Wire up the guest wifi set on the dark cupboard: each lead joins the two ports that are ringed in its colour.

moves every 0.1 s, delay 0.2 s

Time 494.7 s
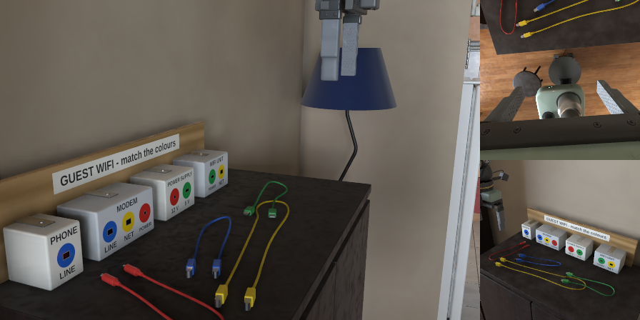C514 R535513412500600500542500591110e613491385

hold
R497504508500498501500
R492509520501495504500
R487515532502492507500
R484519542502489509500
R481522546501488509500
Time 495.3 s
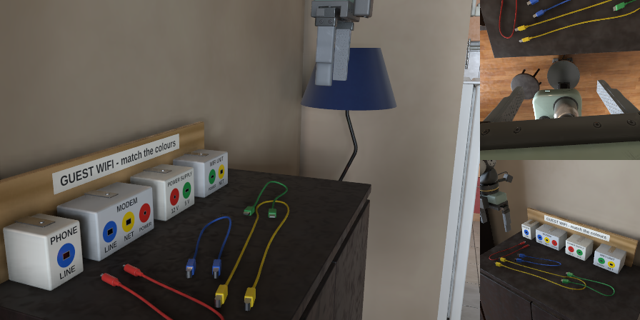C514 R532517421494600501535501594110e613491386

R480522548501488510500
R481522547501489510500
R482521547501489510500
R481521547500488510500
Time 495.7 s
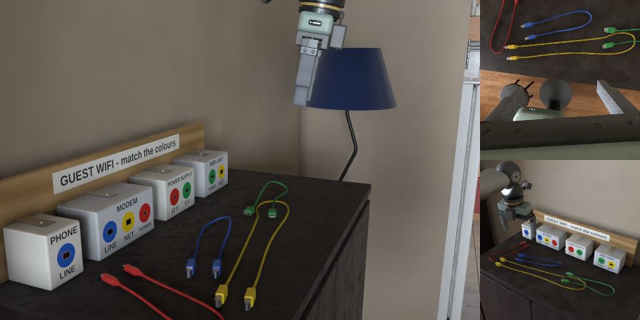C514 R524527441480598500517503598110e606492389

R481522547500488510500
R481522547499489510500
R481521546498489510500
R482521546498489510500
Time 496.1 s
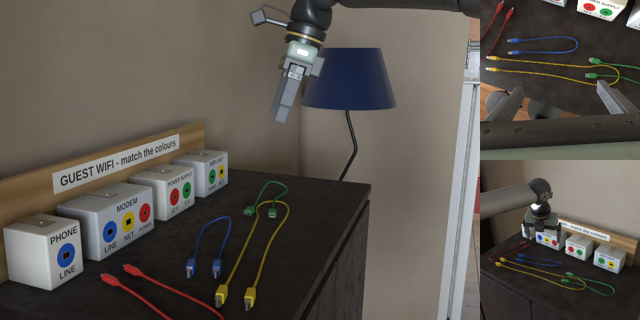C514 R516536462466594495499505600110e593495397

R482521546498489510500
R484519540498491508500
R486516533498493506500
R492509520499496504500
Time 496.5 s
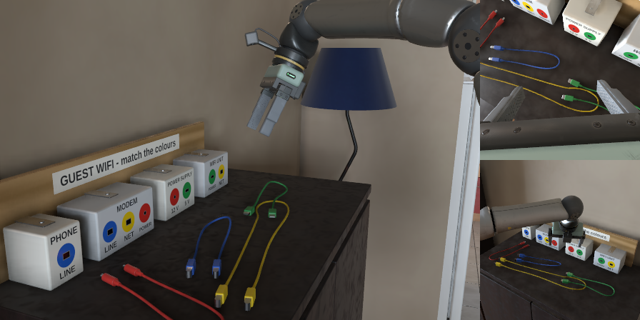C514 R509545482456588485482507598110e581503413

R497504508
R500500501501500501500
R500500500
R500500500500500500500
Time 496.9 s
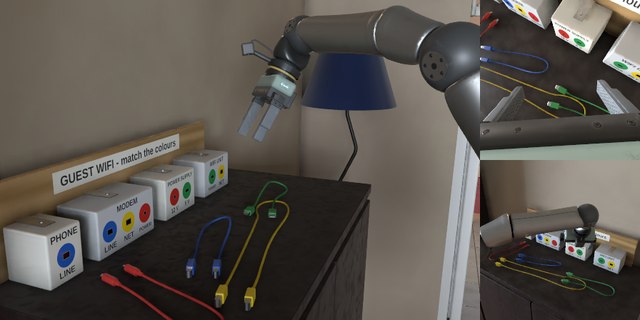C514 R507548487453586483478507597110e578507419

R500504499499495499500
R500511499499488498500
R499518501500481496500
R499523500500474495500
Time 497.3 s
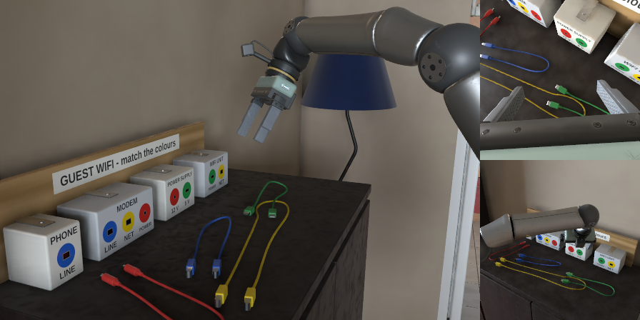C514 R507550487456587478469508595110e577509421

R500527500500471494500
R500527500500471494460
R500526499501471494460
R500527500502471494460
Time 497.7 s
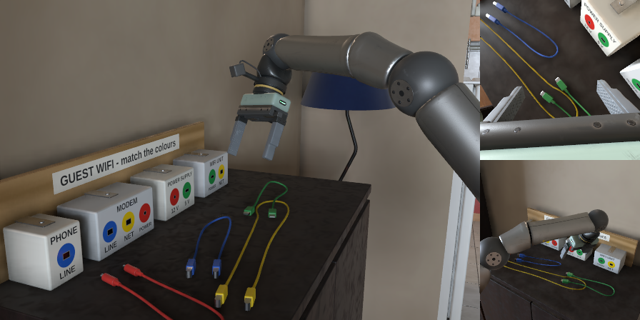C514 R507561487476590464434512574105e569521433

R500525500502472495460
R500523500502475496461
R500519500502483497500
R500515499501492498500
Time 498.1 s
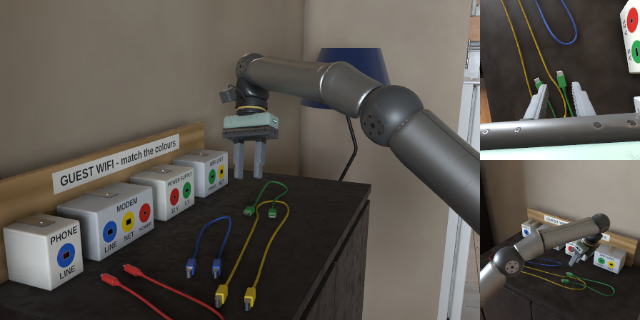C514 R507572487499592461410516541026e561533439

R500509499
hold
hold
R500501500e497500497
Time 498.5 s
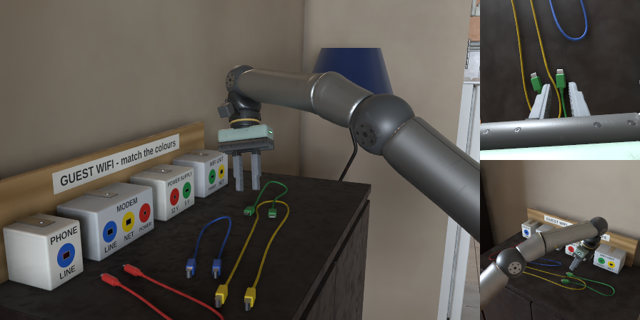C514 R507576487504592462408518534026e560534439

R500506497
R500511493
R501512495
R500513498
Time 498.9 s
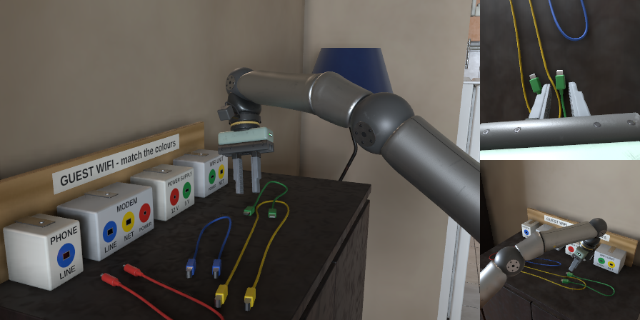C514 R507579485503592462408518535026e559532436

R500514500
R501512499
R502509499
R501505500
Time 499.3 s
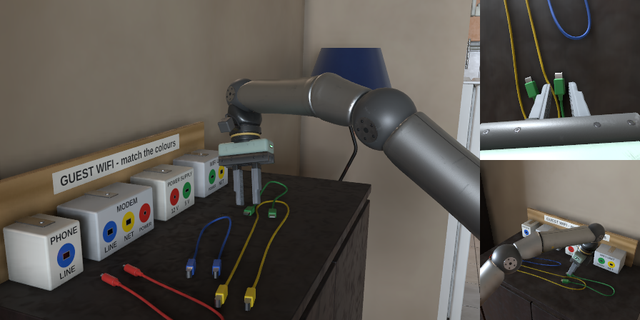C514 R507585485503592462408518535026e559531435

R500502500
hold
hold
R500500500500500501474
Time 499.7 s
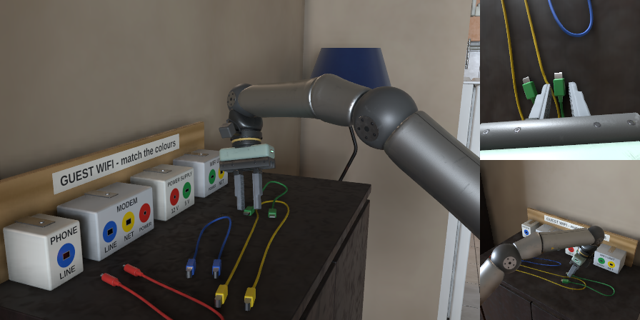C514 R507586485503592462408518535026e559530434

hold
hold
hold
hold
hold
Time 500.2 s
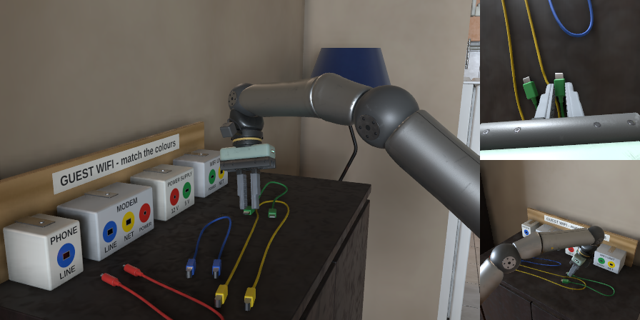C514 R507586485503593462408517535015e559530434

R499493501500507500500
R498485503500514500500
R497483509501523502500
R495486516502531503500
R494491522502534502500
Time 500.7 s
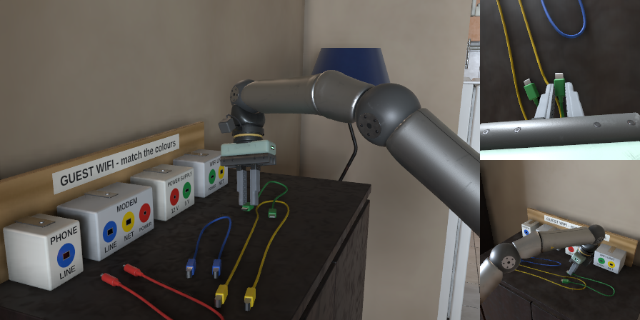C514 R507583485499593462412517544015e560529434

R493495524502534502500
R492497524502534502500
R493497524503534502500e501493492
R493497524504534502500e498493490
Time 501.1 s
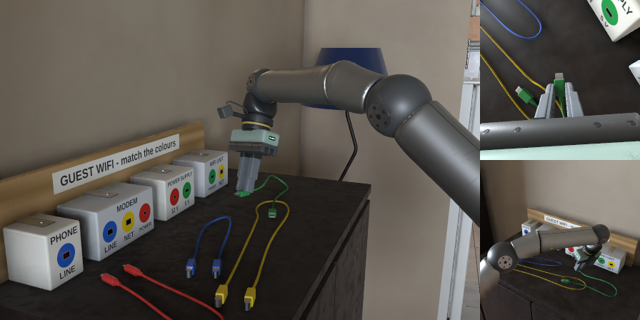C514 R504579495476593472449512585015e565525434

R492498524504534501500e497495490
R493498524503534500500e495498491
R491498523503533500500e492501492
R489499520503531500500e489504492
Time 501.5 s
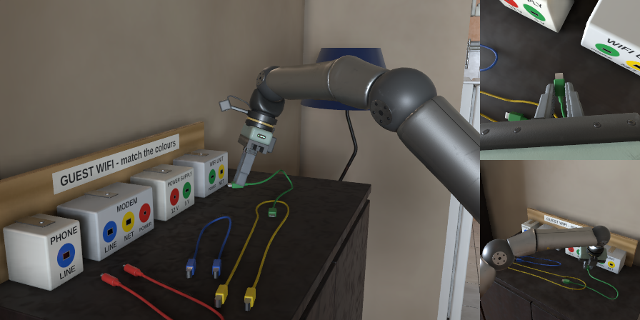C514 R501577506465594493498507600015e563523430

R488500516503527500500
R488501511502516500500
R489502507
R494502505
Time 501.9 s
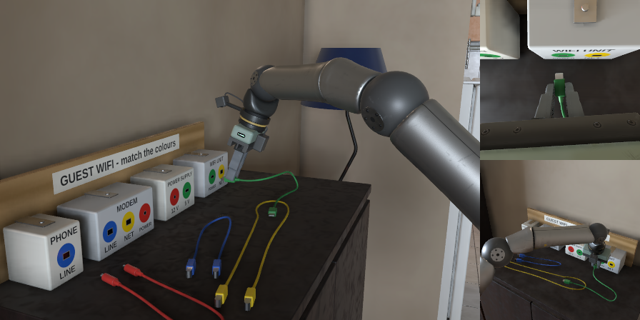C514 R497577514466594510537503593015e559525428

R498500501500500500500
R500500499
hold
hold
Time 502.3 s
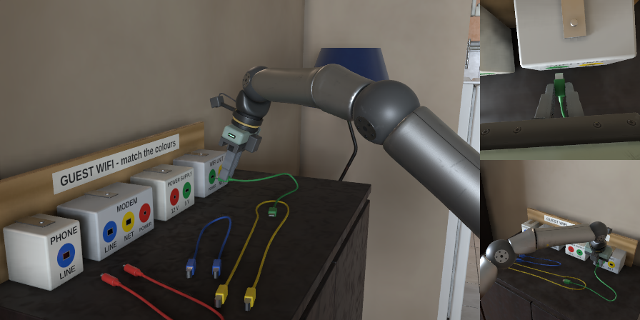C514 R494577516467593513542503591015e558528430

hold
R497500501
R495500502
R494500503
R495499503
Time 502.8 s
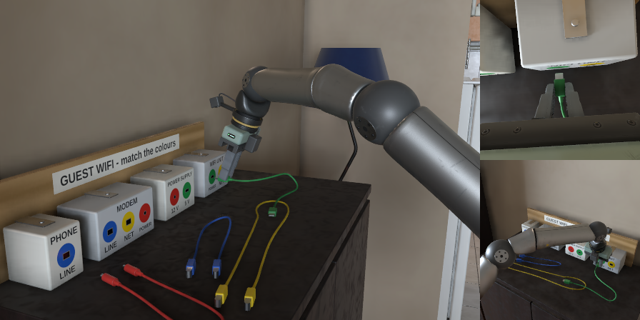C514 R493578516467594513542503591015e557529431

R494500503
R492501503
R491501504500500500500
R488501505
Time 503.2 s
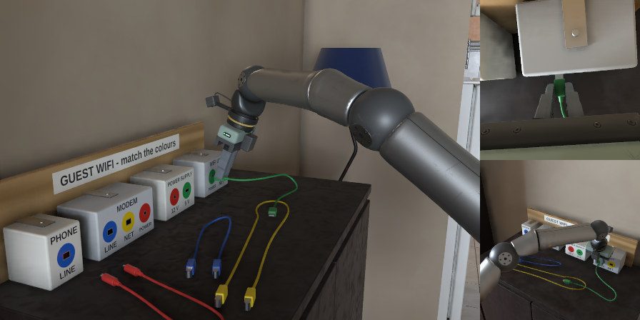C514 R491577517467594512542503591015e557532433

R485501507
R484502508
R488502506
R489502505
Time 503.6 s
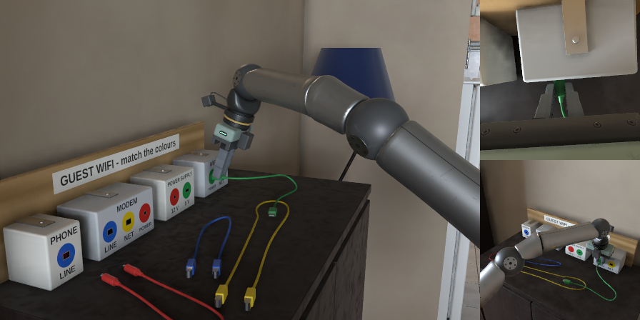C514 R490577518469595511542503591015e556536437

R494502503
R499502500
R500502500
R500501500
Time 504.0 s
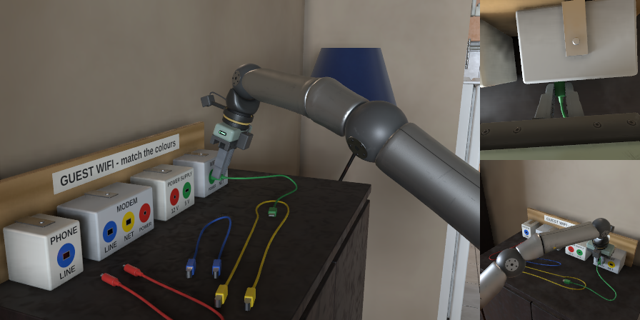C514 R490577518468594511542503591015e556534435

R500501500
hold
R500501500500500500511
hold
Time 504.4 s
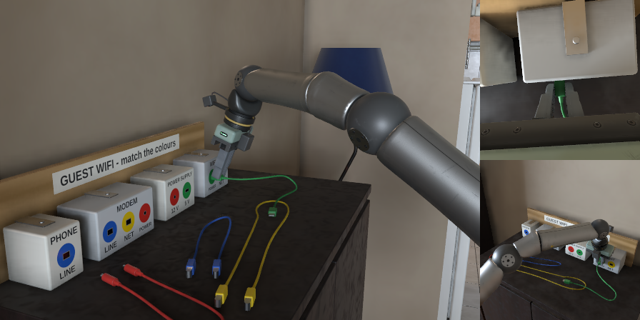C514 R490577518467594512542503591015e556533434

hold
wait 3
R506491496500496500500
R511483492499490500500
R515483486498479499500
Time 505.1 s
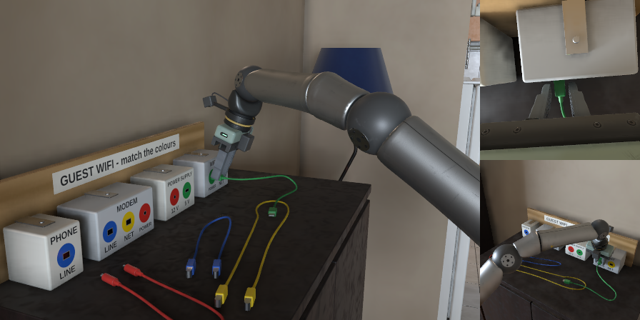C514 R490577517467594512541503591026e557531433

R517490482497470499500
R517494478497466499500
R518497477497465498500
R517499477497465497500
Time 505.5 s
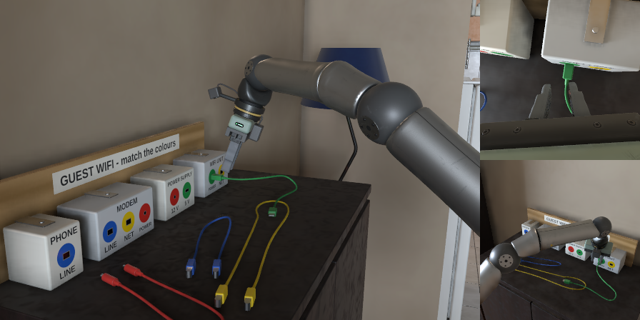C514 R497571511466594497507505600026e563527435

R517499477498465497500e501501501
R517498476498466497500e499500498
R517498476498466497500e499498497
R518499478499465497500e499496495
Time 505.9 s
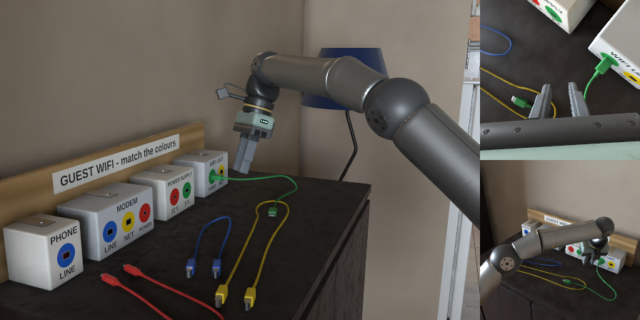C514 R504570500477595478455509589026e564527436

R517499477499465497500
R517499476500465497500
R517500477500466496500
R515502479501469496500
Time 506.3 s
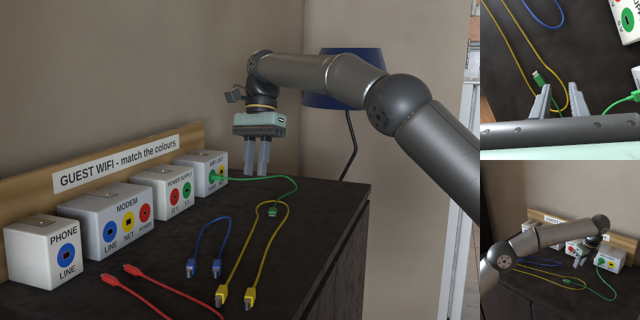C514 R512570490495595469417514554026e564524432

R512507484501473497500
R508510490500483499500
R503511496500493500500
R500507499500498500500
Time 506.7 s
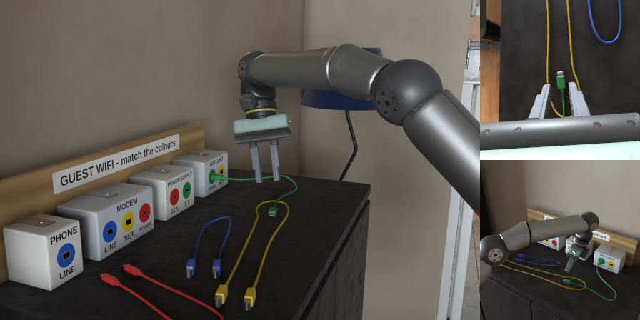C514 R518572481513595472402517514026e564519425

hold
R500500501
hold
R500500500
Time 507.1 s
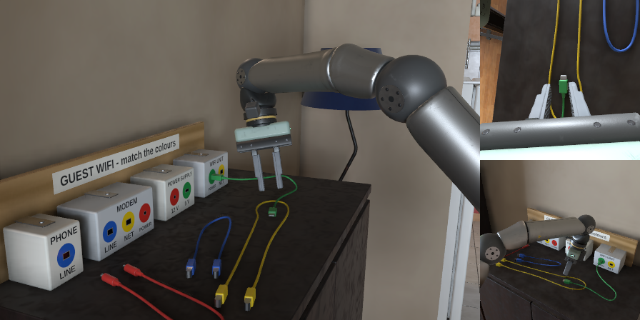C514 R518574481514595472402517510026e564518425

hold
R500501501499501502500
R501503503498504507500
R503507504497506511500
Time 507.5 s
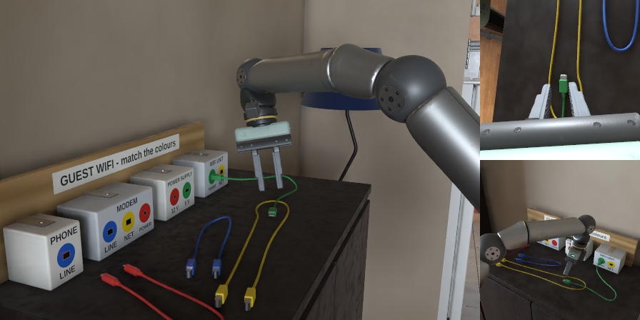C514 R518574481513595472402516511026e564518425

R504512504496506512500
R501517503497504510500
R500519502
R500518500e496503500
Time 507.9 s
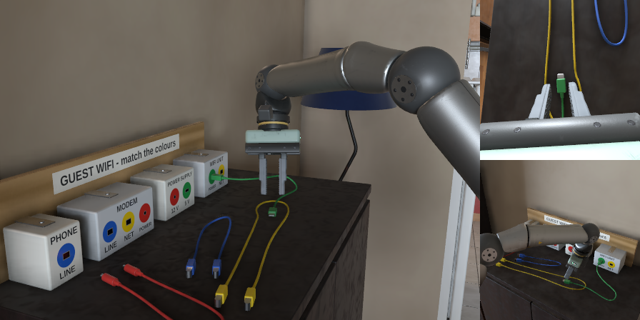C514 R519579483495594467402501518026e570515426

R500515500e495503499
R500511500
R500507500500500500500
R500504500
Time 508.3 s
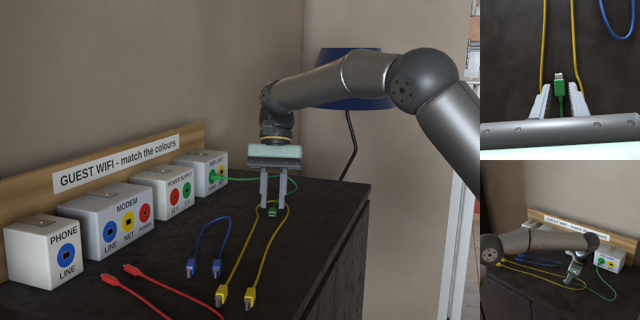C514 R519586483494594467402500518026e569516426

hold
hold
R500500500500500500474
hold
hold
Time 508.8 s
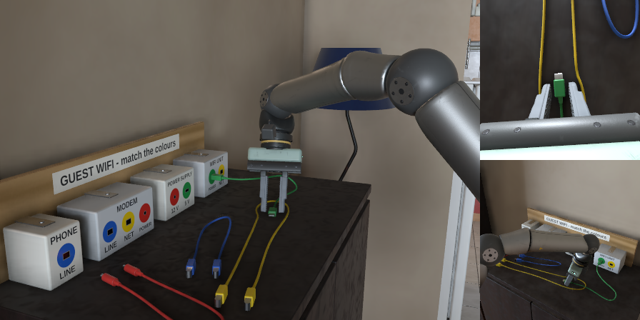C514 R519587483494594467402500518026e569516426

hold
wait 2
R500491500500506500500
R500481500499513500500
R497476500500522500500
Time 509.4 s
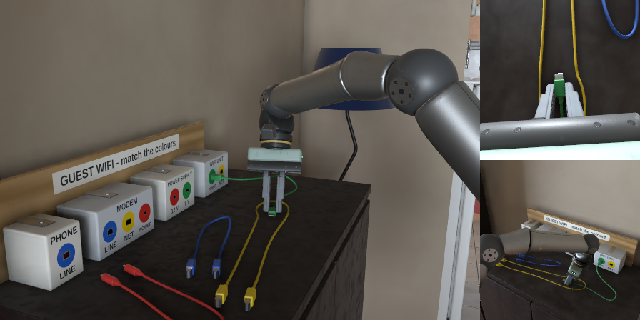C514 R519587483494594467402500518015e569516426

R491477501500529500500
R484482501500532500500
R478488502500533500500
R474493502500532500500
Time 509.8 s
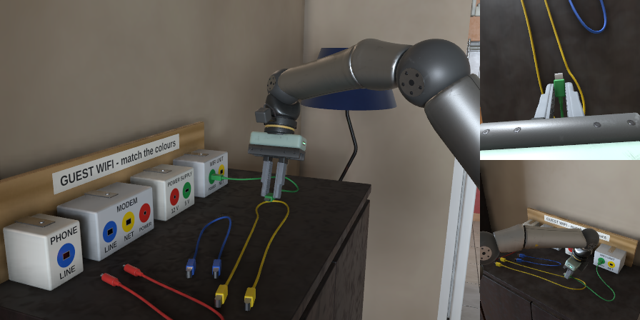C514 R517577483482594471415500553016e572511421

R473496502500532501500e492499487
R472497503500533501500
R472498502500533500500
R473498503500533500500
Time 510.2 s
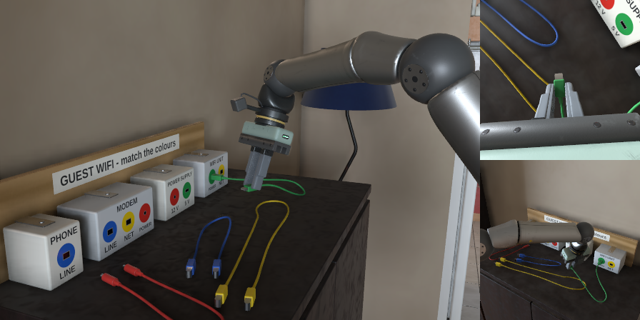C514 R505574484470594483451500587015e569511416

R473498502500533500500
R473500503501533500500
R474502503501532500500
R477506504500530500500
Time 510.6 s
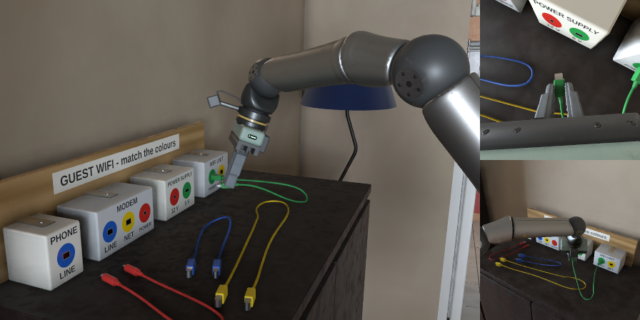C514 R493573486466594500500500600015e563512410

R481510505500525500500e479513490
R485510505500515500500
R490509503
R496505503
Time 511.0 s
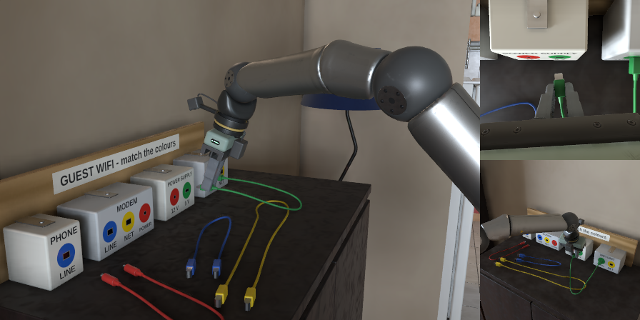C514 R484575487468594513537500593015e557516407

R499502501
hold
hold
R498500501500501500500
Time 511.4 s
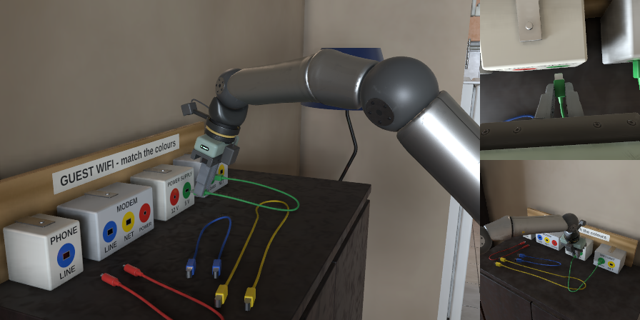C514 R482578488469594514541500591015e554519408

R495500503
R494501503
R494500503
R494500502
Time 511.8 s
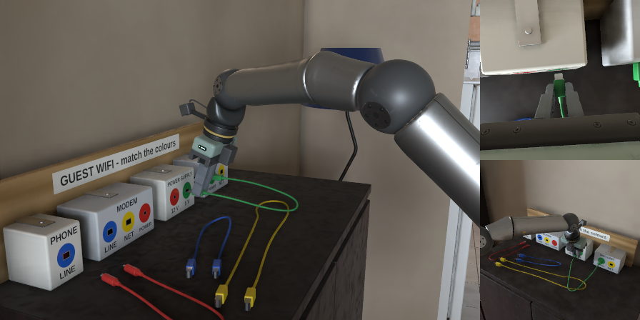C514 R480578489469594515542500591015e553520409

R493501503
R492501504
R490501505
R488501505
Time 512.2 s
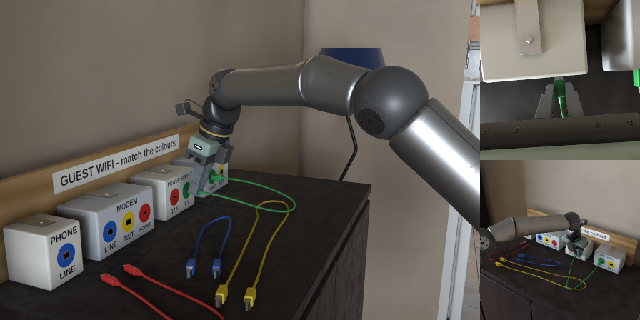C514 R478578490470594514542500591015e551523411

R489501505
R489501505
R490501505
R495501502
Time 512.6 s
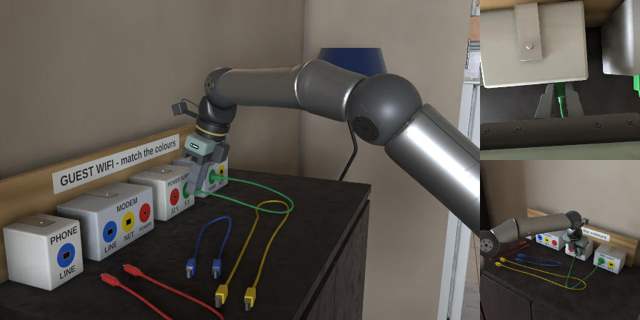C514 R477578491471595513542500591015e550525413

R500501500
R502501500
hold
hold
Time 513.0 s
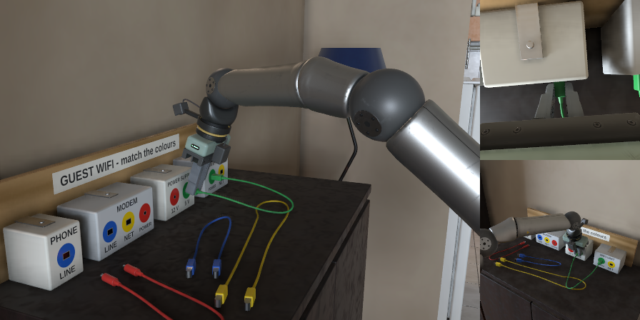C514 R477578491469594515542500591015e552522411

R501501500500500500511
hold
hold
R500499499
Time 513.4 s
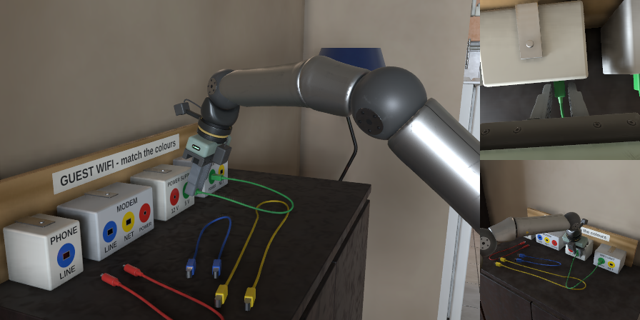C514 R478578491469594515542500591026e552522411

hold
hold
hold
R503488494
R504478485500501500500
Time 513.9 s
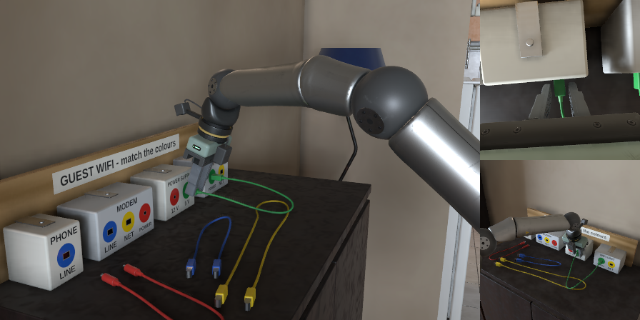C514 R478578490469594515542500591026e552522410

R499481467500503500500
R491492452500506499496
R486496445500506500500e503489459
R486498445500506500500
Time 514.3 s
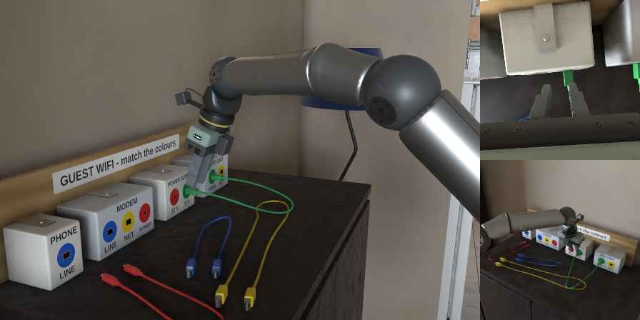C514 R478571480469594516545500589026e555515400

R486499445500506500500
R485499444500506499500
R486499445500506499500
R485500445499506500500
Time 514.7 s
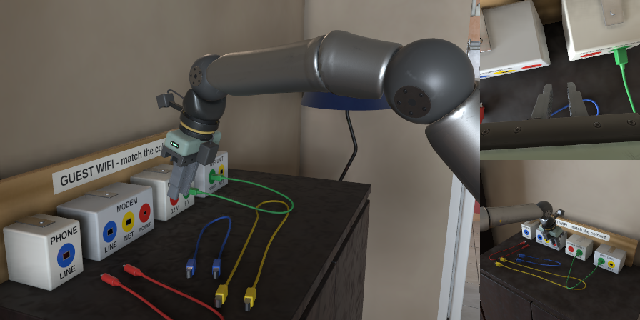C514 R471570456471594519553500585022e557512384

R486499445499506500500e500502468
R486500446500506500500
R486504450500505500500
R489507460500505500500
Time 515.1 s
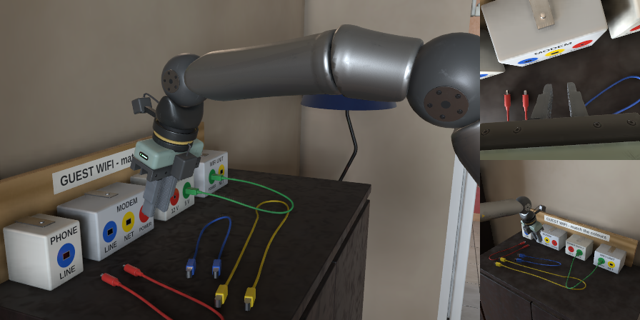C514 R465570434473594520560500580022e557512374

R494510476
R498512490
R500507499
hold
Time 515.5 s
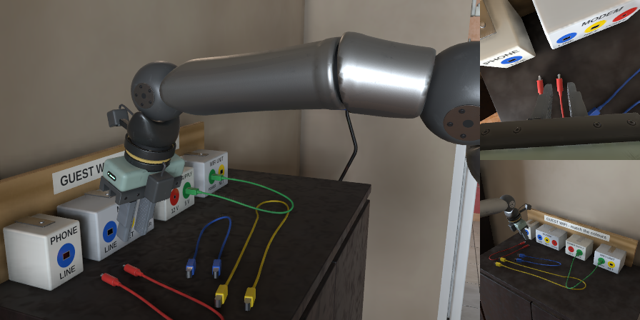C514 R460573417474594523566500576022e556514364

hold
R500500501
hold
hold
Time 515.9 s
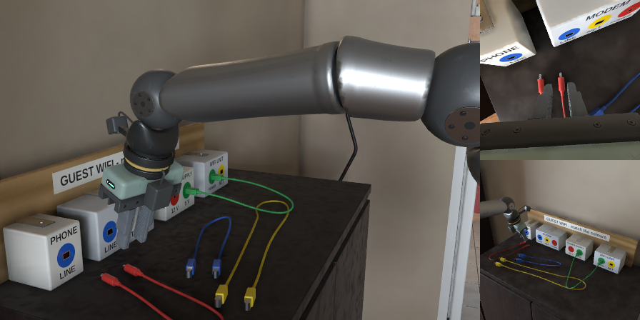C514 R460575417474594522565500576022e556515364

R500508500
R501516501
R501520501
R500519500
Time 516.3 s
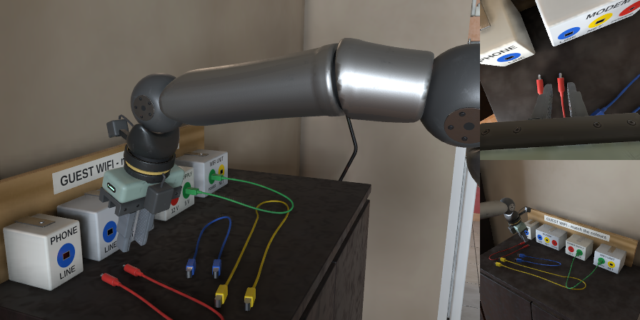C514 R460578417474594522565500576022e556515364

R500517500
R500513500
R501509500
R500505500
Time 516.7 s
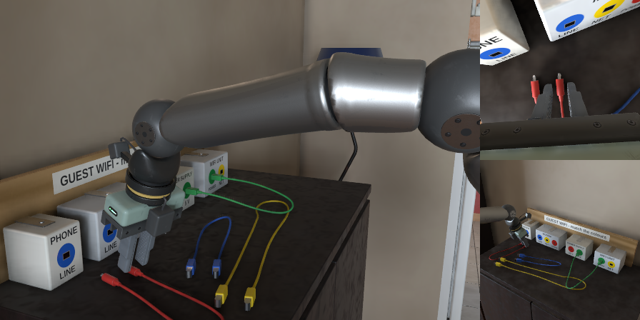C514 R460586417474594522565500576022e555516363

hold
hold
R500500500500500500478
hold
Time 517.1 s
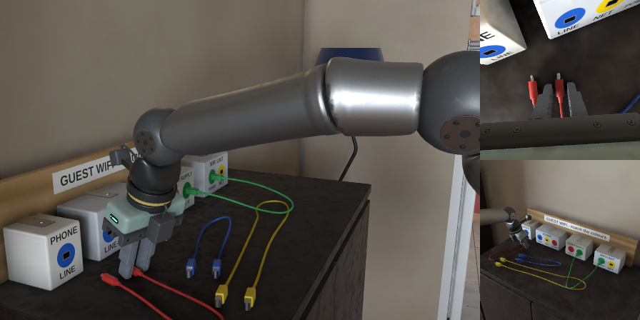C514 R460587417474594522565500576022e555516363

hold
hold
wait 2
R500485500500499500500
R501468502500498500500e506495503
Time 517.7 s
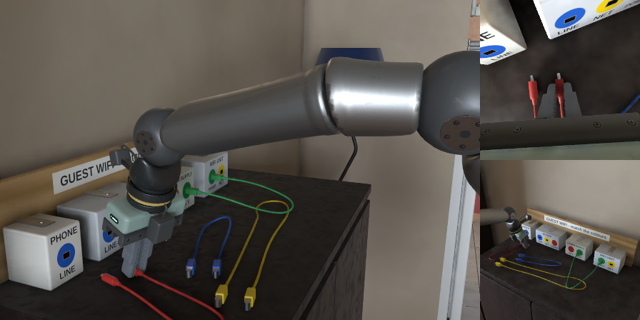C514 R460587417474594522565500576011e555516363

R503456511500496500500
R505453522500494500500
R511462537500494500500
R516476547500494500500
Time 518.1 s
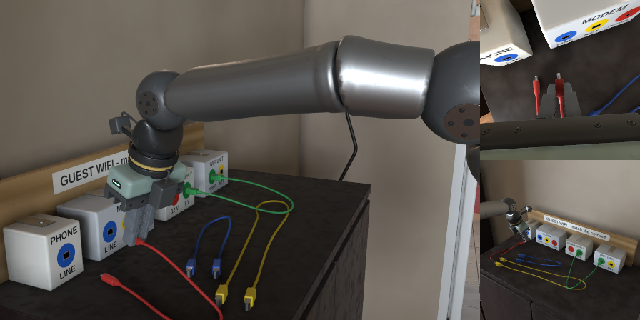C514 R461570422473594521561500579011e558513368

R518489552500494500500
R520496555500495500500e502496526
R521501555500495500500e500498526
R520504554500494500500e500500528
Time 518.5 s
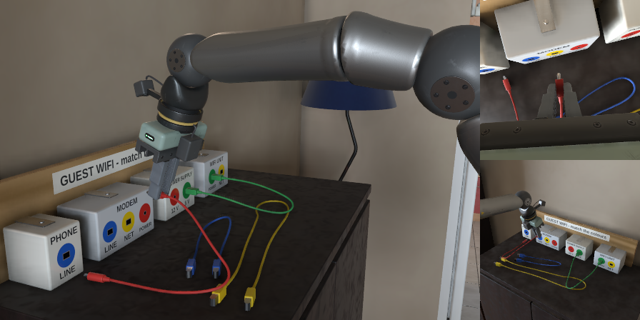C514 R470563444471594518554500584011e560510380

R520511553500494500500e499502528
R517519550500494500500e496506527
R508527542501495501500
R499529533501496501500
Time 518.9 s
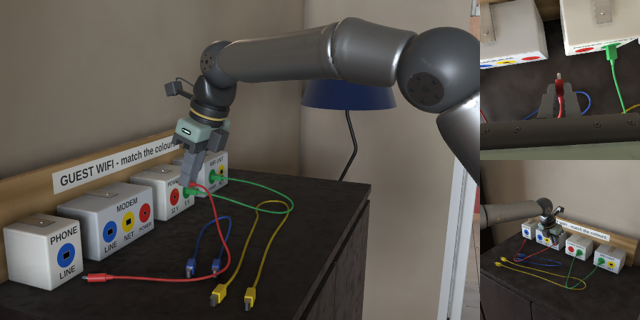C514 R479568467470594515545500589011e559511393

R494522519500497500500
R492513508
R495506502
hold
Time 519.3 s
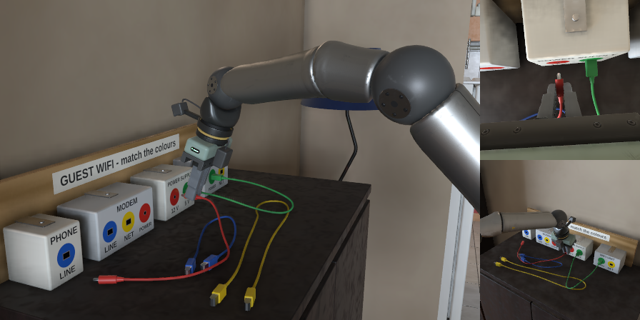C514 R477578477469594514541500591011e554516400

hold
hold
R497501501
R494501502
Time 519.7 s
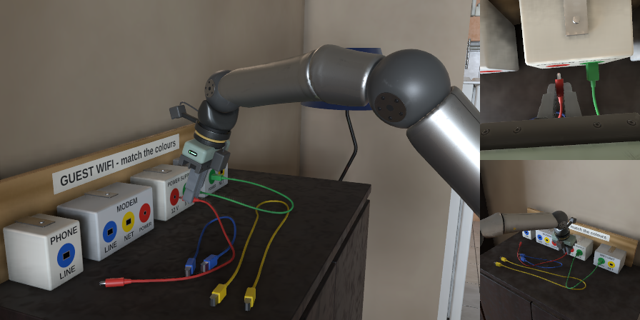C514 R477578477468594514541500591011e554516400

R493501503
R494499503
R494499503
R493500503
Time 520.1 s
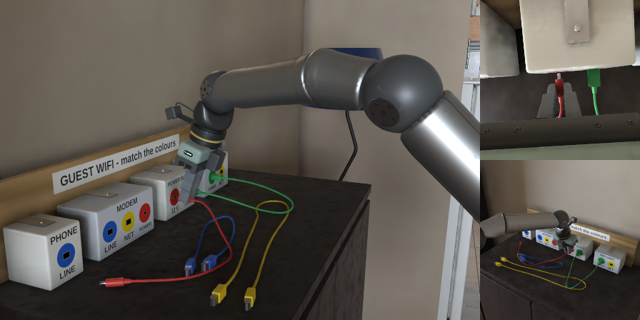C514 R474578478469594514541500591011e552518402

R491500503
R490501504
R488501505
R488501505
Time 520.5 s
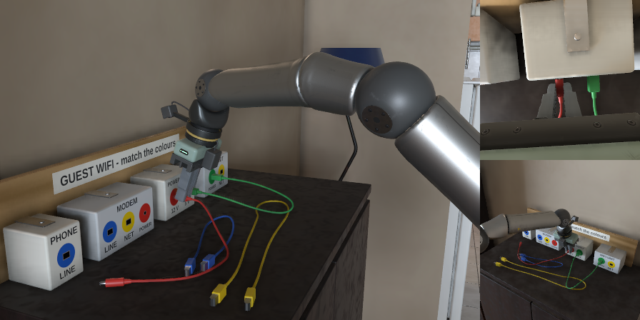C514 R472578479470594514542500591011e550521404

hold
R489501504
R494501502
R499501500
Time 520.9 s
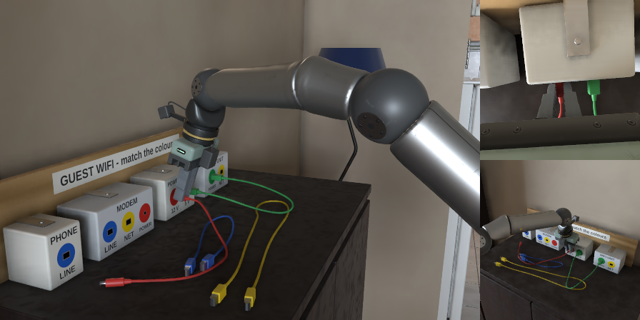C514 R472578479471595513542500591011e550522405

R500501499
hold
hold
R499500500500500500511
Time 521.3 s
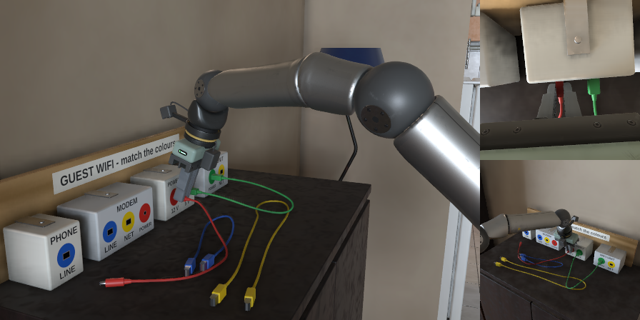C514 R472578479469594514542500591011e551520403

hold
hold
R501500500
hold
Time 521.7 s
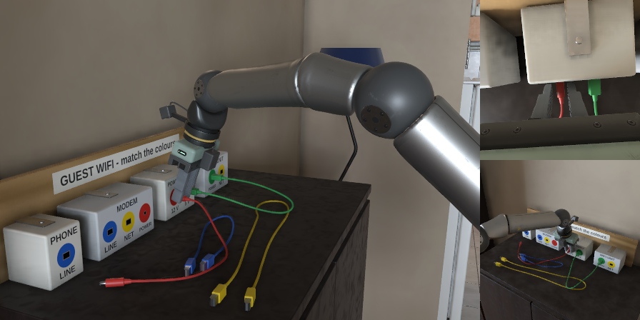C514 R472578479469594514542500591022e551520403

hold
hold
R504488495500498500500
R506478486500496500500
R500481469500493500500
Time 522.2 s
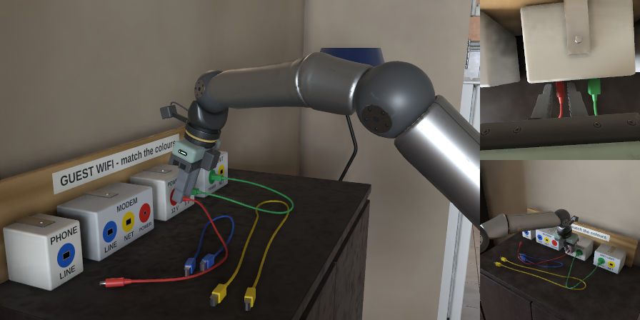C514 R472578479469594514541500591022e552519403

R492491454500490500500e508488476
R487496447500488500500e507490473
R487497446500488500500
R487499447500488499500
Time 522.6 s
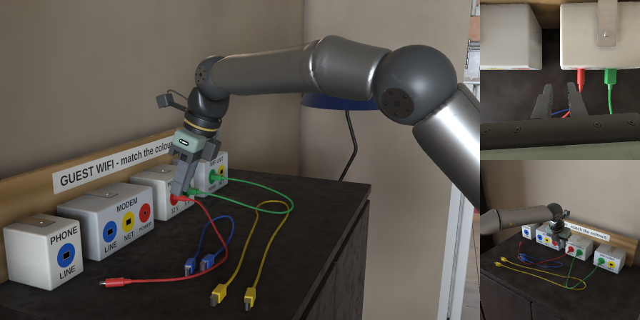C514 R471571463467594510529500596022e556513393

R487500446500488499500
R487499446499488500500
R487499447499488500500
R486499447500488500500
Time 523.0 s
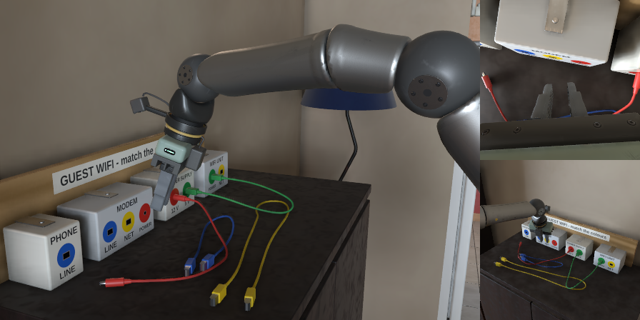C514 R465570439466594504511500599022e559510385

R486500447500488500500e500500482
R488503452500489500500
R490508460500491500500
R494510477500495500500
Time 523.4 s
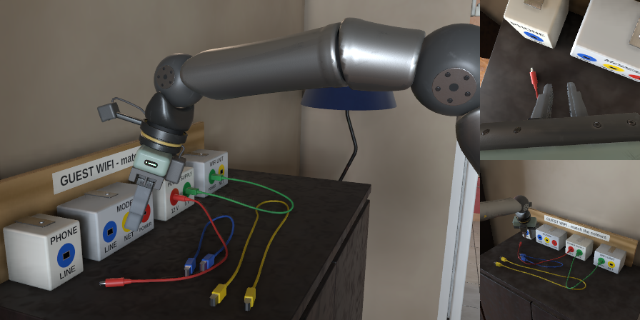C514 R458570416466594498493500600022e560510378

R498511492500498500500
R500507499
R500502500
R500500500
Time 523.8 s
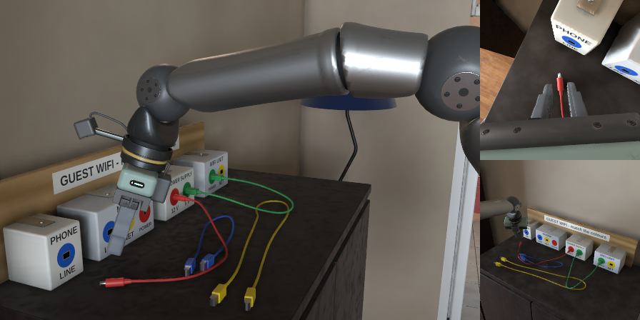C514 R456575408466594496486499599022e559510376

hold
hold
hold
R500507500499500500500
R500515500
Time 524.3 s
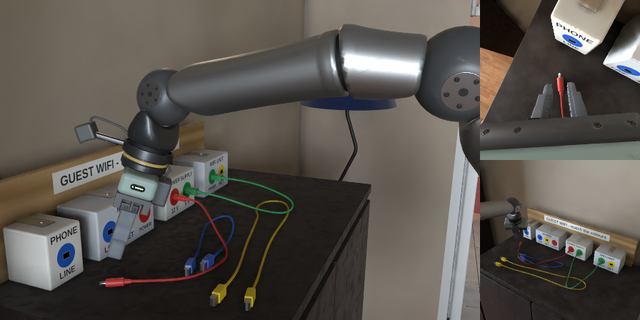C514 R456575408466594496486500599022e559510376

R500520501
R500520500
R500517500
R500513500
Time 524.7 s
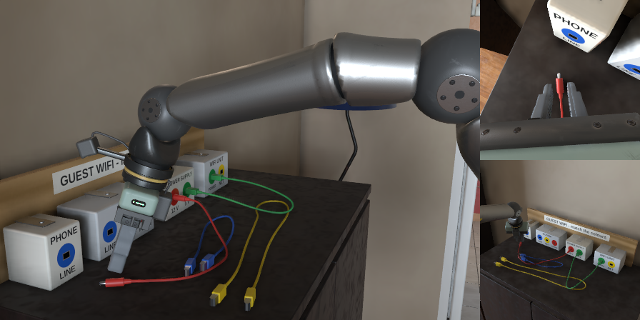C514 R456581408466594495486500599022e558511376

R500508500
R500505500
hold
hold
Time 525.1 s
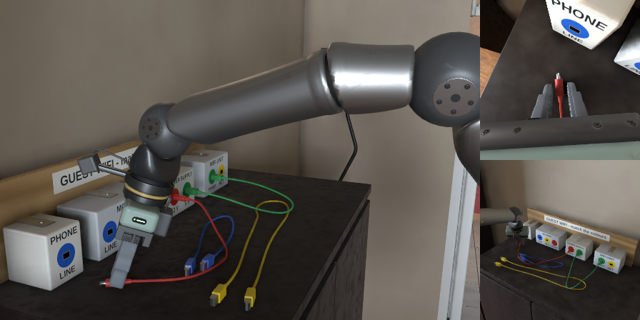C514 R456587408466594495486500599022e557512376

R500500500500500500478
hold
hold
hold
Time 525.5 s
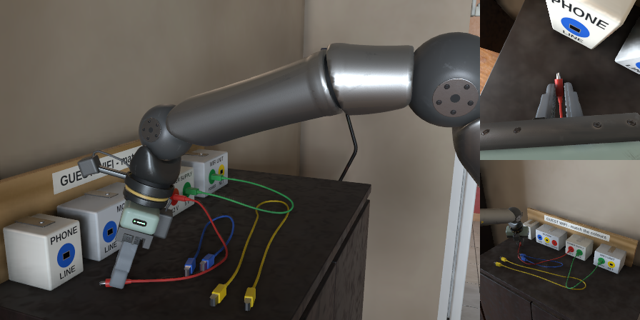C514 R456587408466594495486500599011e557512376

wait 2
R500485500500503500500
R500469501500506500500
R502457508501509500500e507496496
R504453518501512500500e505497499
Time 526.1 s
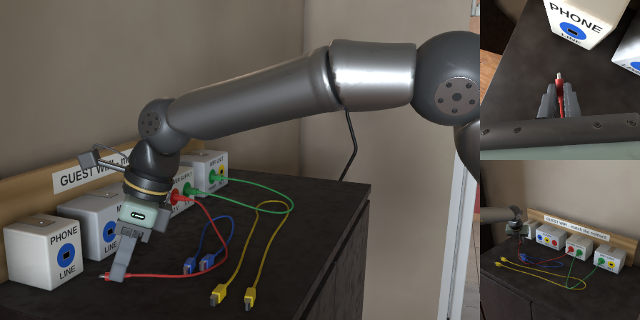C514 R456580408466594496491500600011e559511376

R509462531500514500500e505496506
R514475545500514500500e504496511
R517489553500514500500e502497513
R519499554500514500500e501498514
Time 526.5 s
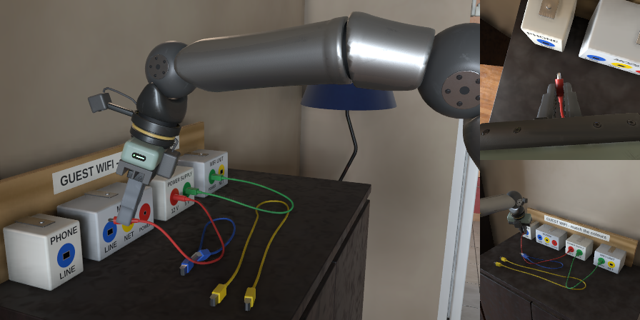C514 R460564421466594504511500599011e561509378

R519510552500514500500e499500513
R516519549500514500500e496504511
R507527541500513500500
R498531530500511500500
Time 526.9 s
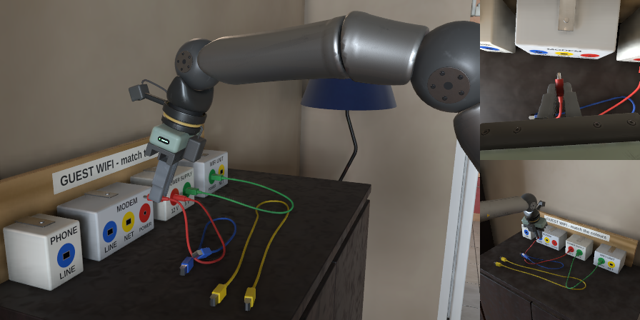C514 R468567444467594511532500595011e560509384

R493524517501506500500
R492514507
R495505502
hold
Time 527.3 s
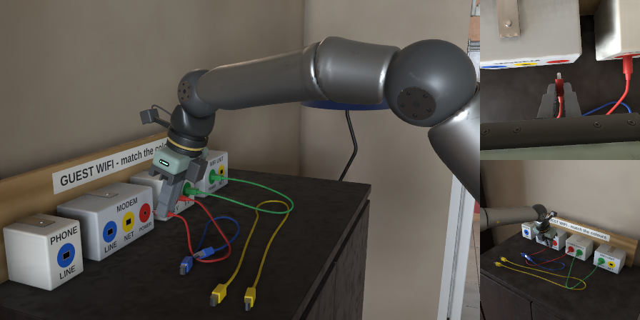C514 R467577453469594514541500591011e554514387

hold
hold
R497500501
R494500503
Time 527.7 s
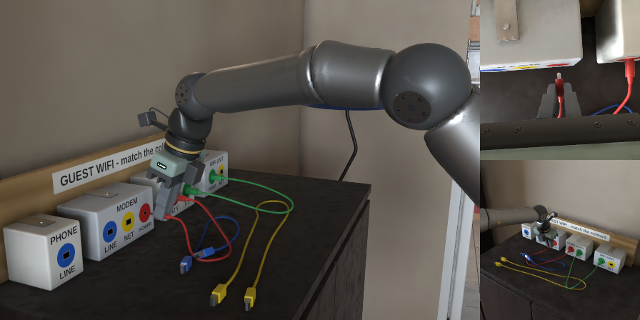C514 R466578453469594514541500591011e554514387

R494501503
R495500503
R494500503
R492500503
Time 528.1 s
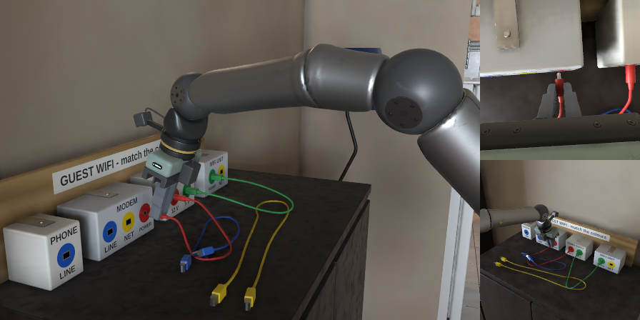C514 R464578454469594514541500591011e552516388

R491500503
R490500504
R488500505
R486500506
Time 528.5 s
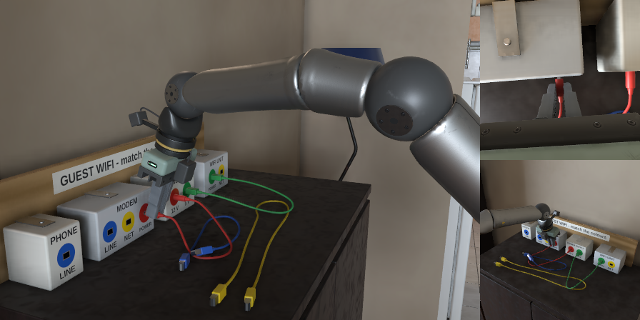C514 R462578455470595513541500591011e550519391

hold
hold
R495500502
R500500500
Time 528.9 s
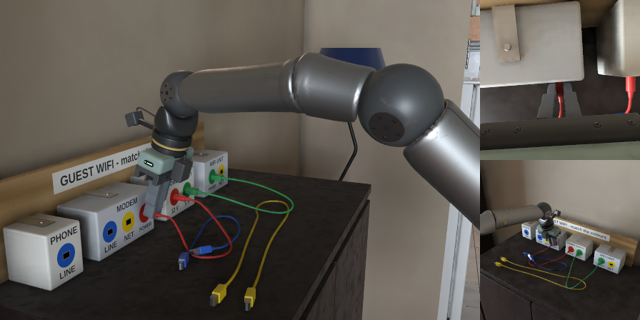C514 R461578455472595513541500591011e548521392

R501500499
hold
R500500500500500501500
hold
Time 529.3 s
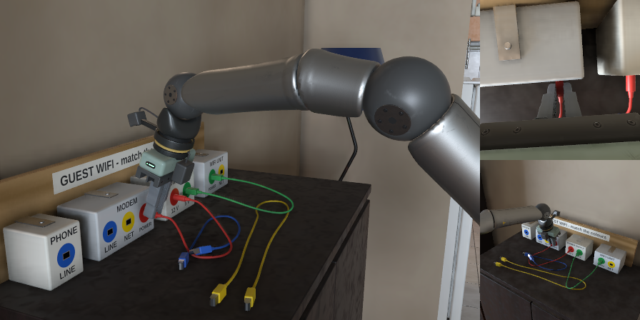C514 R461578455469594514541500591011e550518390

hold
R501500500500500500511
hold
hold
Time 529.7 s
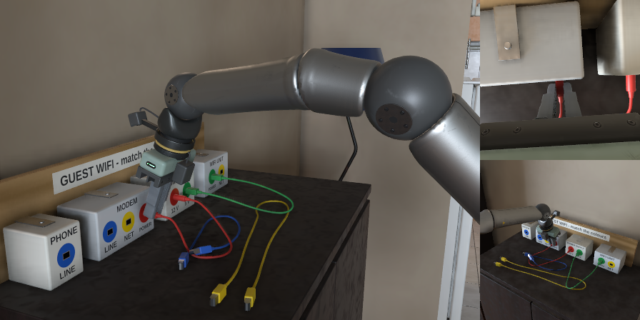C514 R461578455468594514541500591016e550518390

hold
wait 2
R504490497501496500500
R508482493502490499500
R511482489504480498500e514487496
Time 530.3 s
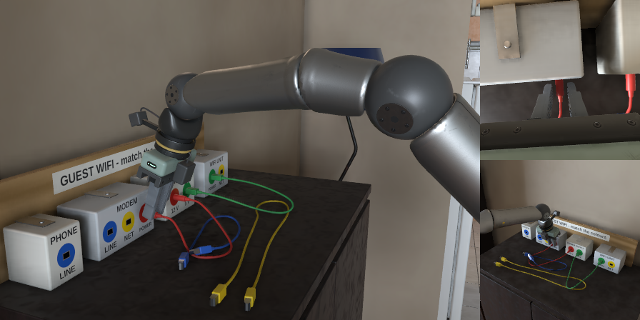C514 R462578455468594514541500591022e551518390

R511488485506471498500
R511493482507467499500
R512496481508466501497
R512498480508466502500
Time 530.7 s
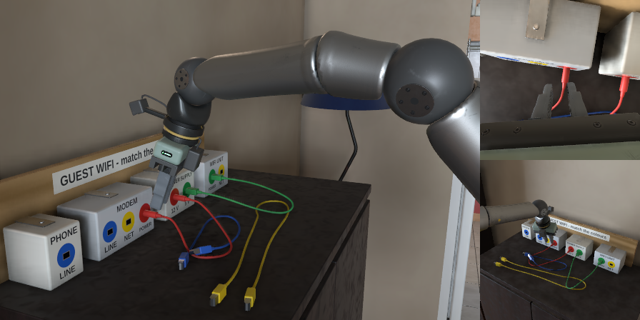C514 R466571449466594510507492599022e559510389

R512498480507466502500
R511498481507466502500
R511498480506466503500
R511497479506466505500e518491503
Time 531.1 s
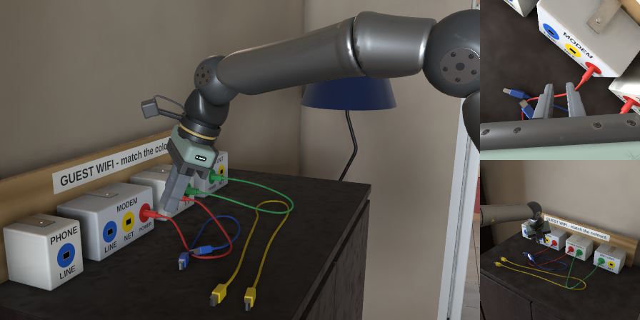C514 R471570442461592503463482591019e568504389

R511497480505466506500
R511499480504466506500
R512500482503466506500
R510503483503469506500
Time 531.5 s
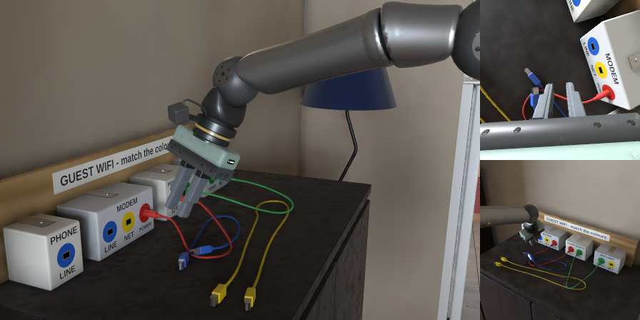C514 R476569432457590490424470558019e576500391

R508506485502473506500
R505510491501483504500
R502511497
R500507499500499500500
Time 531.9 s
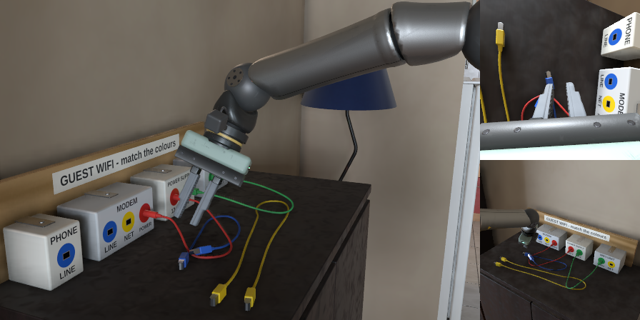C514 R480571424457586472410460514019e580499394

hold
hold
hold
R501509500499499500500
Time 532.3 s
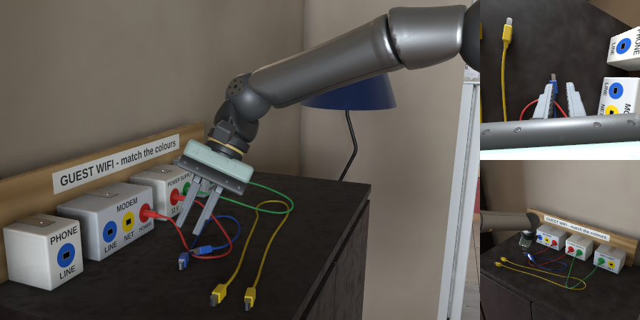C514 R480573424458586471409459512019e579499395

R501517500
R500518500
R500515499
R501514500
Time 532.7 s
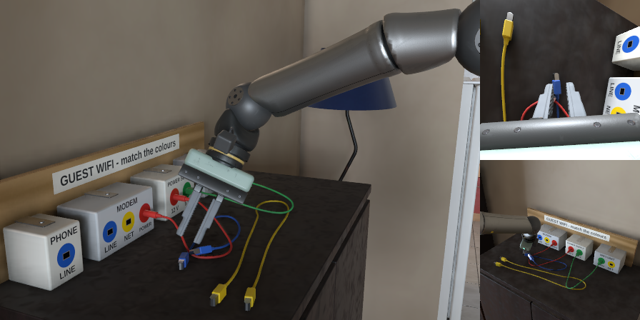C514 R481578424458586470409459511019e578500395

R501514500
R500511500
R499508500
R498505501
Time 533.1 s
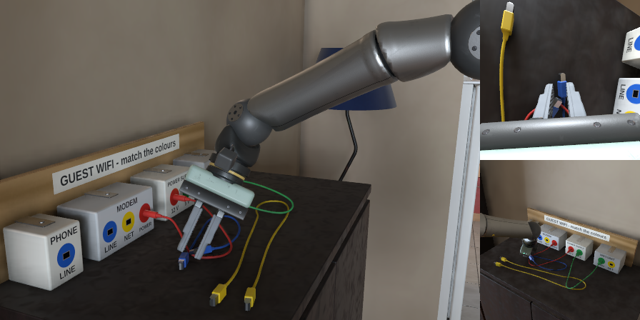C514 R481584424458586470409459511019e576501396

R496504501
R494504501
R495505501
R495505501
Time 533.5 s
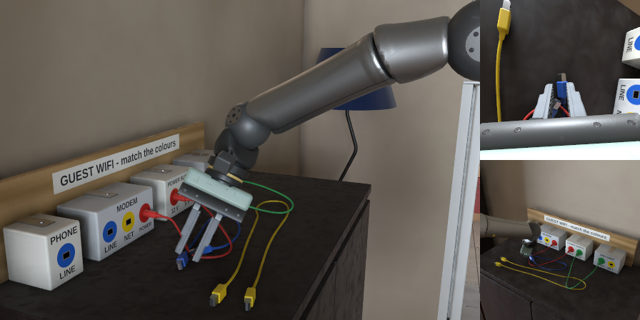C514 R479584424457585470410459511019e576501396

R496505501500500497500e490505498
R497504502499500491500
R498502501499500485500
R498502502498500482500
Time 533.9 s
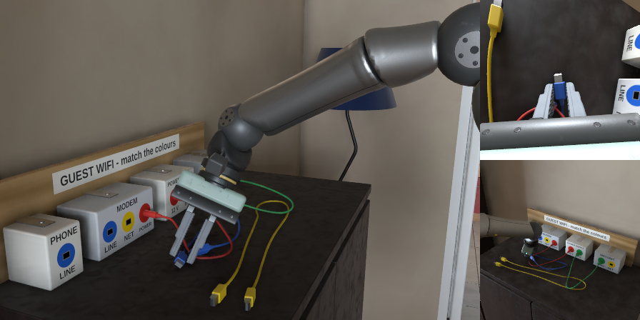C514 R477586424462587469407464511019e571504396

R499502502498500482500
R499503502499500482500
R500502501499500483500
R500501500499500489500
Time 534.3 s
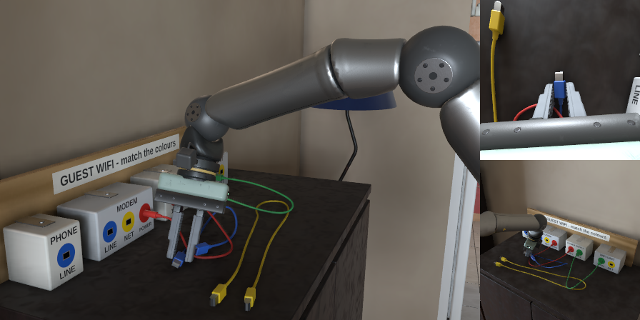C514 R477587425487594467401491512019e559512398

hold
R500500500
R499500500500500501481
hold
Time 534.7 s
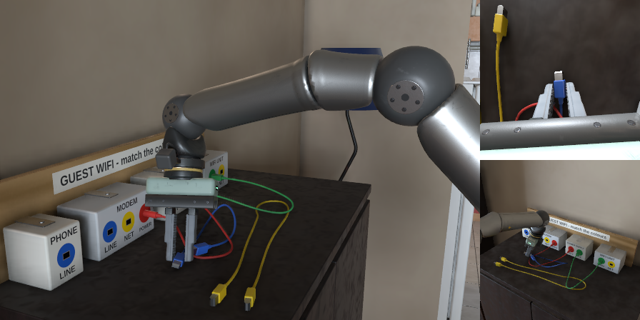C514 R477587425496594466401501512019e555515399

R500500500500500500500
hold
hold
hold
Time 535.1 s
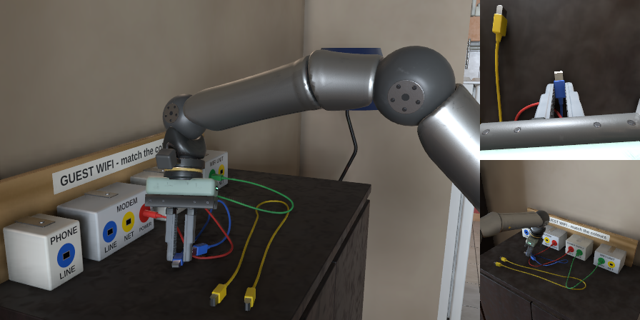C514 R477587425496594466401500512015e555515399

R500492499500507500500
R500485499500515501500
R500482499500523501500
R498483500500530500500
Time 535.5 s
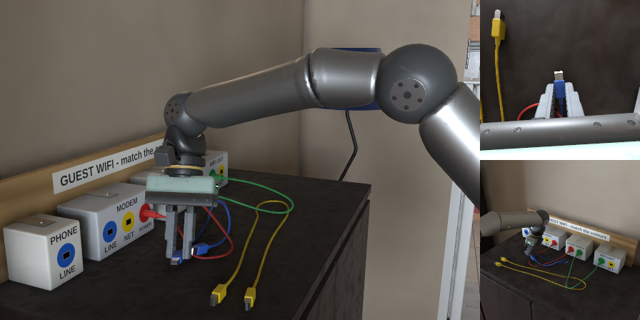C514 R477584425492594467403500523015e557513398

R495484501500533500500e514487484
R493486501501533501500e512489483
R489488501501533501500e509492484
R487490502501533501500
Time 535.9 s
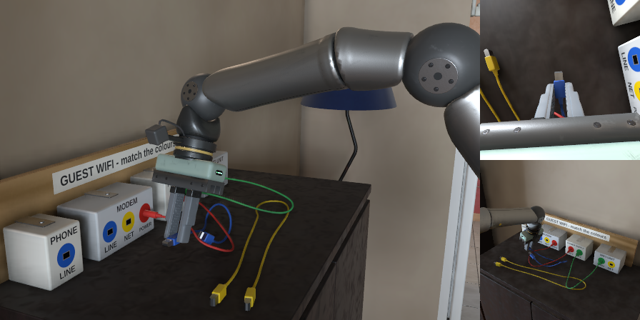C514 R475577425477594475424499566015e564507392

R485493502501533500500
R484496502501534500500
R483498503501534501500
R484499503501533501500
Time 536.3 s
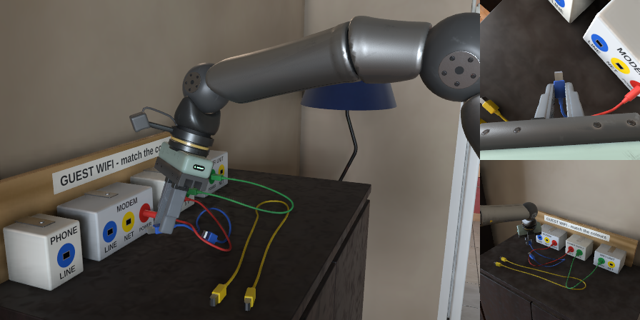C514 R469574426468594488460498592015e565506387

R484501503500534500500
R485504503500534500500e482515479
R486506504501531500500
R488507503501526500500
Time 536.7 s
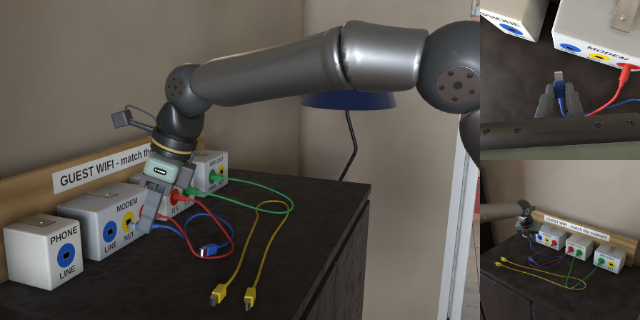C514 R461574428467594509517497598015e559511377

R490508504501515500500
R492509504500505500500
R496506502
hold
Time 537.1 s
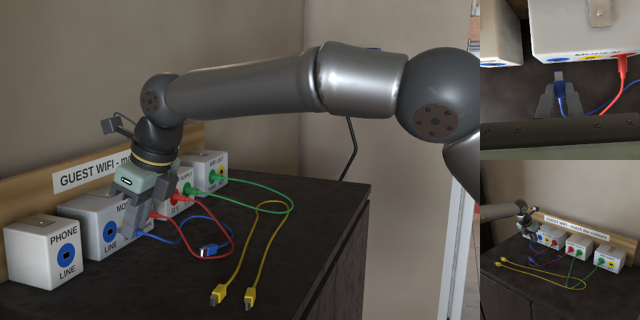C514 R457577430470594518541496591015e552516374

hold
hold
R497500502500501500500
R494500504
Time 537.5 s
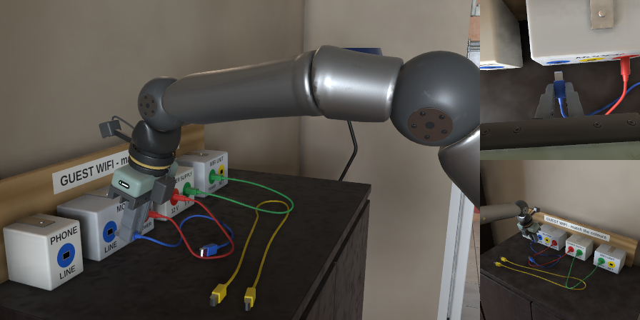C514 R457578430470594518541496591015e552517374

R493500504
R494500503
R493500503
R491500503
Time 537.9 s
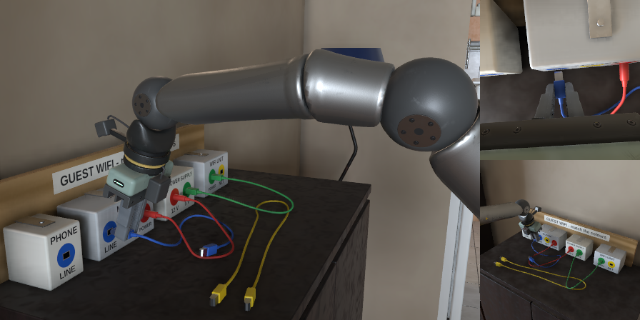C514 R454578431470594518542496591015e550519376

R491500504
R490499505
R488499505501500502500
R486499506
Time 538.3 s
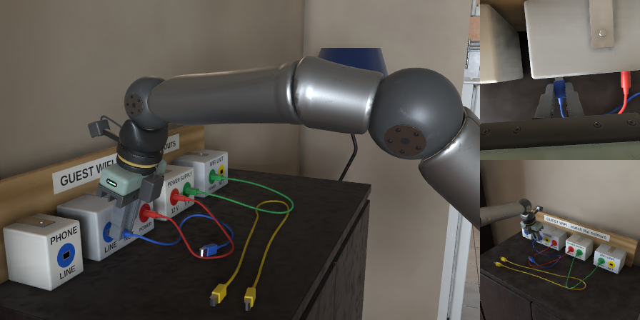C514 R452578432472594517542496591015e547522378

R486499506
R488499506
R495499503
R500499500
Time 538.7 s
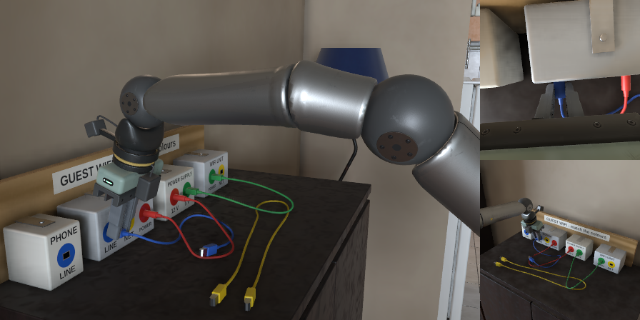C514 R451578432473595517542496591015e545523379

R501499500
R501499500
hold
hold
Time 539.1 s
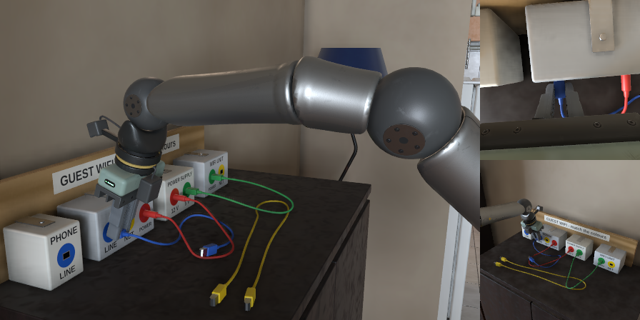C514 R451578433470594518542496591015e547521377

R501499500500500500511
hold
hold
hold
hold
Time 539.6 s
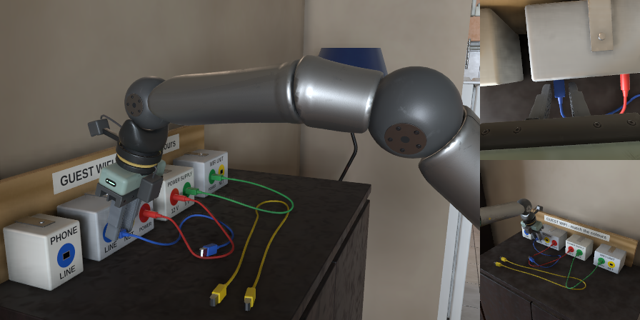C514 R451578433470594518542496591026e548521377

hold
R506490498498496500500
R513481497496490500500
R522481499493481499500
R527488500489472498492e516484525
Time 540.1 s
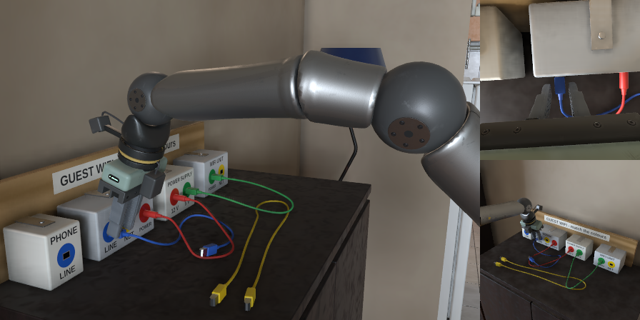C514 R454574432469594513535499594026e551517379

R530493503487468496500
R531496503488468495500
R531498504489468494500
R531498504489468493500
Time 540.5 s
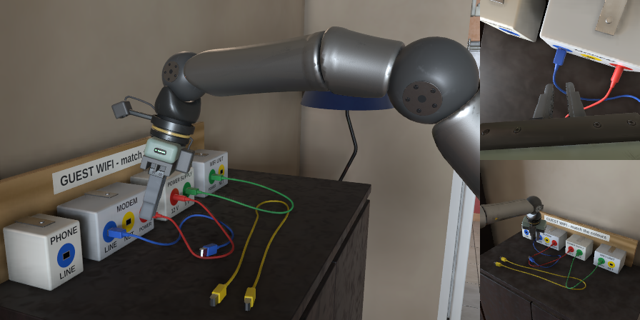C514 R467570432474595484491515599018e557512391

R530499504490468491500
R530500504491468490500
R527503503493470490500
R522507503495475491500
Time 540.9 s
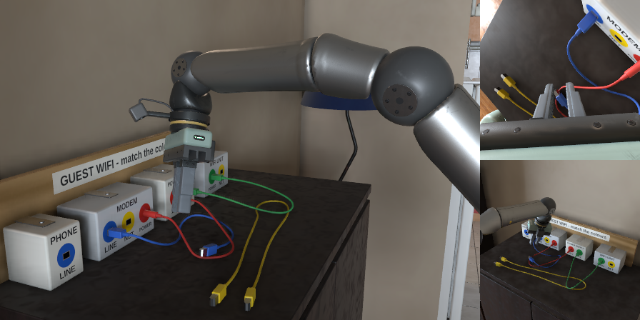C514 R480569434499593462449532580018e554517403

R513510501497485494500
R505511500499494498500
R502507500
hold
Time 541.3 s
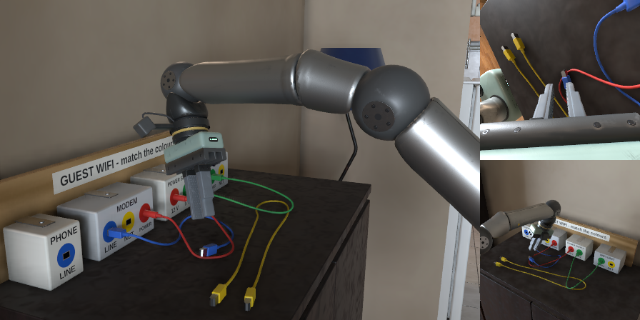C514 R487573434517590460434541563018e551521406

hold
hold
R499502500497498503500
R499505501493496505500
R500509501492495506500e500502506
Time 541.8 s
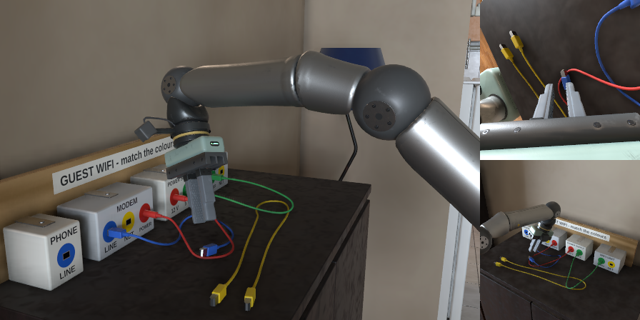C514 R487574434516590459434540563018e551521406

R501513500492495506500e500501504
R501518499495497504500
R500522501
R500518500
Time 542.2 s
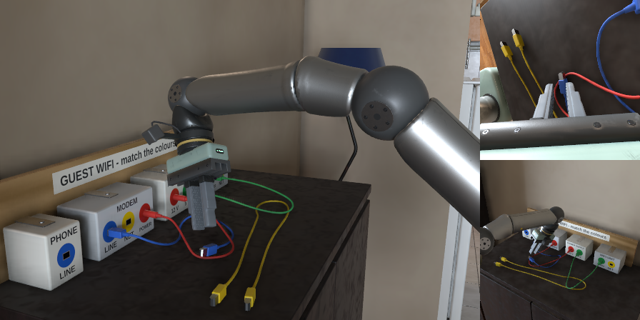C514 R487578434512586450426541553018e551522408

R500510500
R502503499
R503503498
R505503497
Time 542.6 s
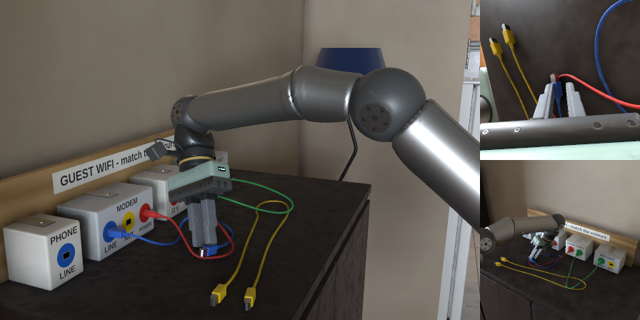C514 R487584434511586450425541553018e551522408

R505504497
R504505497
R503505498501500501500
R503505500504500505500
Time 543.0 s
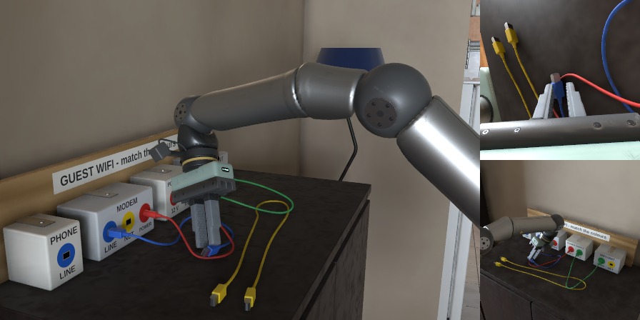C514 R489584433511586450426541553019e552520407

R502503501507500510500
R503501501509500512500
R502501502508500511500
R501500501505500507500
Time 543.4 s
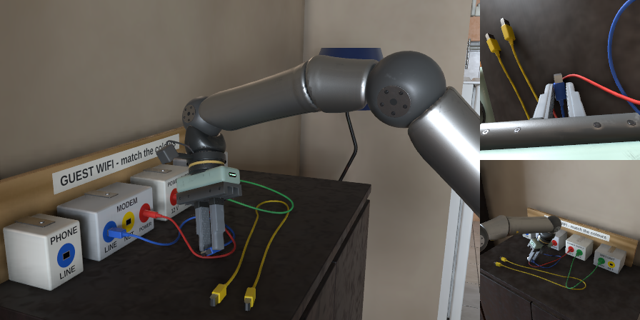C514 R490586433503590456422530555018e559513402

hold
hold
R500500500500500500491
R500500500500500500491
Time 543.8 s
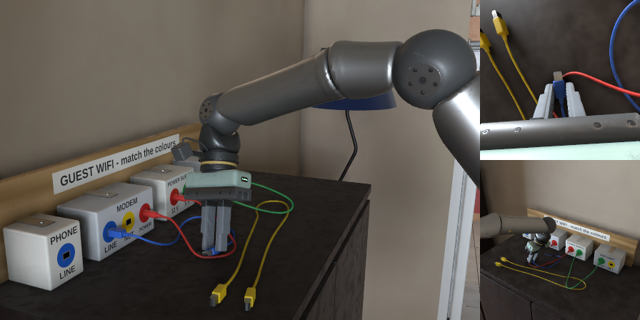C514 R490586433495592462420519557018e562510401

R500500500500500500485
hold
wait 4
R499486499501506500500
R496472497502514501500
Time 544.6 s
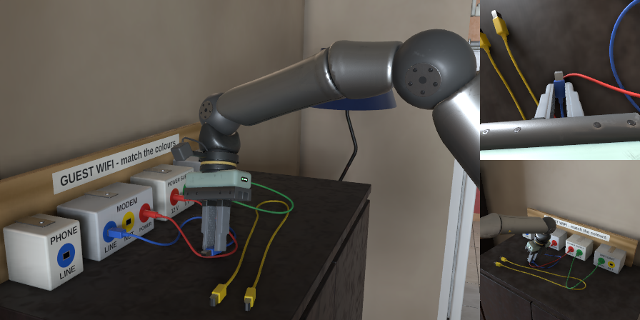C514 R491586433495592462420519557015e562510401

R487466491504523501500
R475468485505530500500e509491478
R464479478505533500500e499497474
R458492474505534500500
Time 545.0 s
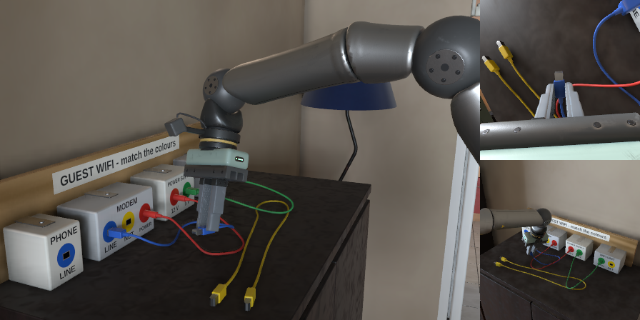C514 R484573430483594470443515581015e567506394

R455499473505534499500
R455500472505534498500
R457501470504534498500
R460504468504534497500
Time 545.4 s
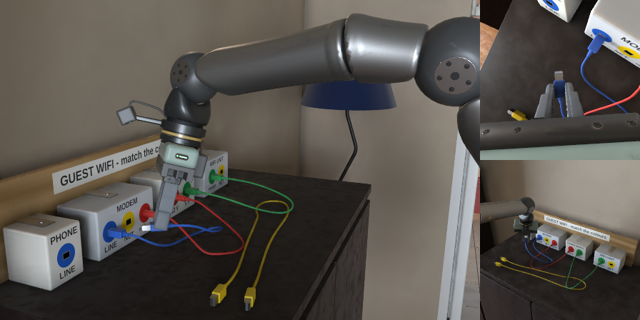C514 R465571418475596489491509599015e560509383

R465510473503531497500
R470516482503527497500
R480515493501516499500
R488511500500505500500
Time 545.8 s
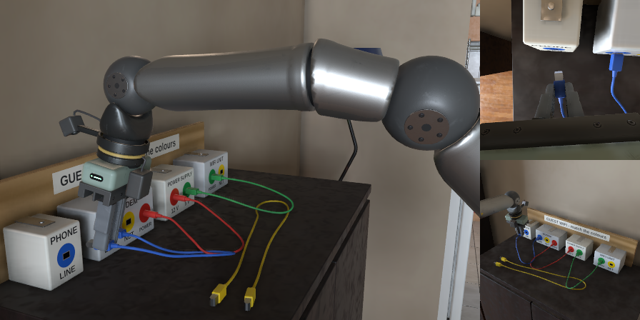C514 R451574408477597504532503595015e551518375

R496505503
hold
R500500500
hold
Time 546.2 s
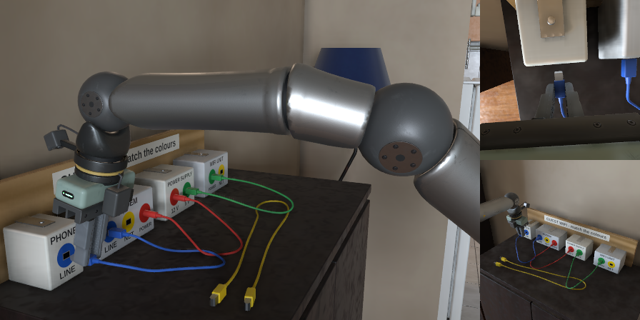C514 R446578407479597507541502591015e544525374

R499500500500501500500
R497500501
R495500503
R494500504
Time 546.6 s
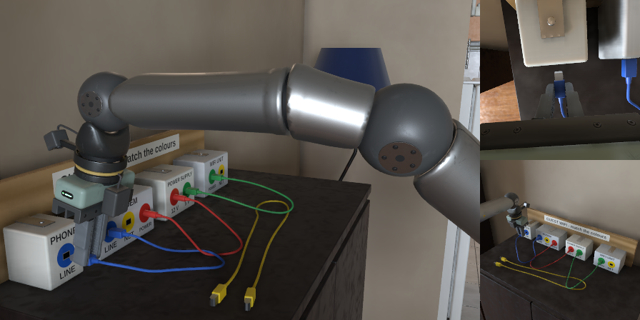C514 R445577407479597507542502591015e544525374

R494499503
R493500503
R491501504
R489499505
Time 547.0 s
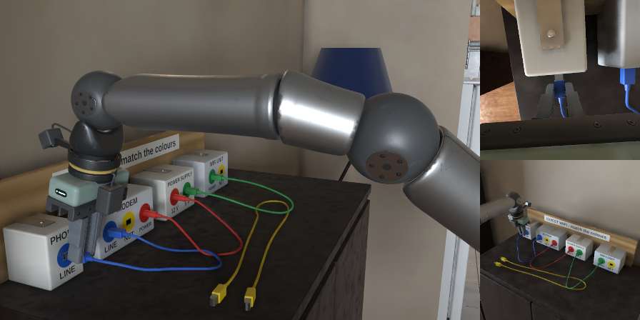C514 R443578409479598507542502591015e541529377

R487499506
R485499506
R483500508
R483500507
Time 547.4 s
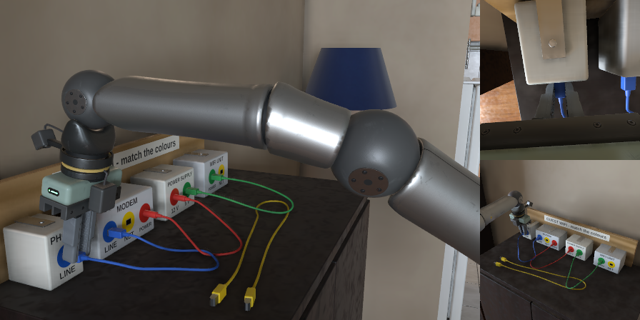C514 R441577409482598506542502591015e537534381

R483500507
hold
hold
hold
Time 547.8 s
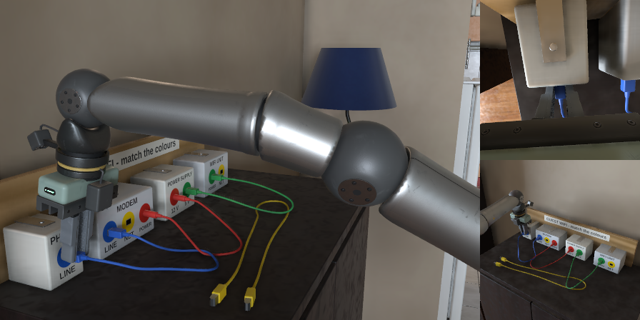C514 R441577410484598505542502591015e535537383

R484500507502500507500
R484500507503500509500
R485500507503500509500
R489499505503500507500
R488499506503500507500
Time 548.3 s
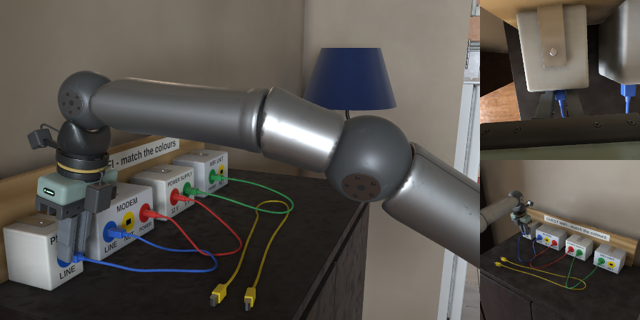C514 R439578410479598507542503591015e537534381

R488499506503500508500e505494490
hold
hold
hold
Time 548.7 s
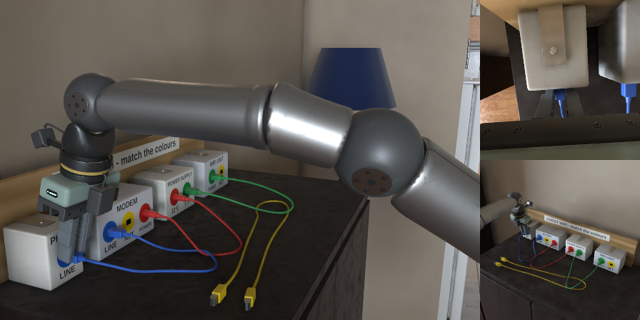C514 R439578410476597508541502591015e538532378

R495499503500500501500
R500499500499500498500
R501499500499500498500
R501499500
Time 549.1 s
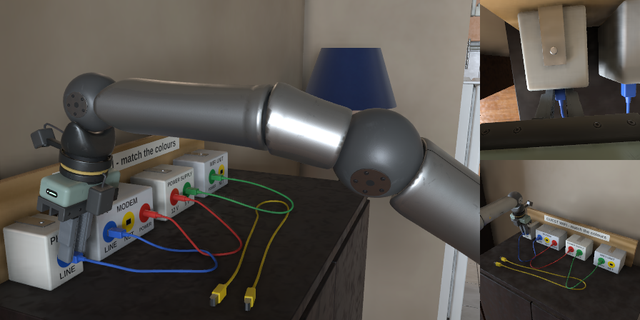C514 R439578410478597507541503591015e538532379

hold
hold
R501499500500500500511
hold
hold
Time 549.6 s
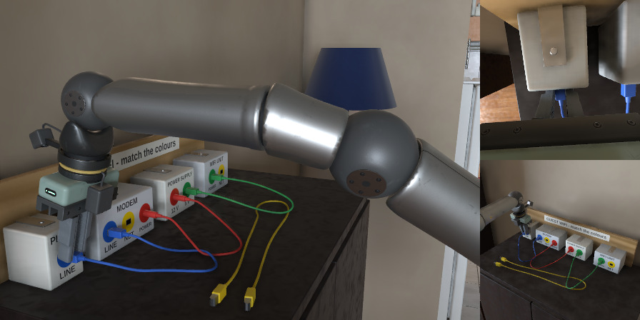C514 R439578410478597507541503591020e538532379

hold
hold
hold
R506490502
R513482507
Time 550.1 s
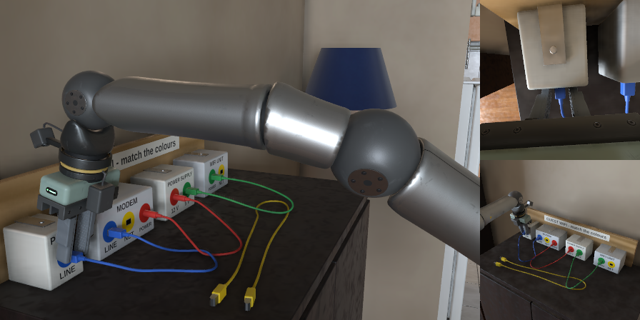C514 R440577410478597507541503591026e538532379

R518484522502500501500
R519494537
R518499541502500501500
R516500538502500501500
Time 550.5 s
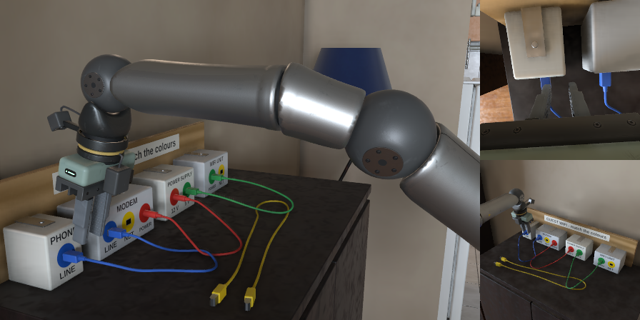C514 R447572419478597509541501591026e543525380

R511500526
R506501516
R503501507
hold
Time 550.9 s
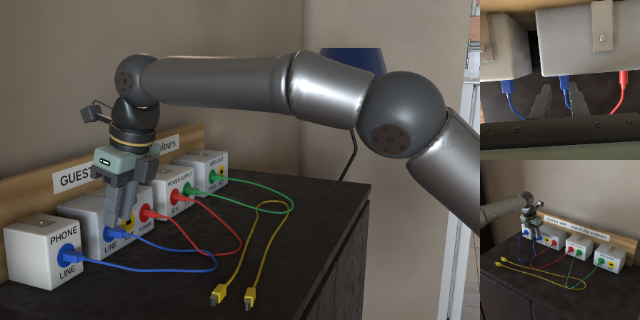C514 R452572431477597510541500591026e546522384

hold
hold
R497508501
R495516502
R496515502
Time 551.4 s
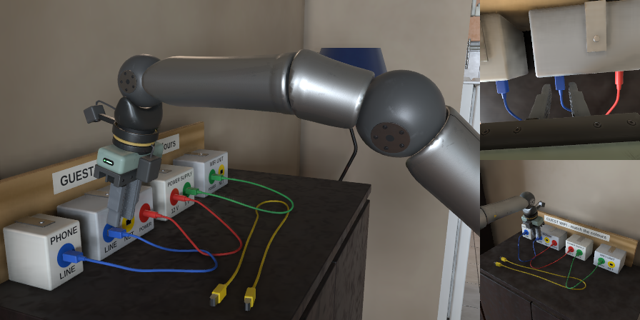C514 R452572432477597511541500591026e546522384

R499509501
hold
R500501500
hold
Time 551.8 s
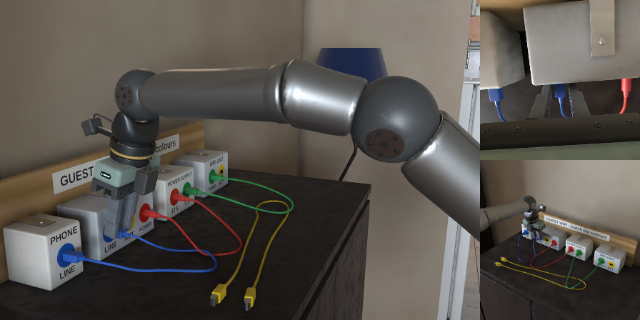C514 R451578432477597510541500591026e545524384

R500500500501500500474
hold
hold
hold
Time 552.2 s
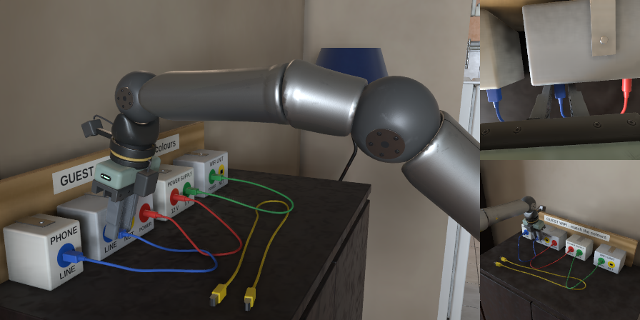C514 R451578432477597511541499591015e545524384

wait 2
R496500501500500501500
R493499503501500502500
R489499504502500503500
R487499505502500505500
R488499505502500505500
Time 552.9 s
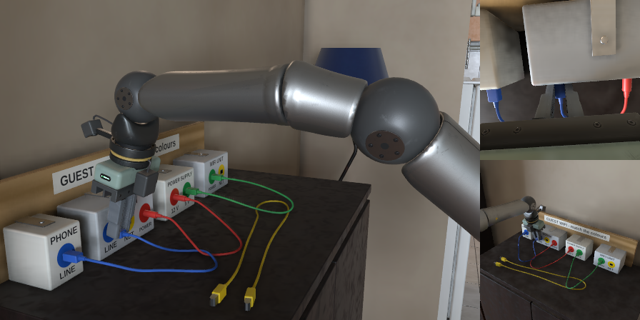C514 R451578432477597511541499591015e544525384

hold
R494499502500500501500e498503498
R500499500499500498500
R501499500
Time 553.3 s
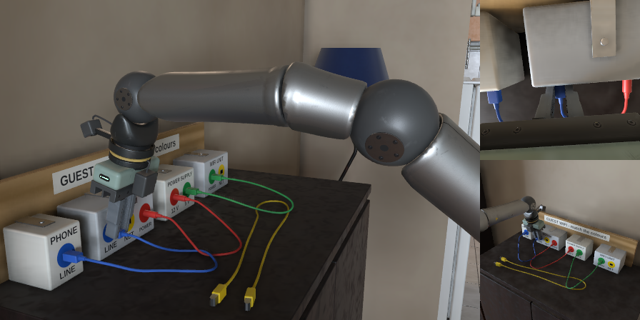C514 R450578433477597512542499591015e543525384

R500500500500500499500
R500500500
hold
R500500500500500500511
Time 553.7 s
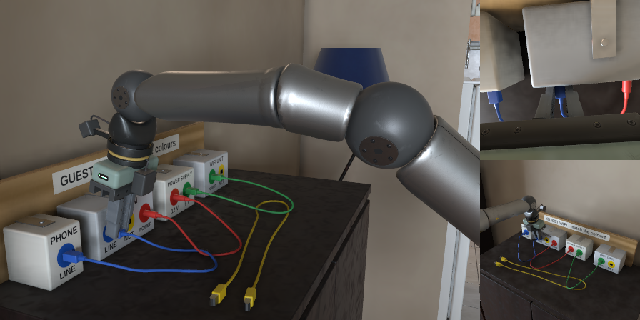C514 R451578433479597511542499591015e543525384

hold
hold
hold
hold
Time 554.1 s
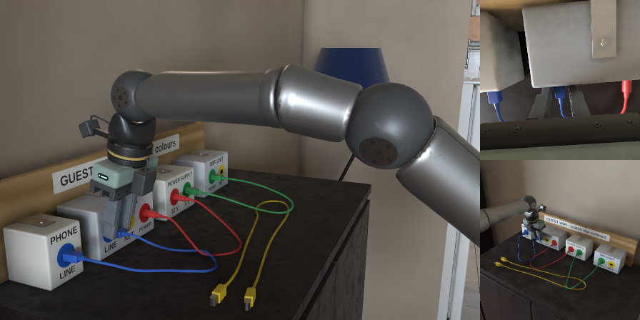C514 R451578433479597511542499591026e543525384

hold
R507489496499496501500
R514480492498490501500
R522481486495479502500
R526490480492470503492
R529494477491467503500
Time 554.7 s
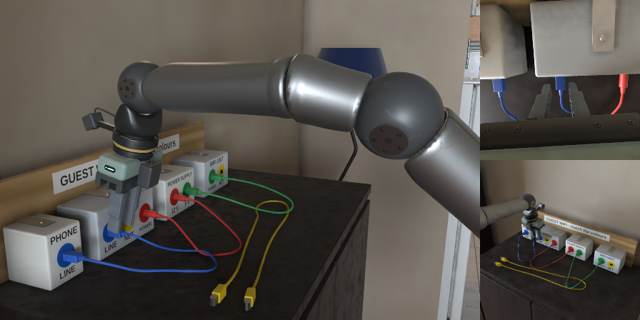C514 R455572430476597506531502595026e550518384

R530496475491466502500
R529498475490466501500
R530497475490466499500
R530497475491466498500e504497507
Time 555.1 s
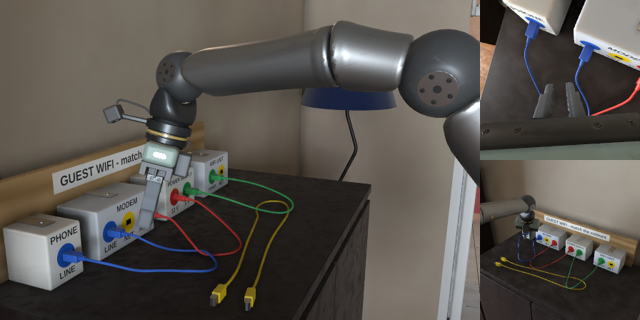C514 R467570419476595480481515597018e562508388

R529498475491466497500
R530499475491466495500
R530499477492466494500
R527502478494469494500
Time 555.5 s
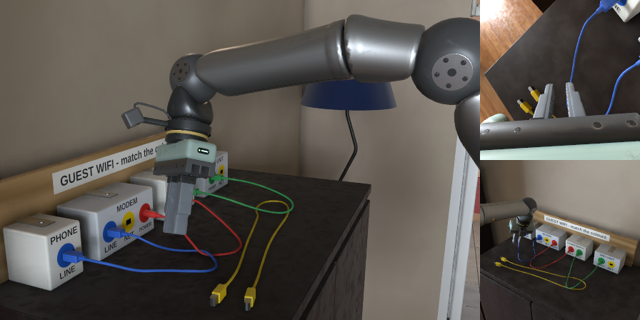C514 R480569408494591459436528572018e563508391

R522506481495473494500
R513510489497483495500
R505512497
R502508500500499499500
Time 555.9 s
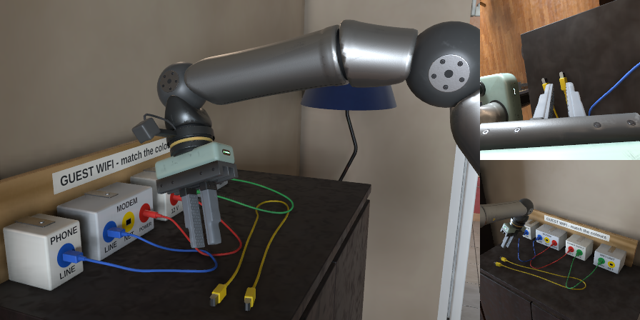C514 R491571399521586454415540536018e561509391

hold
R499500500500500500500
hold
R500501500
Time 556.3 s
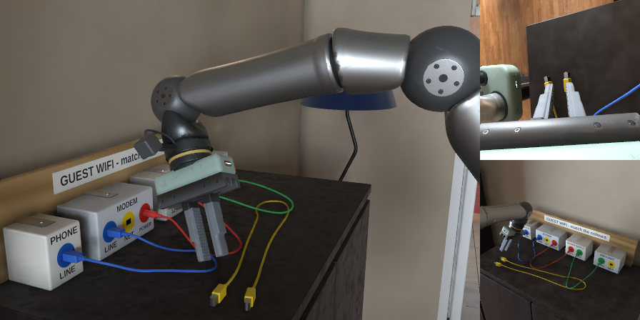C514 R492573399524586454415541533018e560510391

R499508500
R499515500500499501500
R499517500
R500515500
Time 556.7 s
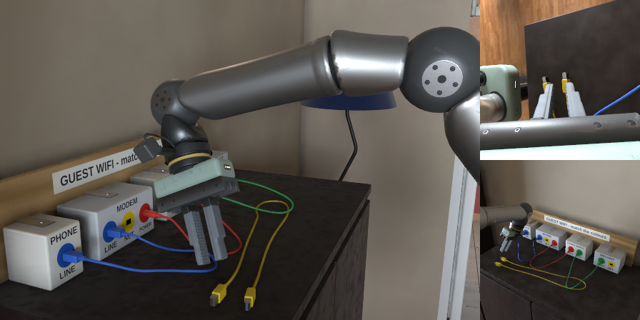C514 R491577399523586455415540533018e560510391

R500514500e496503497
R500513500e496503497
R500511499e497502499
R501508500e498501500
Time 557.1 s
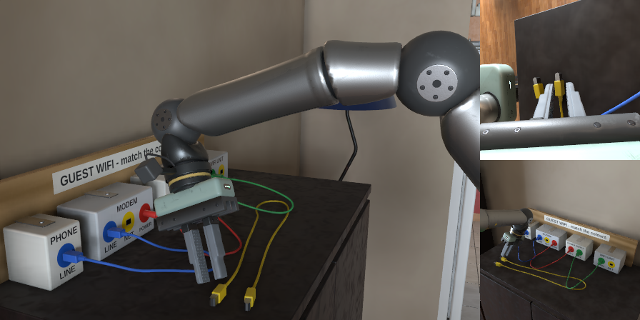C514 R491583398523586455414540532018e558511390

R502504499
R504504499
R506504498
R506504498
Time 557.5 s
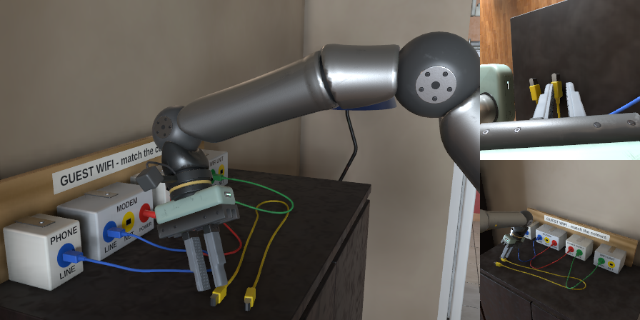C514 R492584398523586454414540532018e559511390

R505505498500500500500
R504505499500500501500
R503504500502501508500
R502501500503501515500
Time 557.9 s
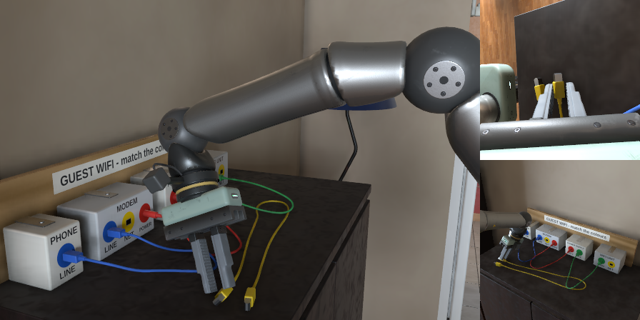C514 R494585397523586454414540532018e560510390

R502501501503501518500
R501501501503501519500
R501501501503501519500
R502501501502500517500
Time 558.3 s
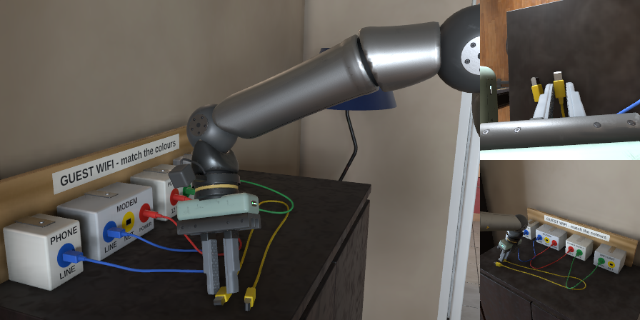C514 R495586398500591458408516535018e573502388

R501501501501500510500
hold
hold
R500500500500500500482
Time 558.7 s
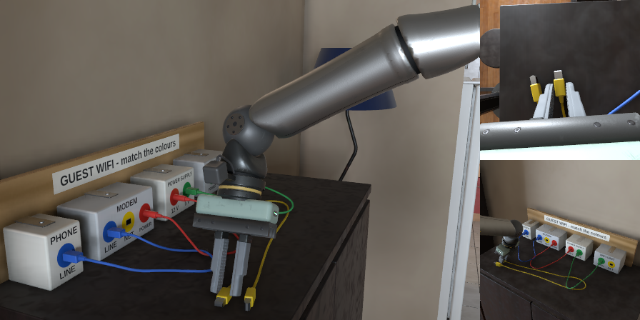C514 R496586398485590460407500536018e581498388

hold
hold
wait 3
R500486502500504500500
R500471506500509500500
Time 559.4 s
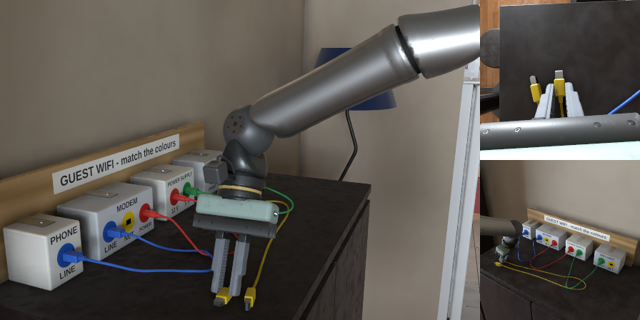C514 R496586398485590460407500535015e581498388

R501465521501514500500
R501467539500518500500
R501475552500520500500
R501484557500520500500
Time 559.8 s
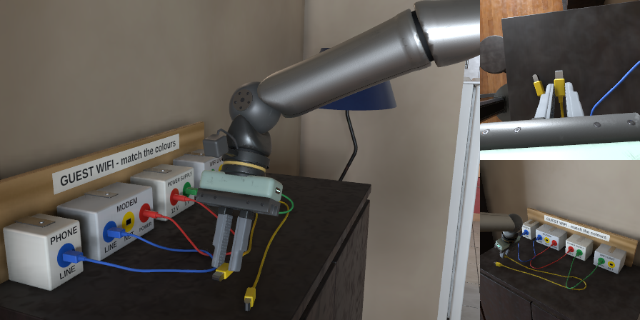C514 R496574404479591464414500550015e587496389

R500492559500520500500
R501497561500520501500e489504509
R501500561500521501500
R501501560501521500500
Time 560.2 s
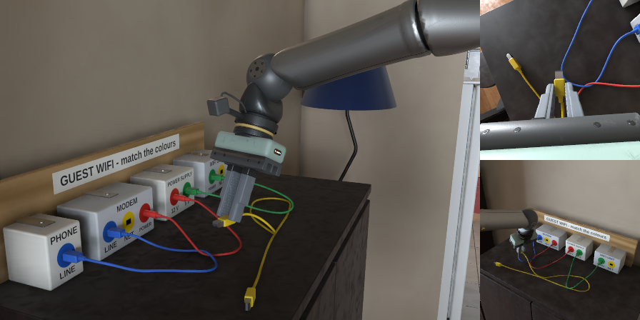C514 R497568430468591471433500574015e585497393

R501501562501521500500
R501500562501521500500
R501500561501521500500
R501500561500521501500
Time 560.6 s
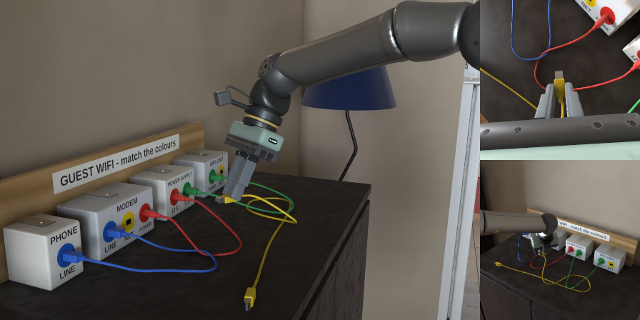C514 R498568457461591483460500592015e578501400

R501500562500520501500
R502501562501521500500e479519524
R504503561501521500500e481520524
R506504560501521501500e484521527
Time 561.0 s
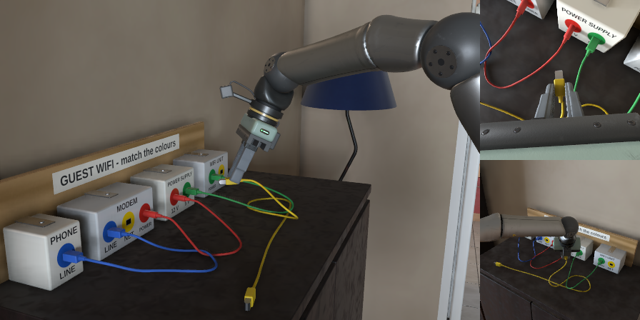C514 R499568481458590495487500599015e572506408

R509506561501521501500
R509509558501520500500
R503513551501519500500
R497516542501516500500
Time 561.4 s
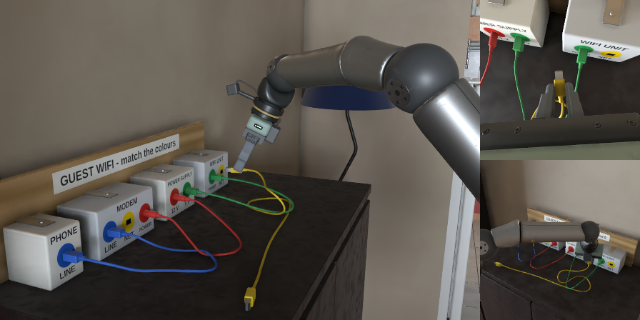C514 R502570511459590511523499597015e564519424

R492515525500509500500
R491511511500503501500
R495505503
hold
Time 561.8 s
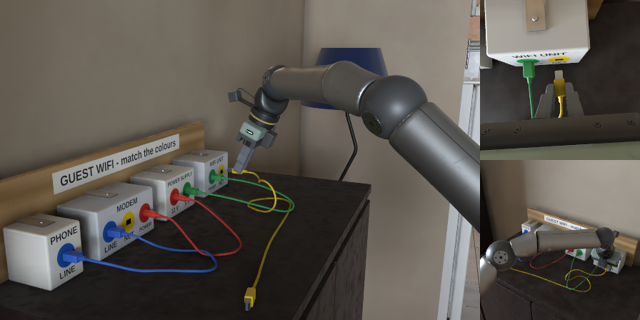C514 R501577527462591518541499591015e560528433

hold
hold
hold
R496500500
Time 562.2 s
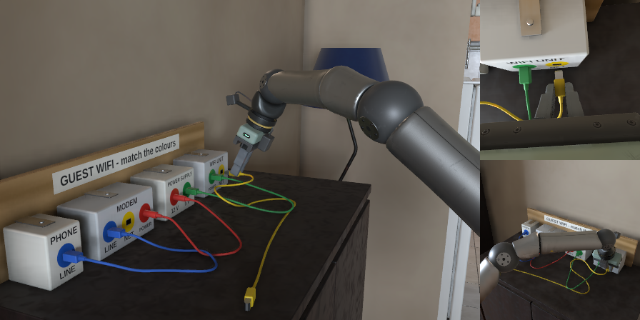C514 R501577527461590519541499591015e560528433

R493500501
R493501502501501499500
R495500503
R493500503500500500500
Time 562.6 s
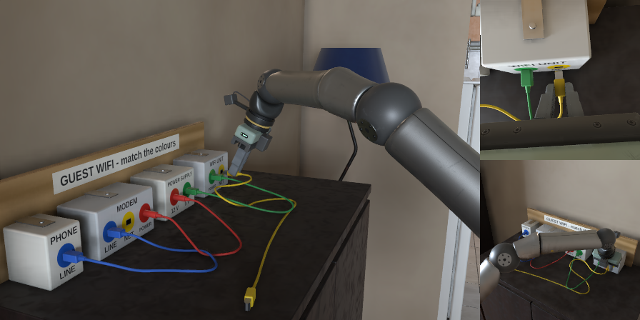C514 R499577527461590519541498591015e559530434

R492500504
R490501504501500502500
R488501505502500504500
R486501506502500506500
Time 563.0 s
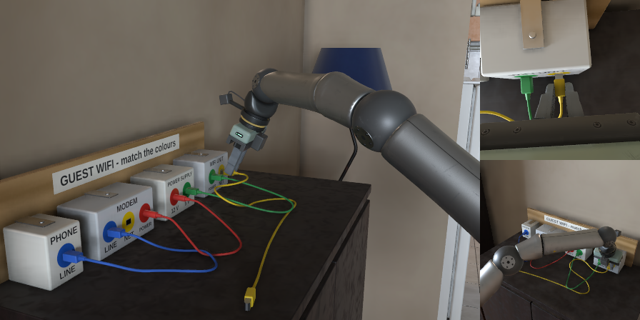C514 R496577529462591519542498591015e559533437

R484500507503500506500
R487500506503500505500
R488500505503500504500
R493500503501500501500
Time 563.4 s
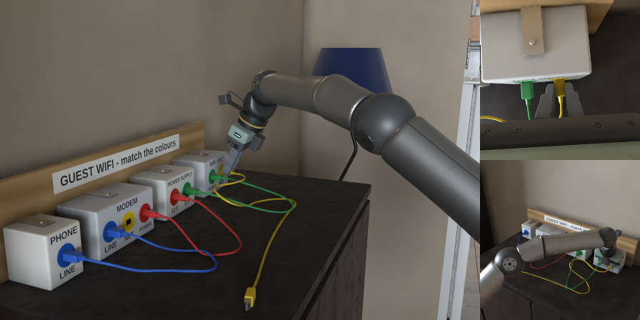C514 R495577529460589520542499591015e559534438

R498500500500500498500
R499500500
hold
hold
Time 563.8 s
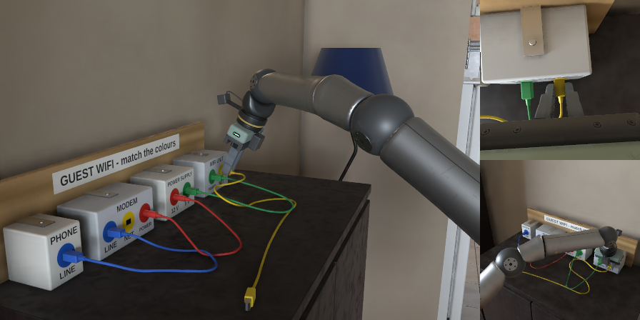C514 R495577529462590520542498591015e559534438

R499501500500500500511
hold
R499500500
hold
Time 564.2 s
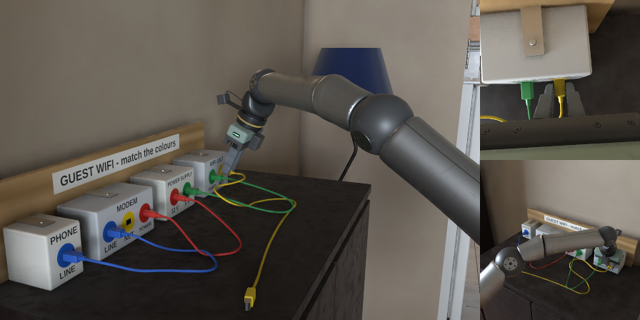C514 R495578529462590520542498591026e559534438

hold
hold
R506489493500497500500
R511479483501493499500
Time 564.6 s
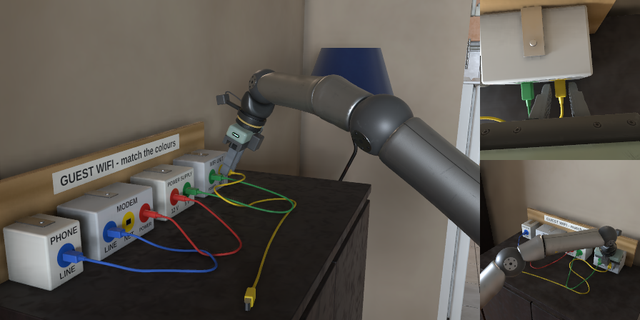C514 R495577529462590520542498591026e559534438

R511481464503486498500e505467467
R507492448504480498492e507461455
R505497440505477498500
R506498440505477498500
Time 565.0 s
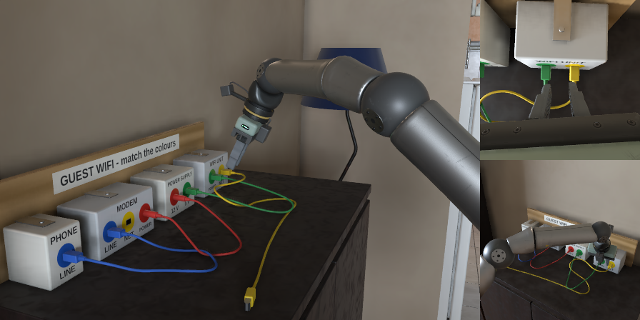C514 R498571514460590515523494597018e562520424

R505499441505478498500
R505499440505478498500
R505499440504477498500
R505499441504477499500
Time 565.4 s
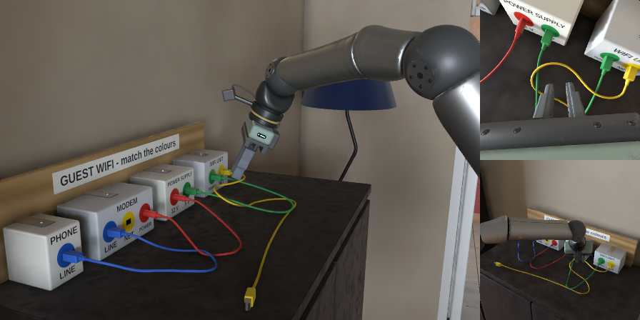C514 R500570488458590509488485598018e572505406

R505499440505477500500
R505498440505478501500
R505498441504478501500
R505499440504478501500
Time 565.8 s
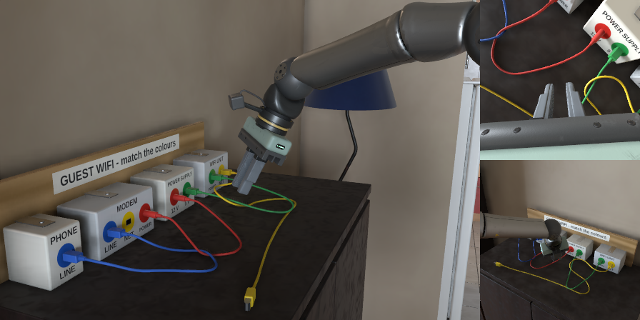C514 R502570461456590501455477587018e587497395

R505499440505477502500
R505499440504477503500
R504499441503478503500
R504498440504478503500
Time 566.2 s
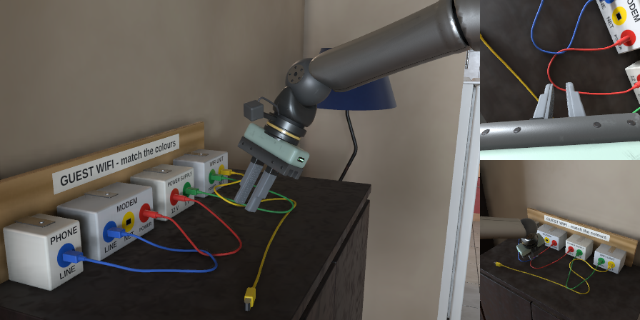C514 R504569434455589491429470564018e601492389

R505498439503477503500
R505499441503478504500
R504503447502480504500
R504506455501482503500
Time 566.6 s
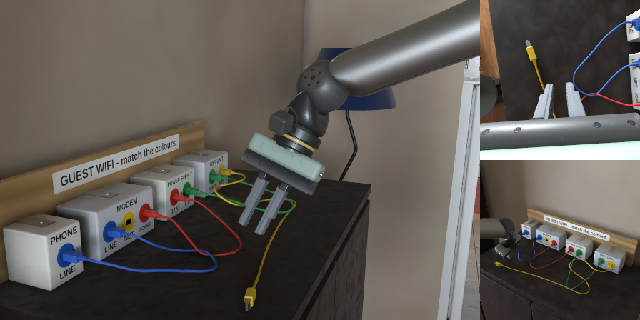C514 R505569408455587481414463535018e612491386

R502510473501489502500
R501512490500496501500
hold
R500502500
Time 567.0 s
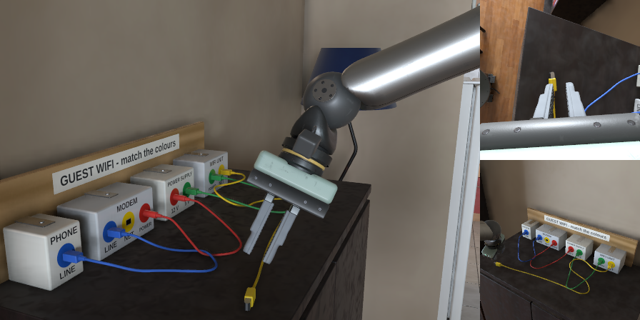C514 R506573395456586475411459519018e614491385

R500500500500500500500
hold
R499501500
R499508500
R499515500
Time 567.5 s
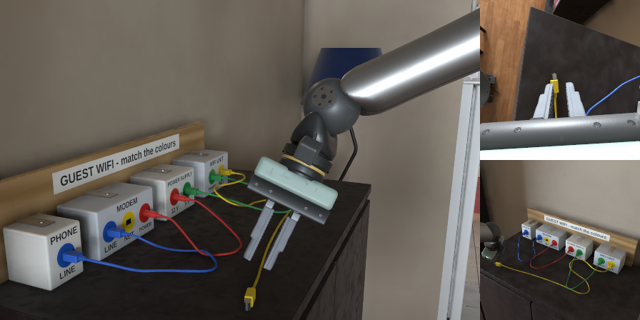C514 R506573395456586474410460519018e613491385

R500517500
R500516500
R500514500
R500513501
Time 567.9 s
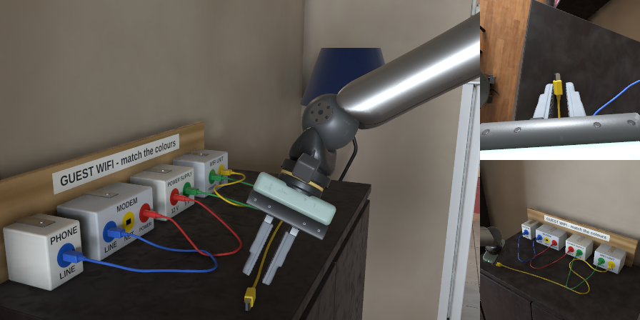C514 R506580394456586474410460519018e610491385

R500511500
R500509500
R498505500
R496504500
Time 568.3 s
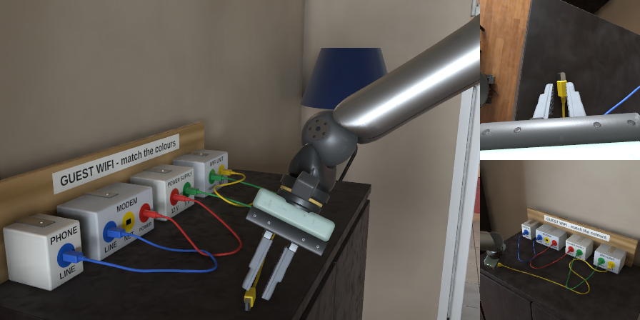C514 R506584395456586474411459519018e608491386

R495504501
R495505501
R495505501
R496504500500500498500
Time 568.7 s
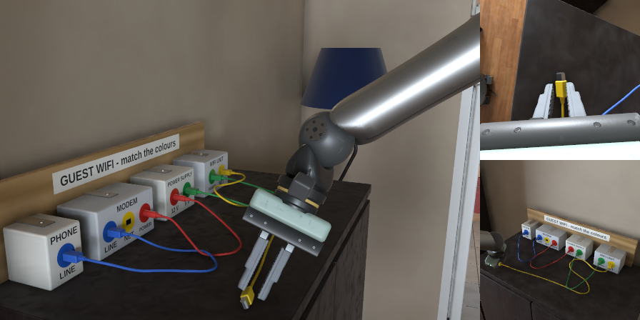C514 R504585395455585474411459519019e606492386

R497502500498500492500
R498501501497500485500
R498502503497500482500e470505496
R500502503497500482500
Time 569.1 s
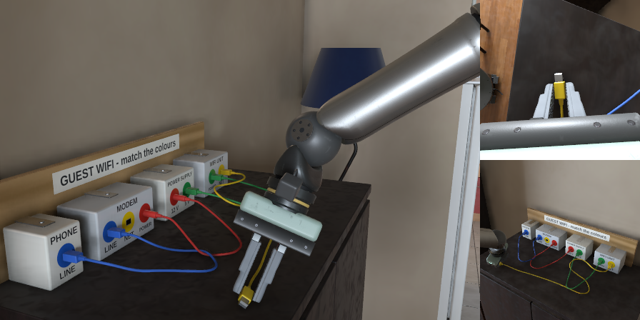C514 R502586395466590472407470520018e599493386

R499502501497500482500
R499502502497500484500
R500502501498500490500
hold
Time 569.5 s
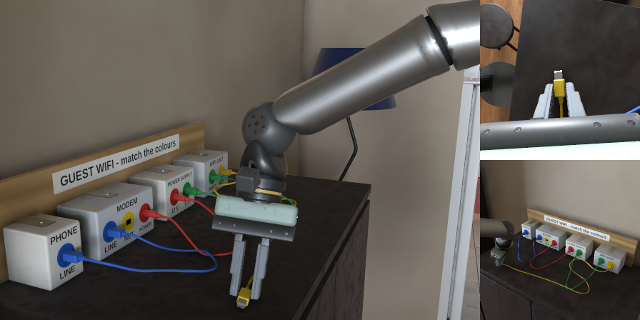C514 R502586396488594468402494520018e588495385

hold
R500500500500500500482
hold
hold
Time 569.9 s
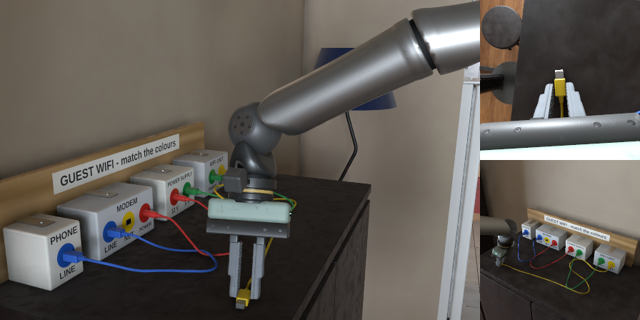C514 R502587396493594467402500521015e584497385

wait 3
R499487500500508500500
R497474503500516500500
R490471513500525500500
R479476523500533500500
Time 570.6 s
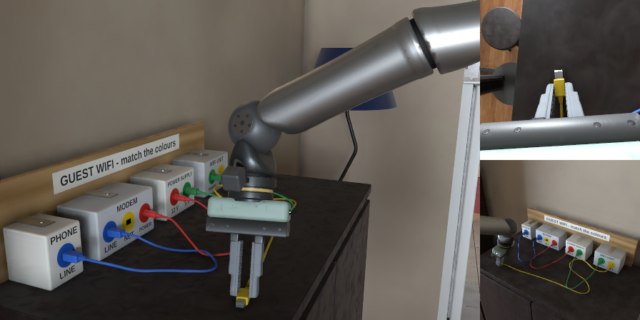C514 R502583397490594468404500529015e587495385

R472485530500537501500
R470493534500537501500
R469497536500537500500
R468499537500537500500e476509495
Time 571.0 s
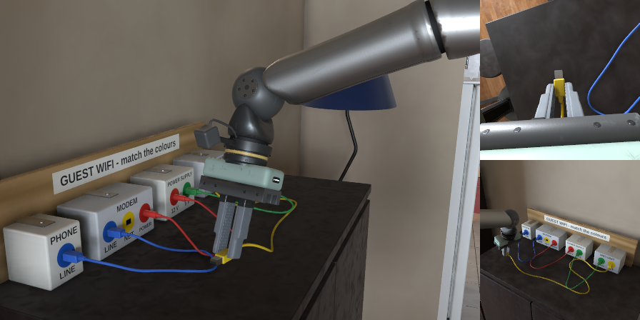C514 R493574408476594476430500571015e585496385

R468498536501537501500e474511493
R469498535501537501500e472513494
R469498536500537500500
R469499536500537500500
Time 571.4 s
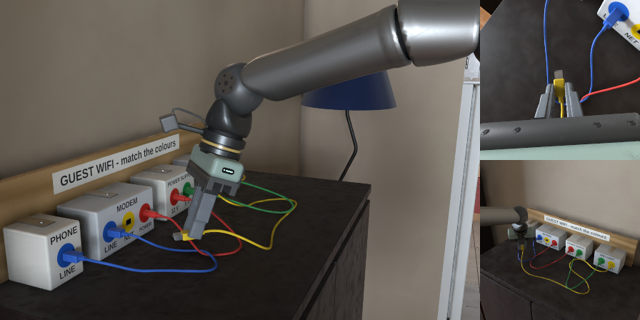C514 R479573424467594493479500598015e574501383

R470505530501534501500
R473511523501529501500
R481512514500517500500
R488511507500506500500
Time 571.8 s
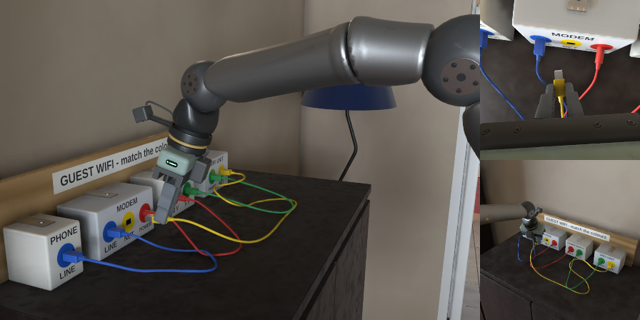C514 R466574438468594511532499595015e558511382

R495506503
hold
hold
hold
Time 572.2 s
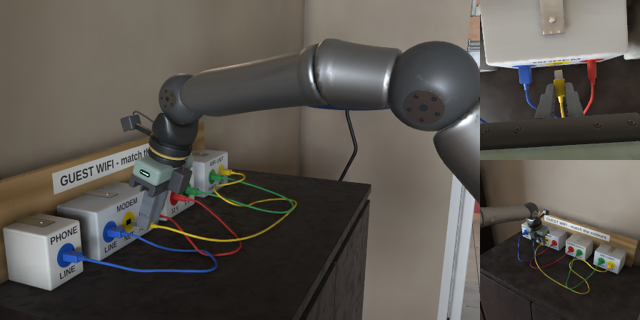C514 R461578441469594515541499591015e554514382

R498500500
R495500502499501501500
R494500503
R494500503
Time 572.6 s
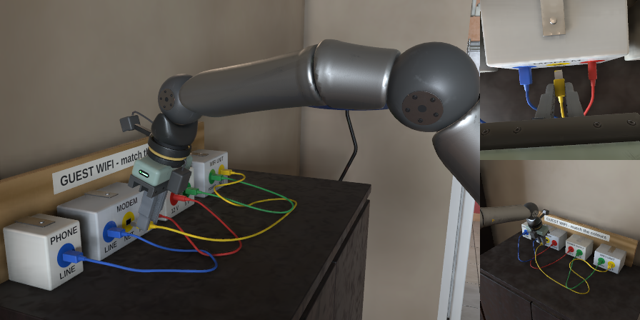C514 R460578442468594514542500591015e554515383

R493500502
R492500503
R491500504501500502500
R489500504502500504500
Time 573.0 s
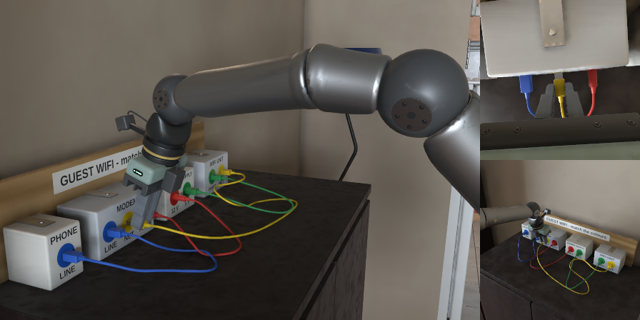C514 R458578443469594514542500591015e551517385

R488500505502500505500
R486499506502500505500
R488499505502499505500
R489499505
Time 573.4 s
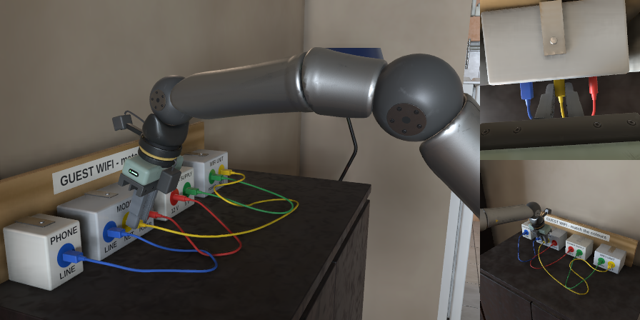C514 R456578444467593515542500591015e551518385

R494500502501500502500
R500500500500500498500e498502497
R501500500
R500500500500500500500
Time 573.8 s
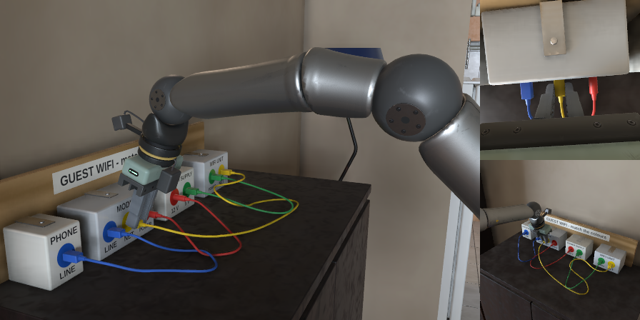C514 R456578444468594515542500591015e550518385

R500500500
hold
R500500500500500500511
hold
hold
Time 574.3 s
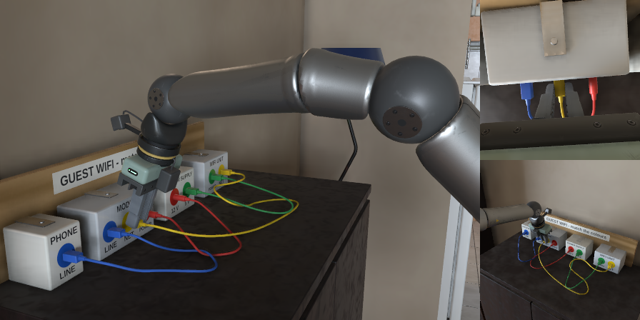C514 R456578444468594515542500591015e550518385

hold
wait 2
R504486498
R510472496500500499540
R520463492500500500540
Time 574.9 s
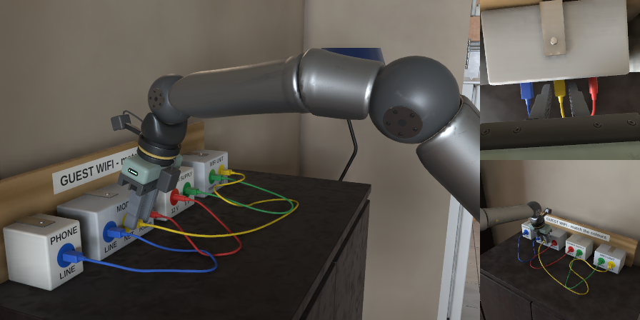C514 R456577444468594514542500591026e551517385

R529463487500500500527
R538466484
R542472483
R537479484
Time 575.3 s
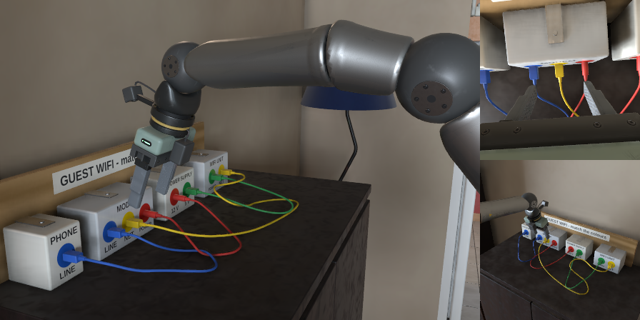C514 R467562439468594515542500591070e564507381

R529484487e530485493
R515492493e515493496
Re504498499
hold
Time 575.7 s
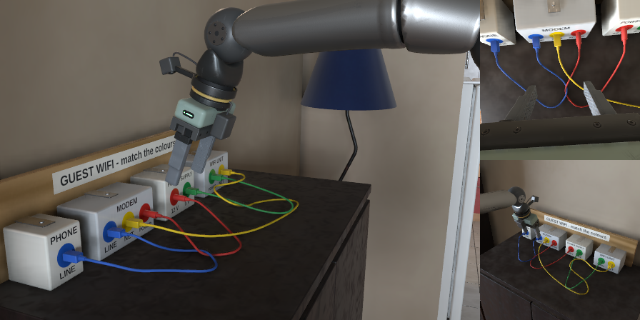C514 R481553433468594515542500591070e578499377

hold
R500500500
hold
hold
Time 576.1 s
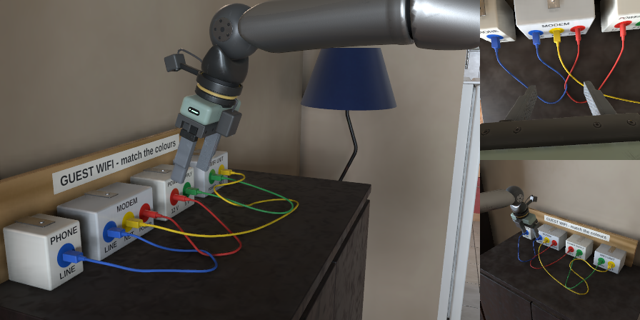C514 R481553432468594515542500591070e577499377

hold
hold
hold
hold
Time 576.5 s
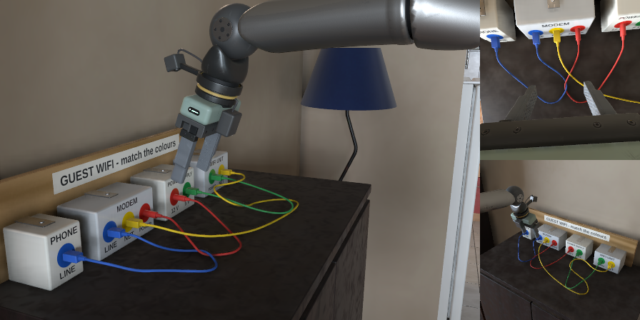C514 R481553432468594515542500591070e577499377

hold
hold
hold
hold
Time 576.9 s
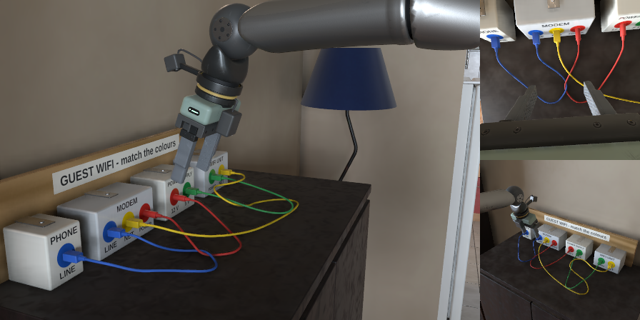C514 R481553432468594515542500591070e577499377

done
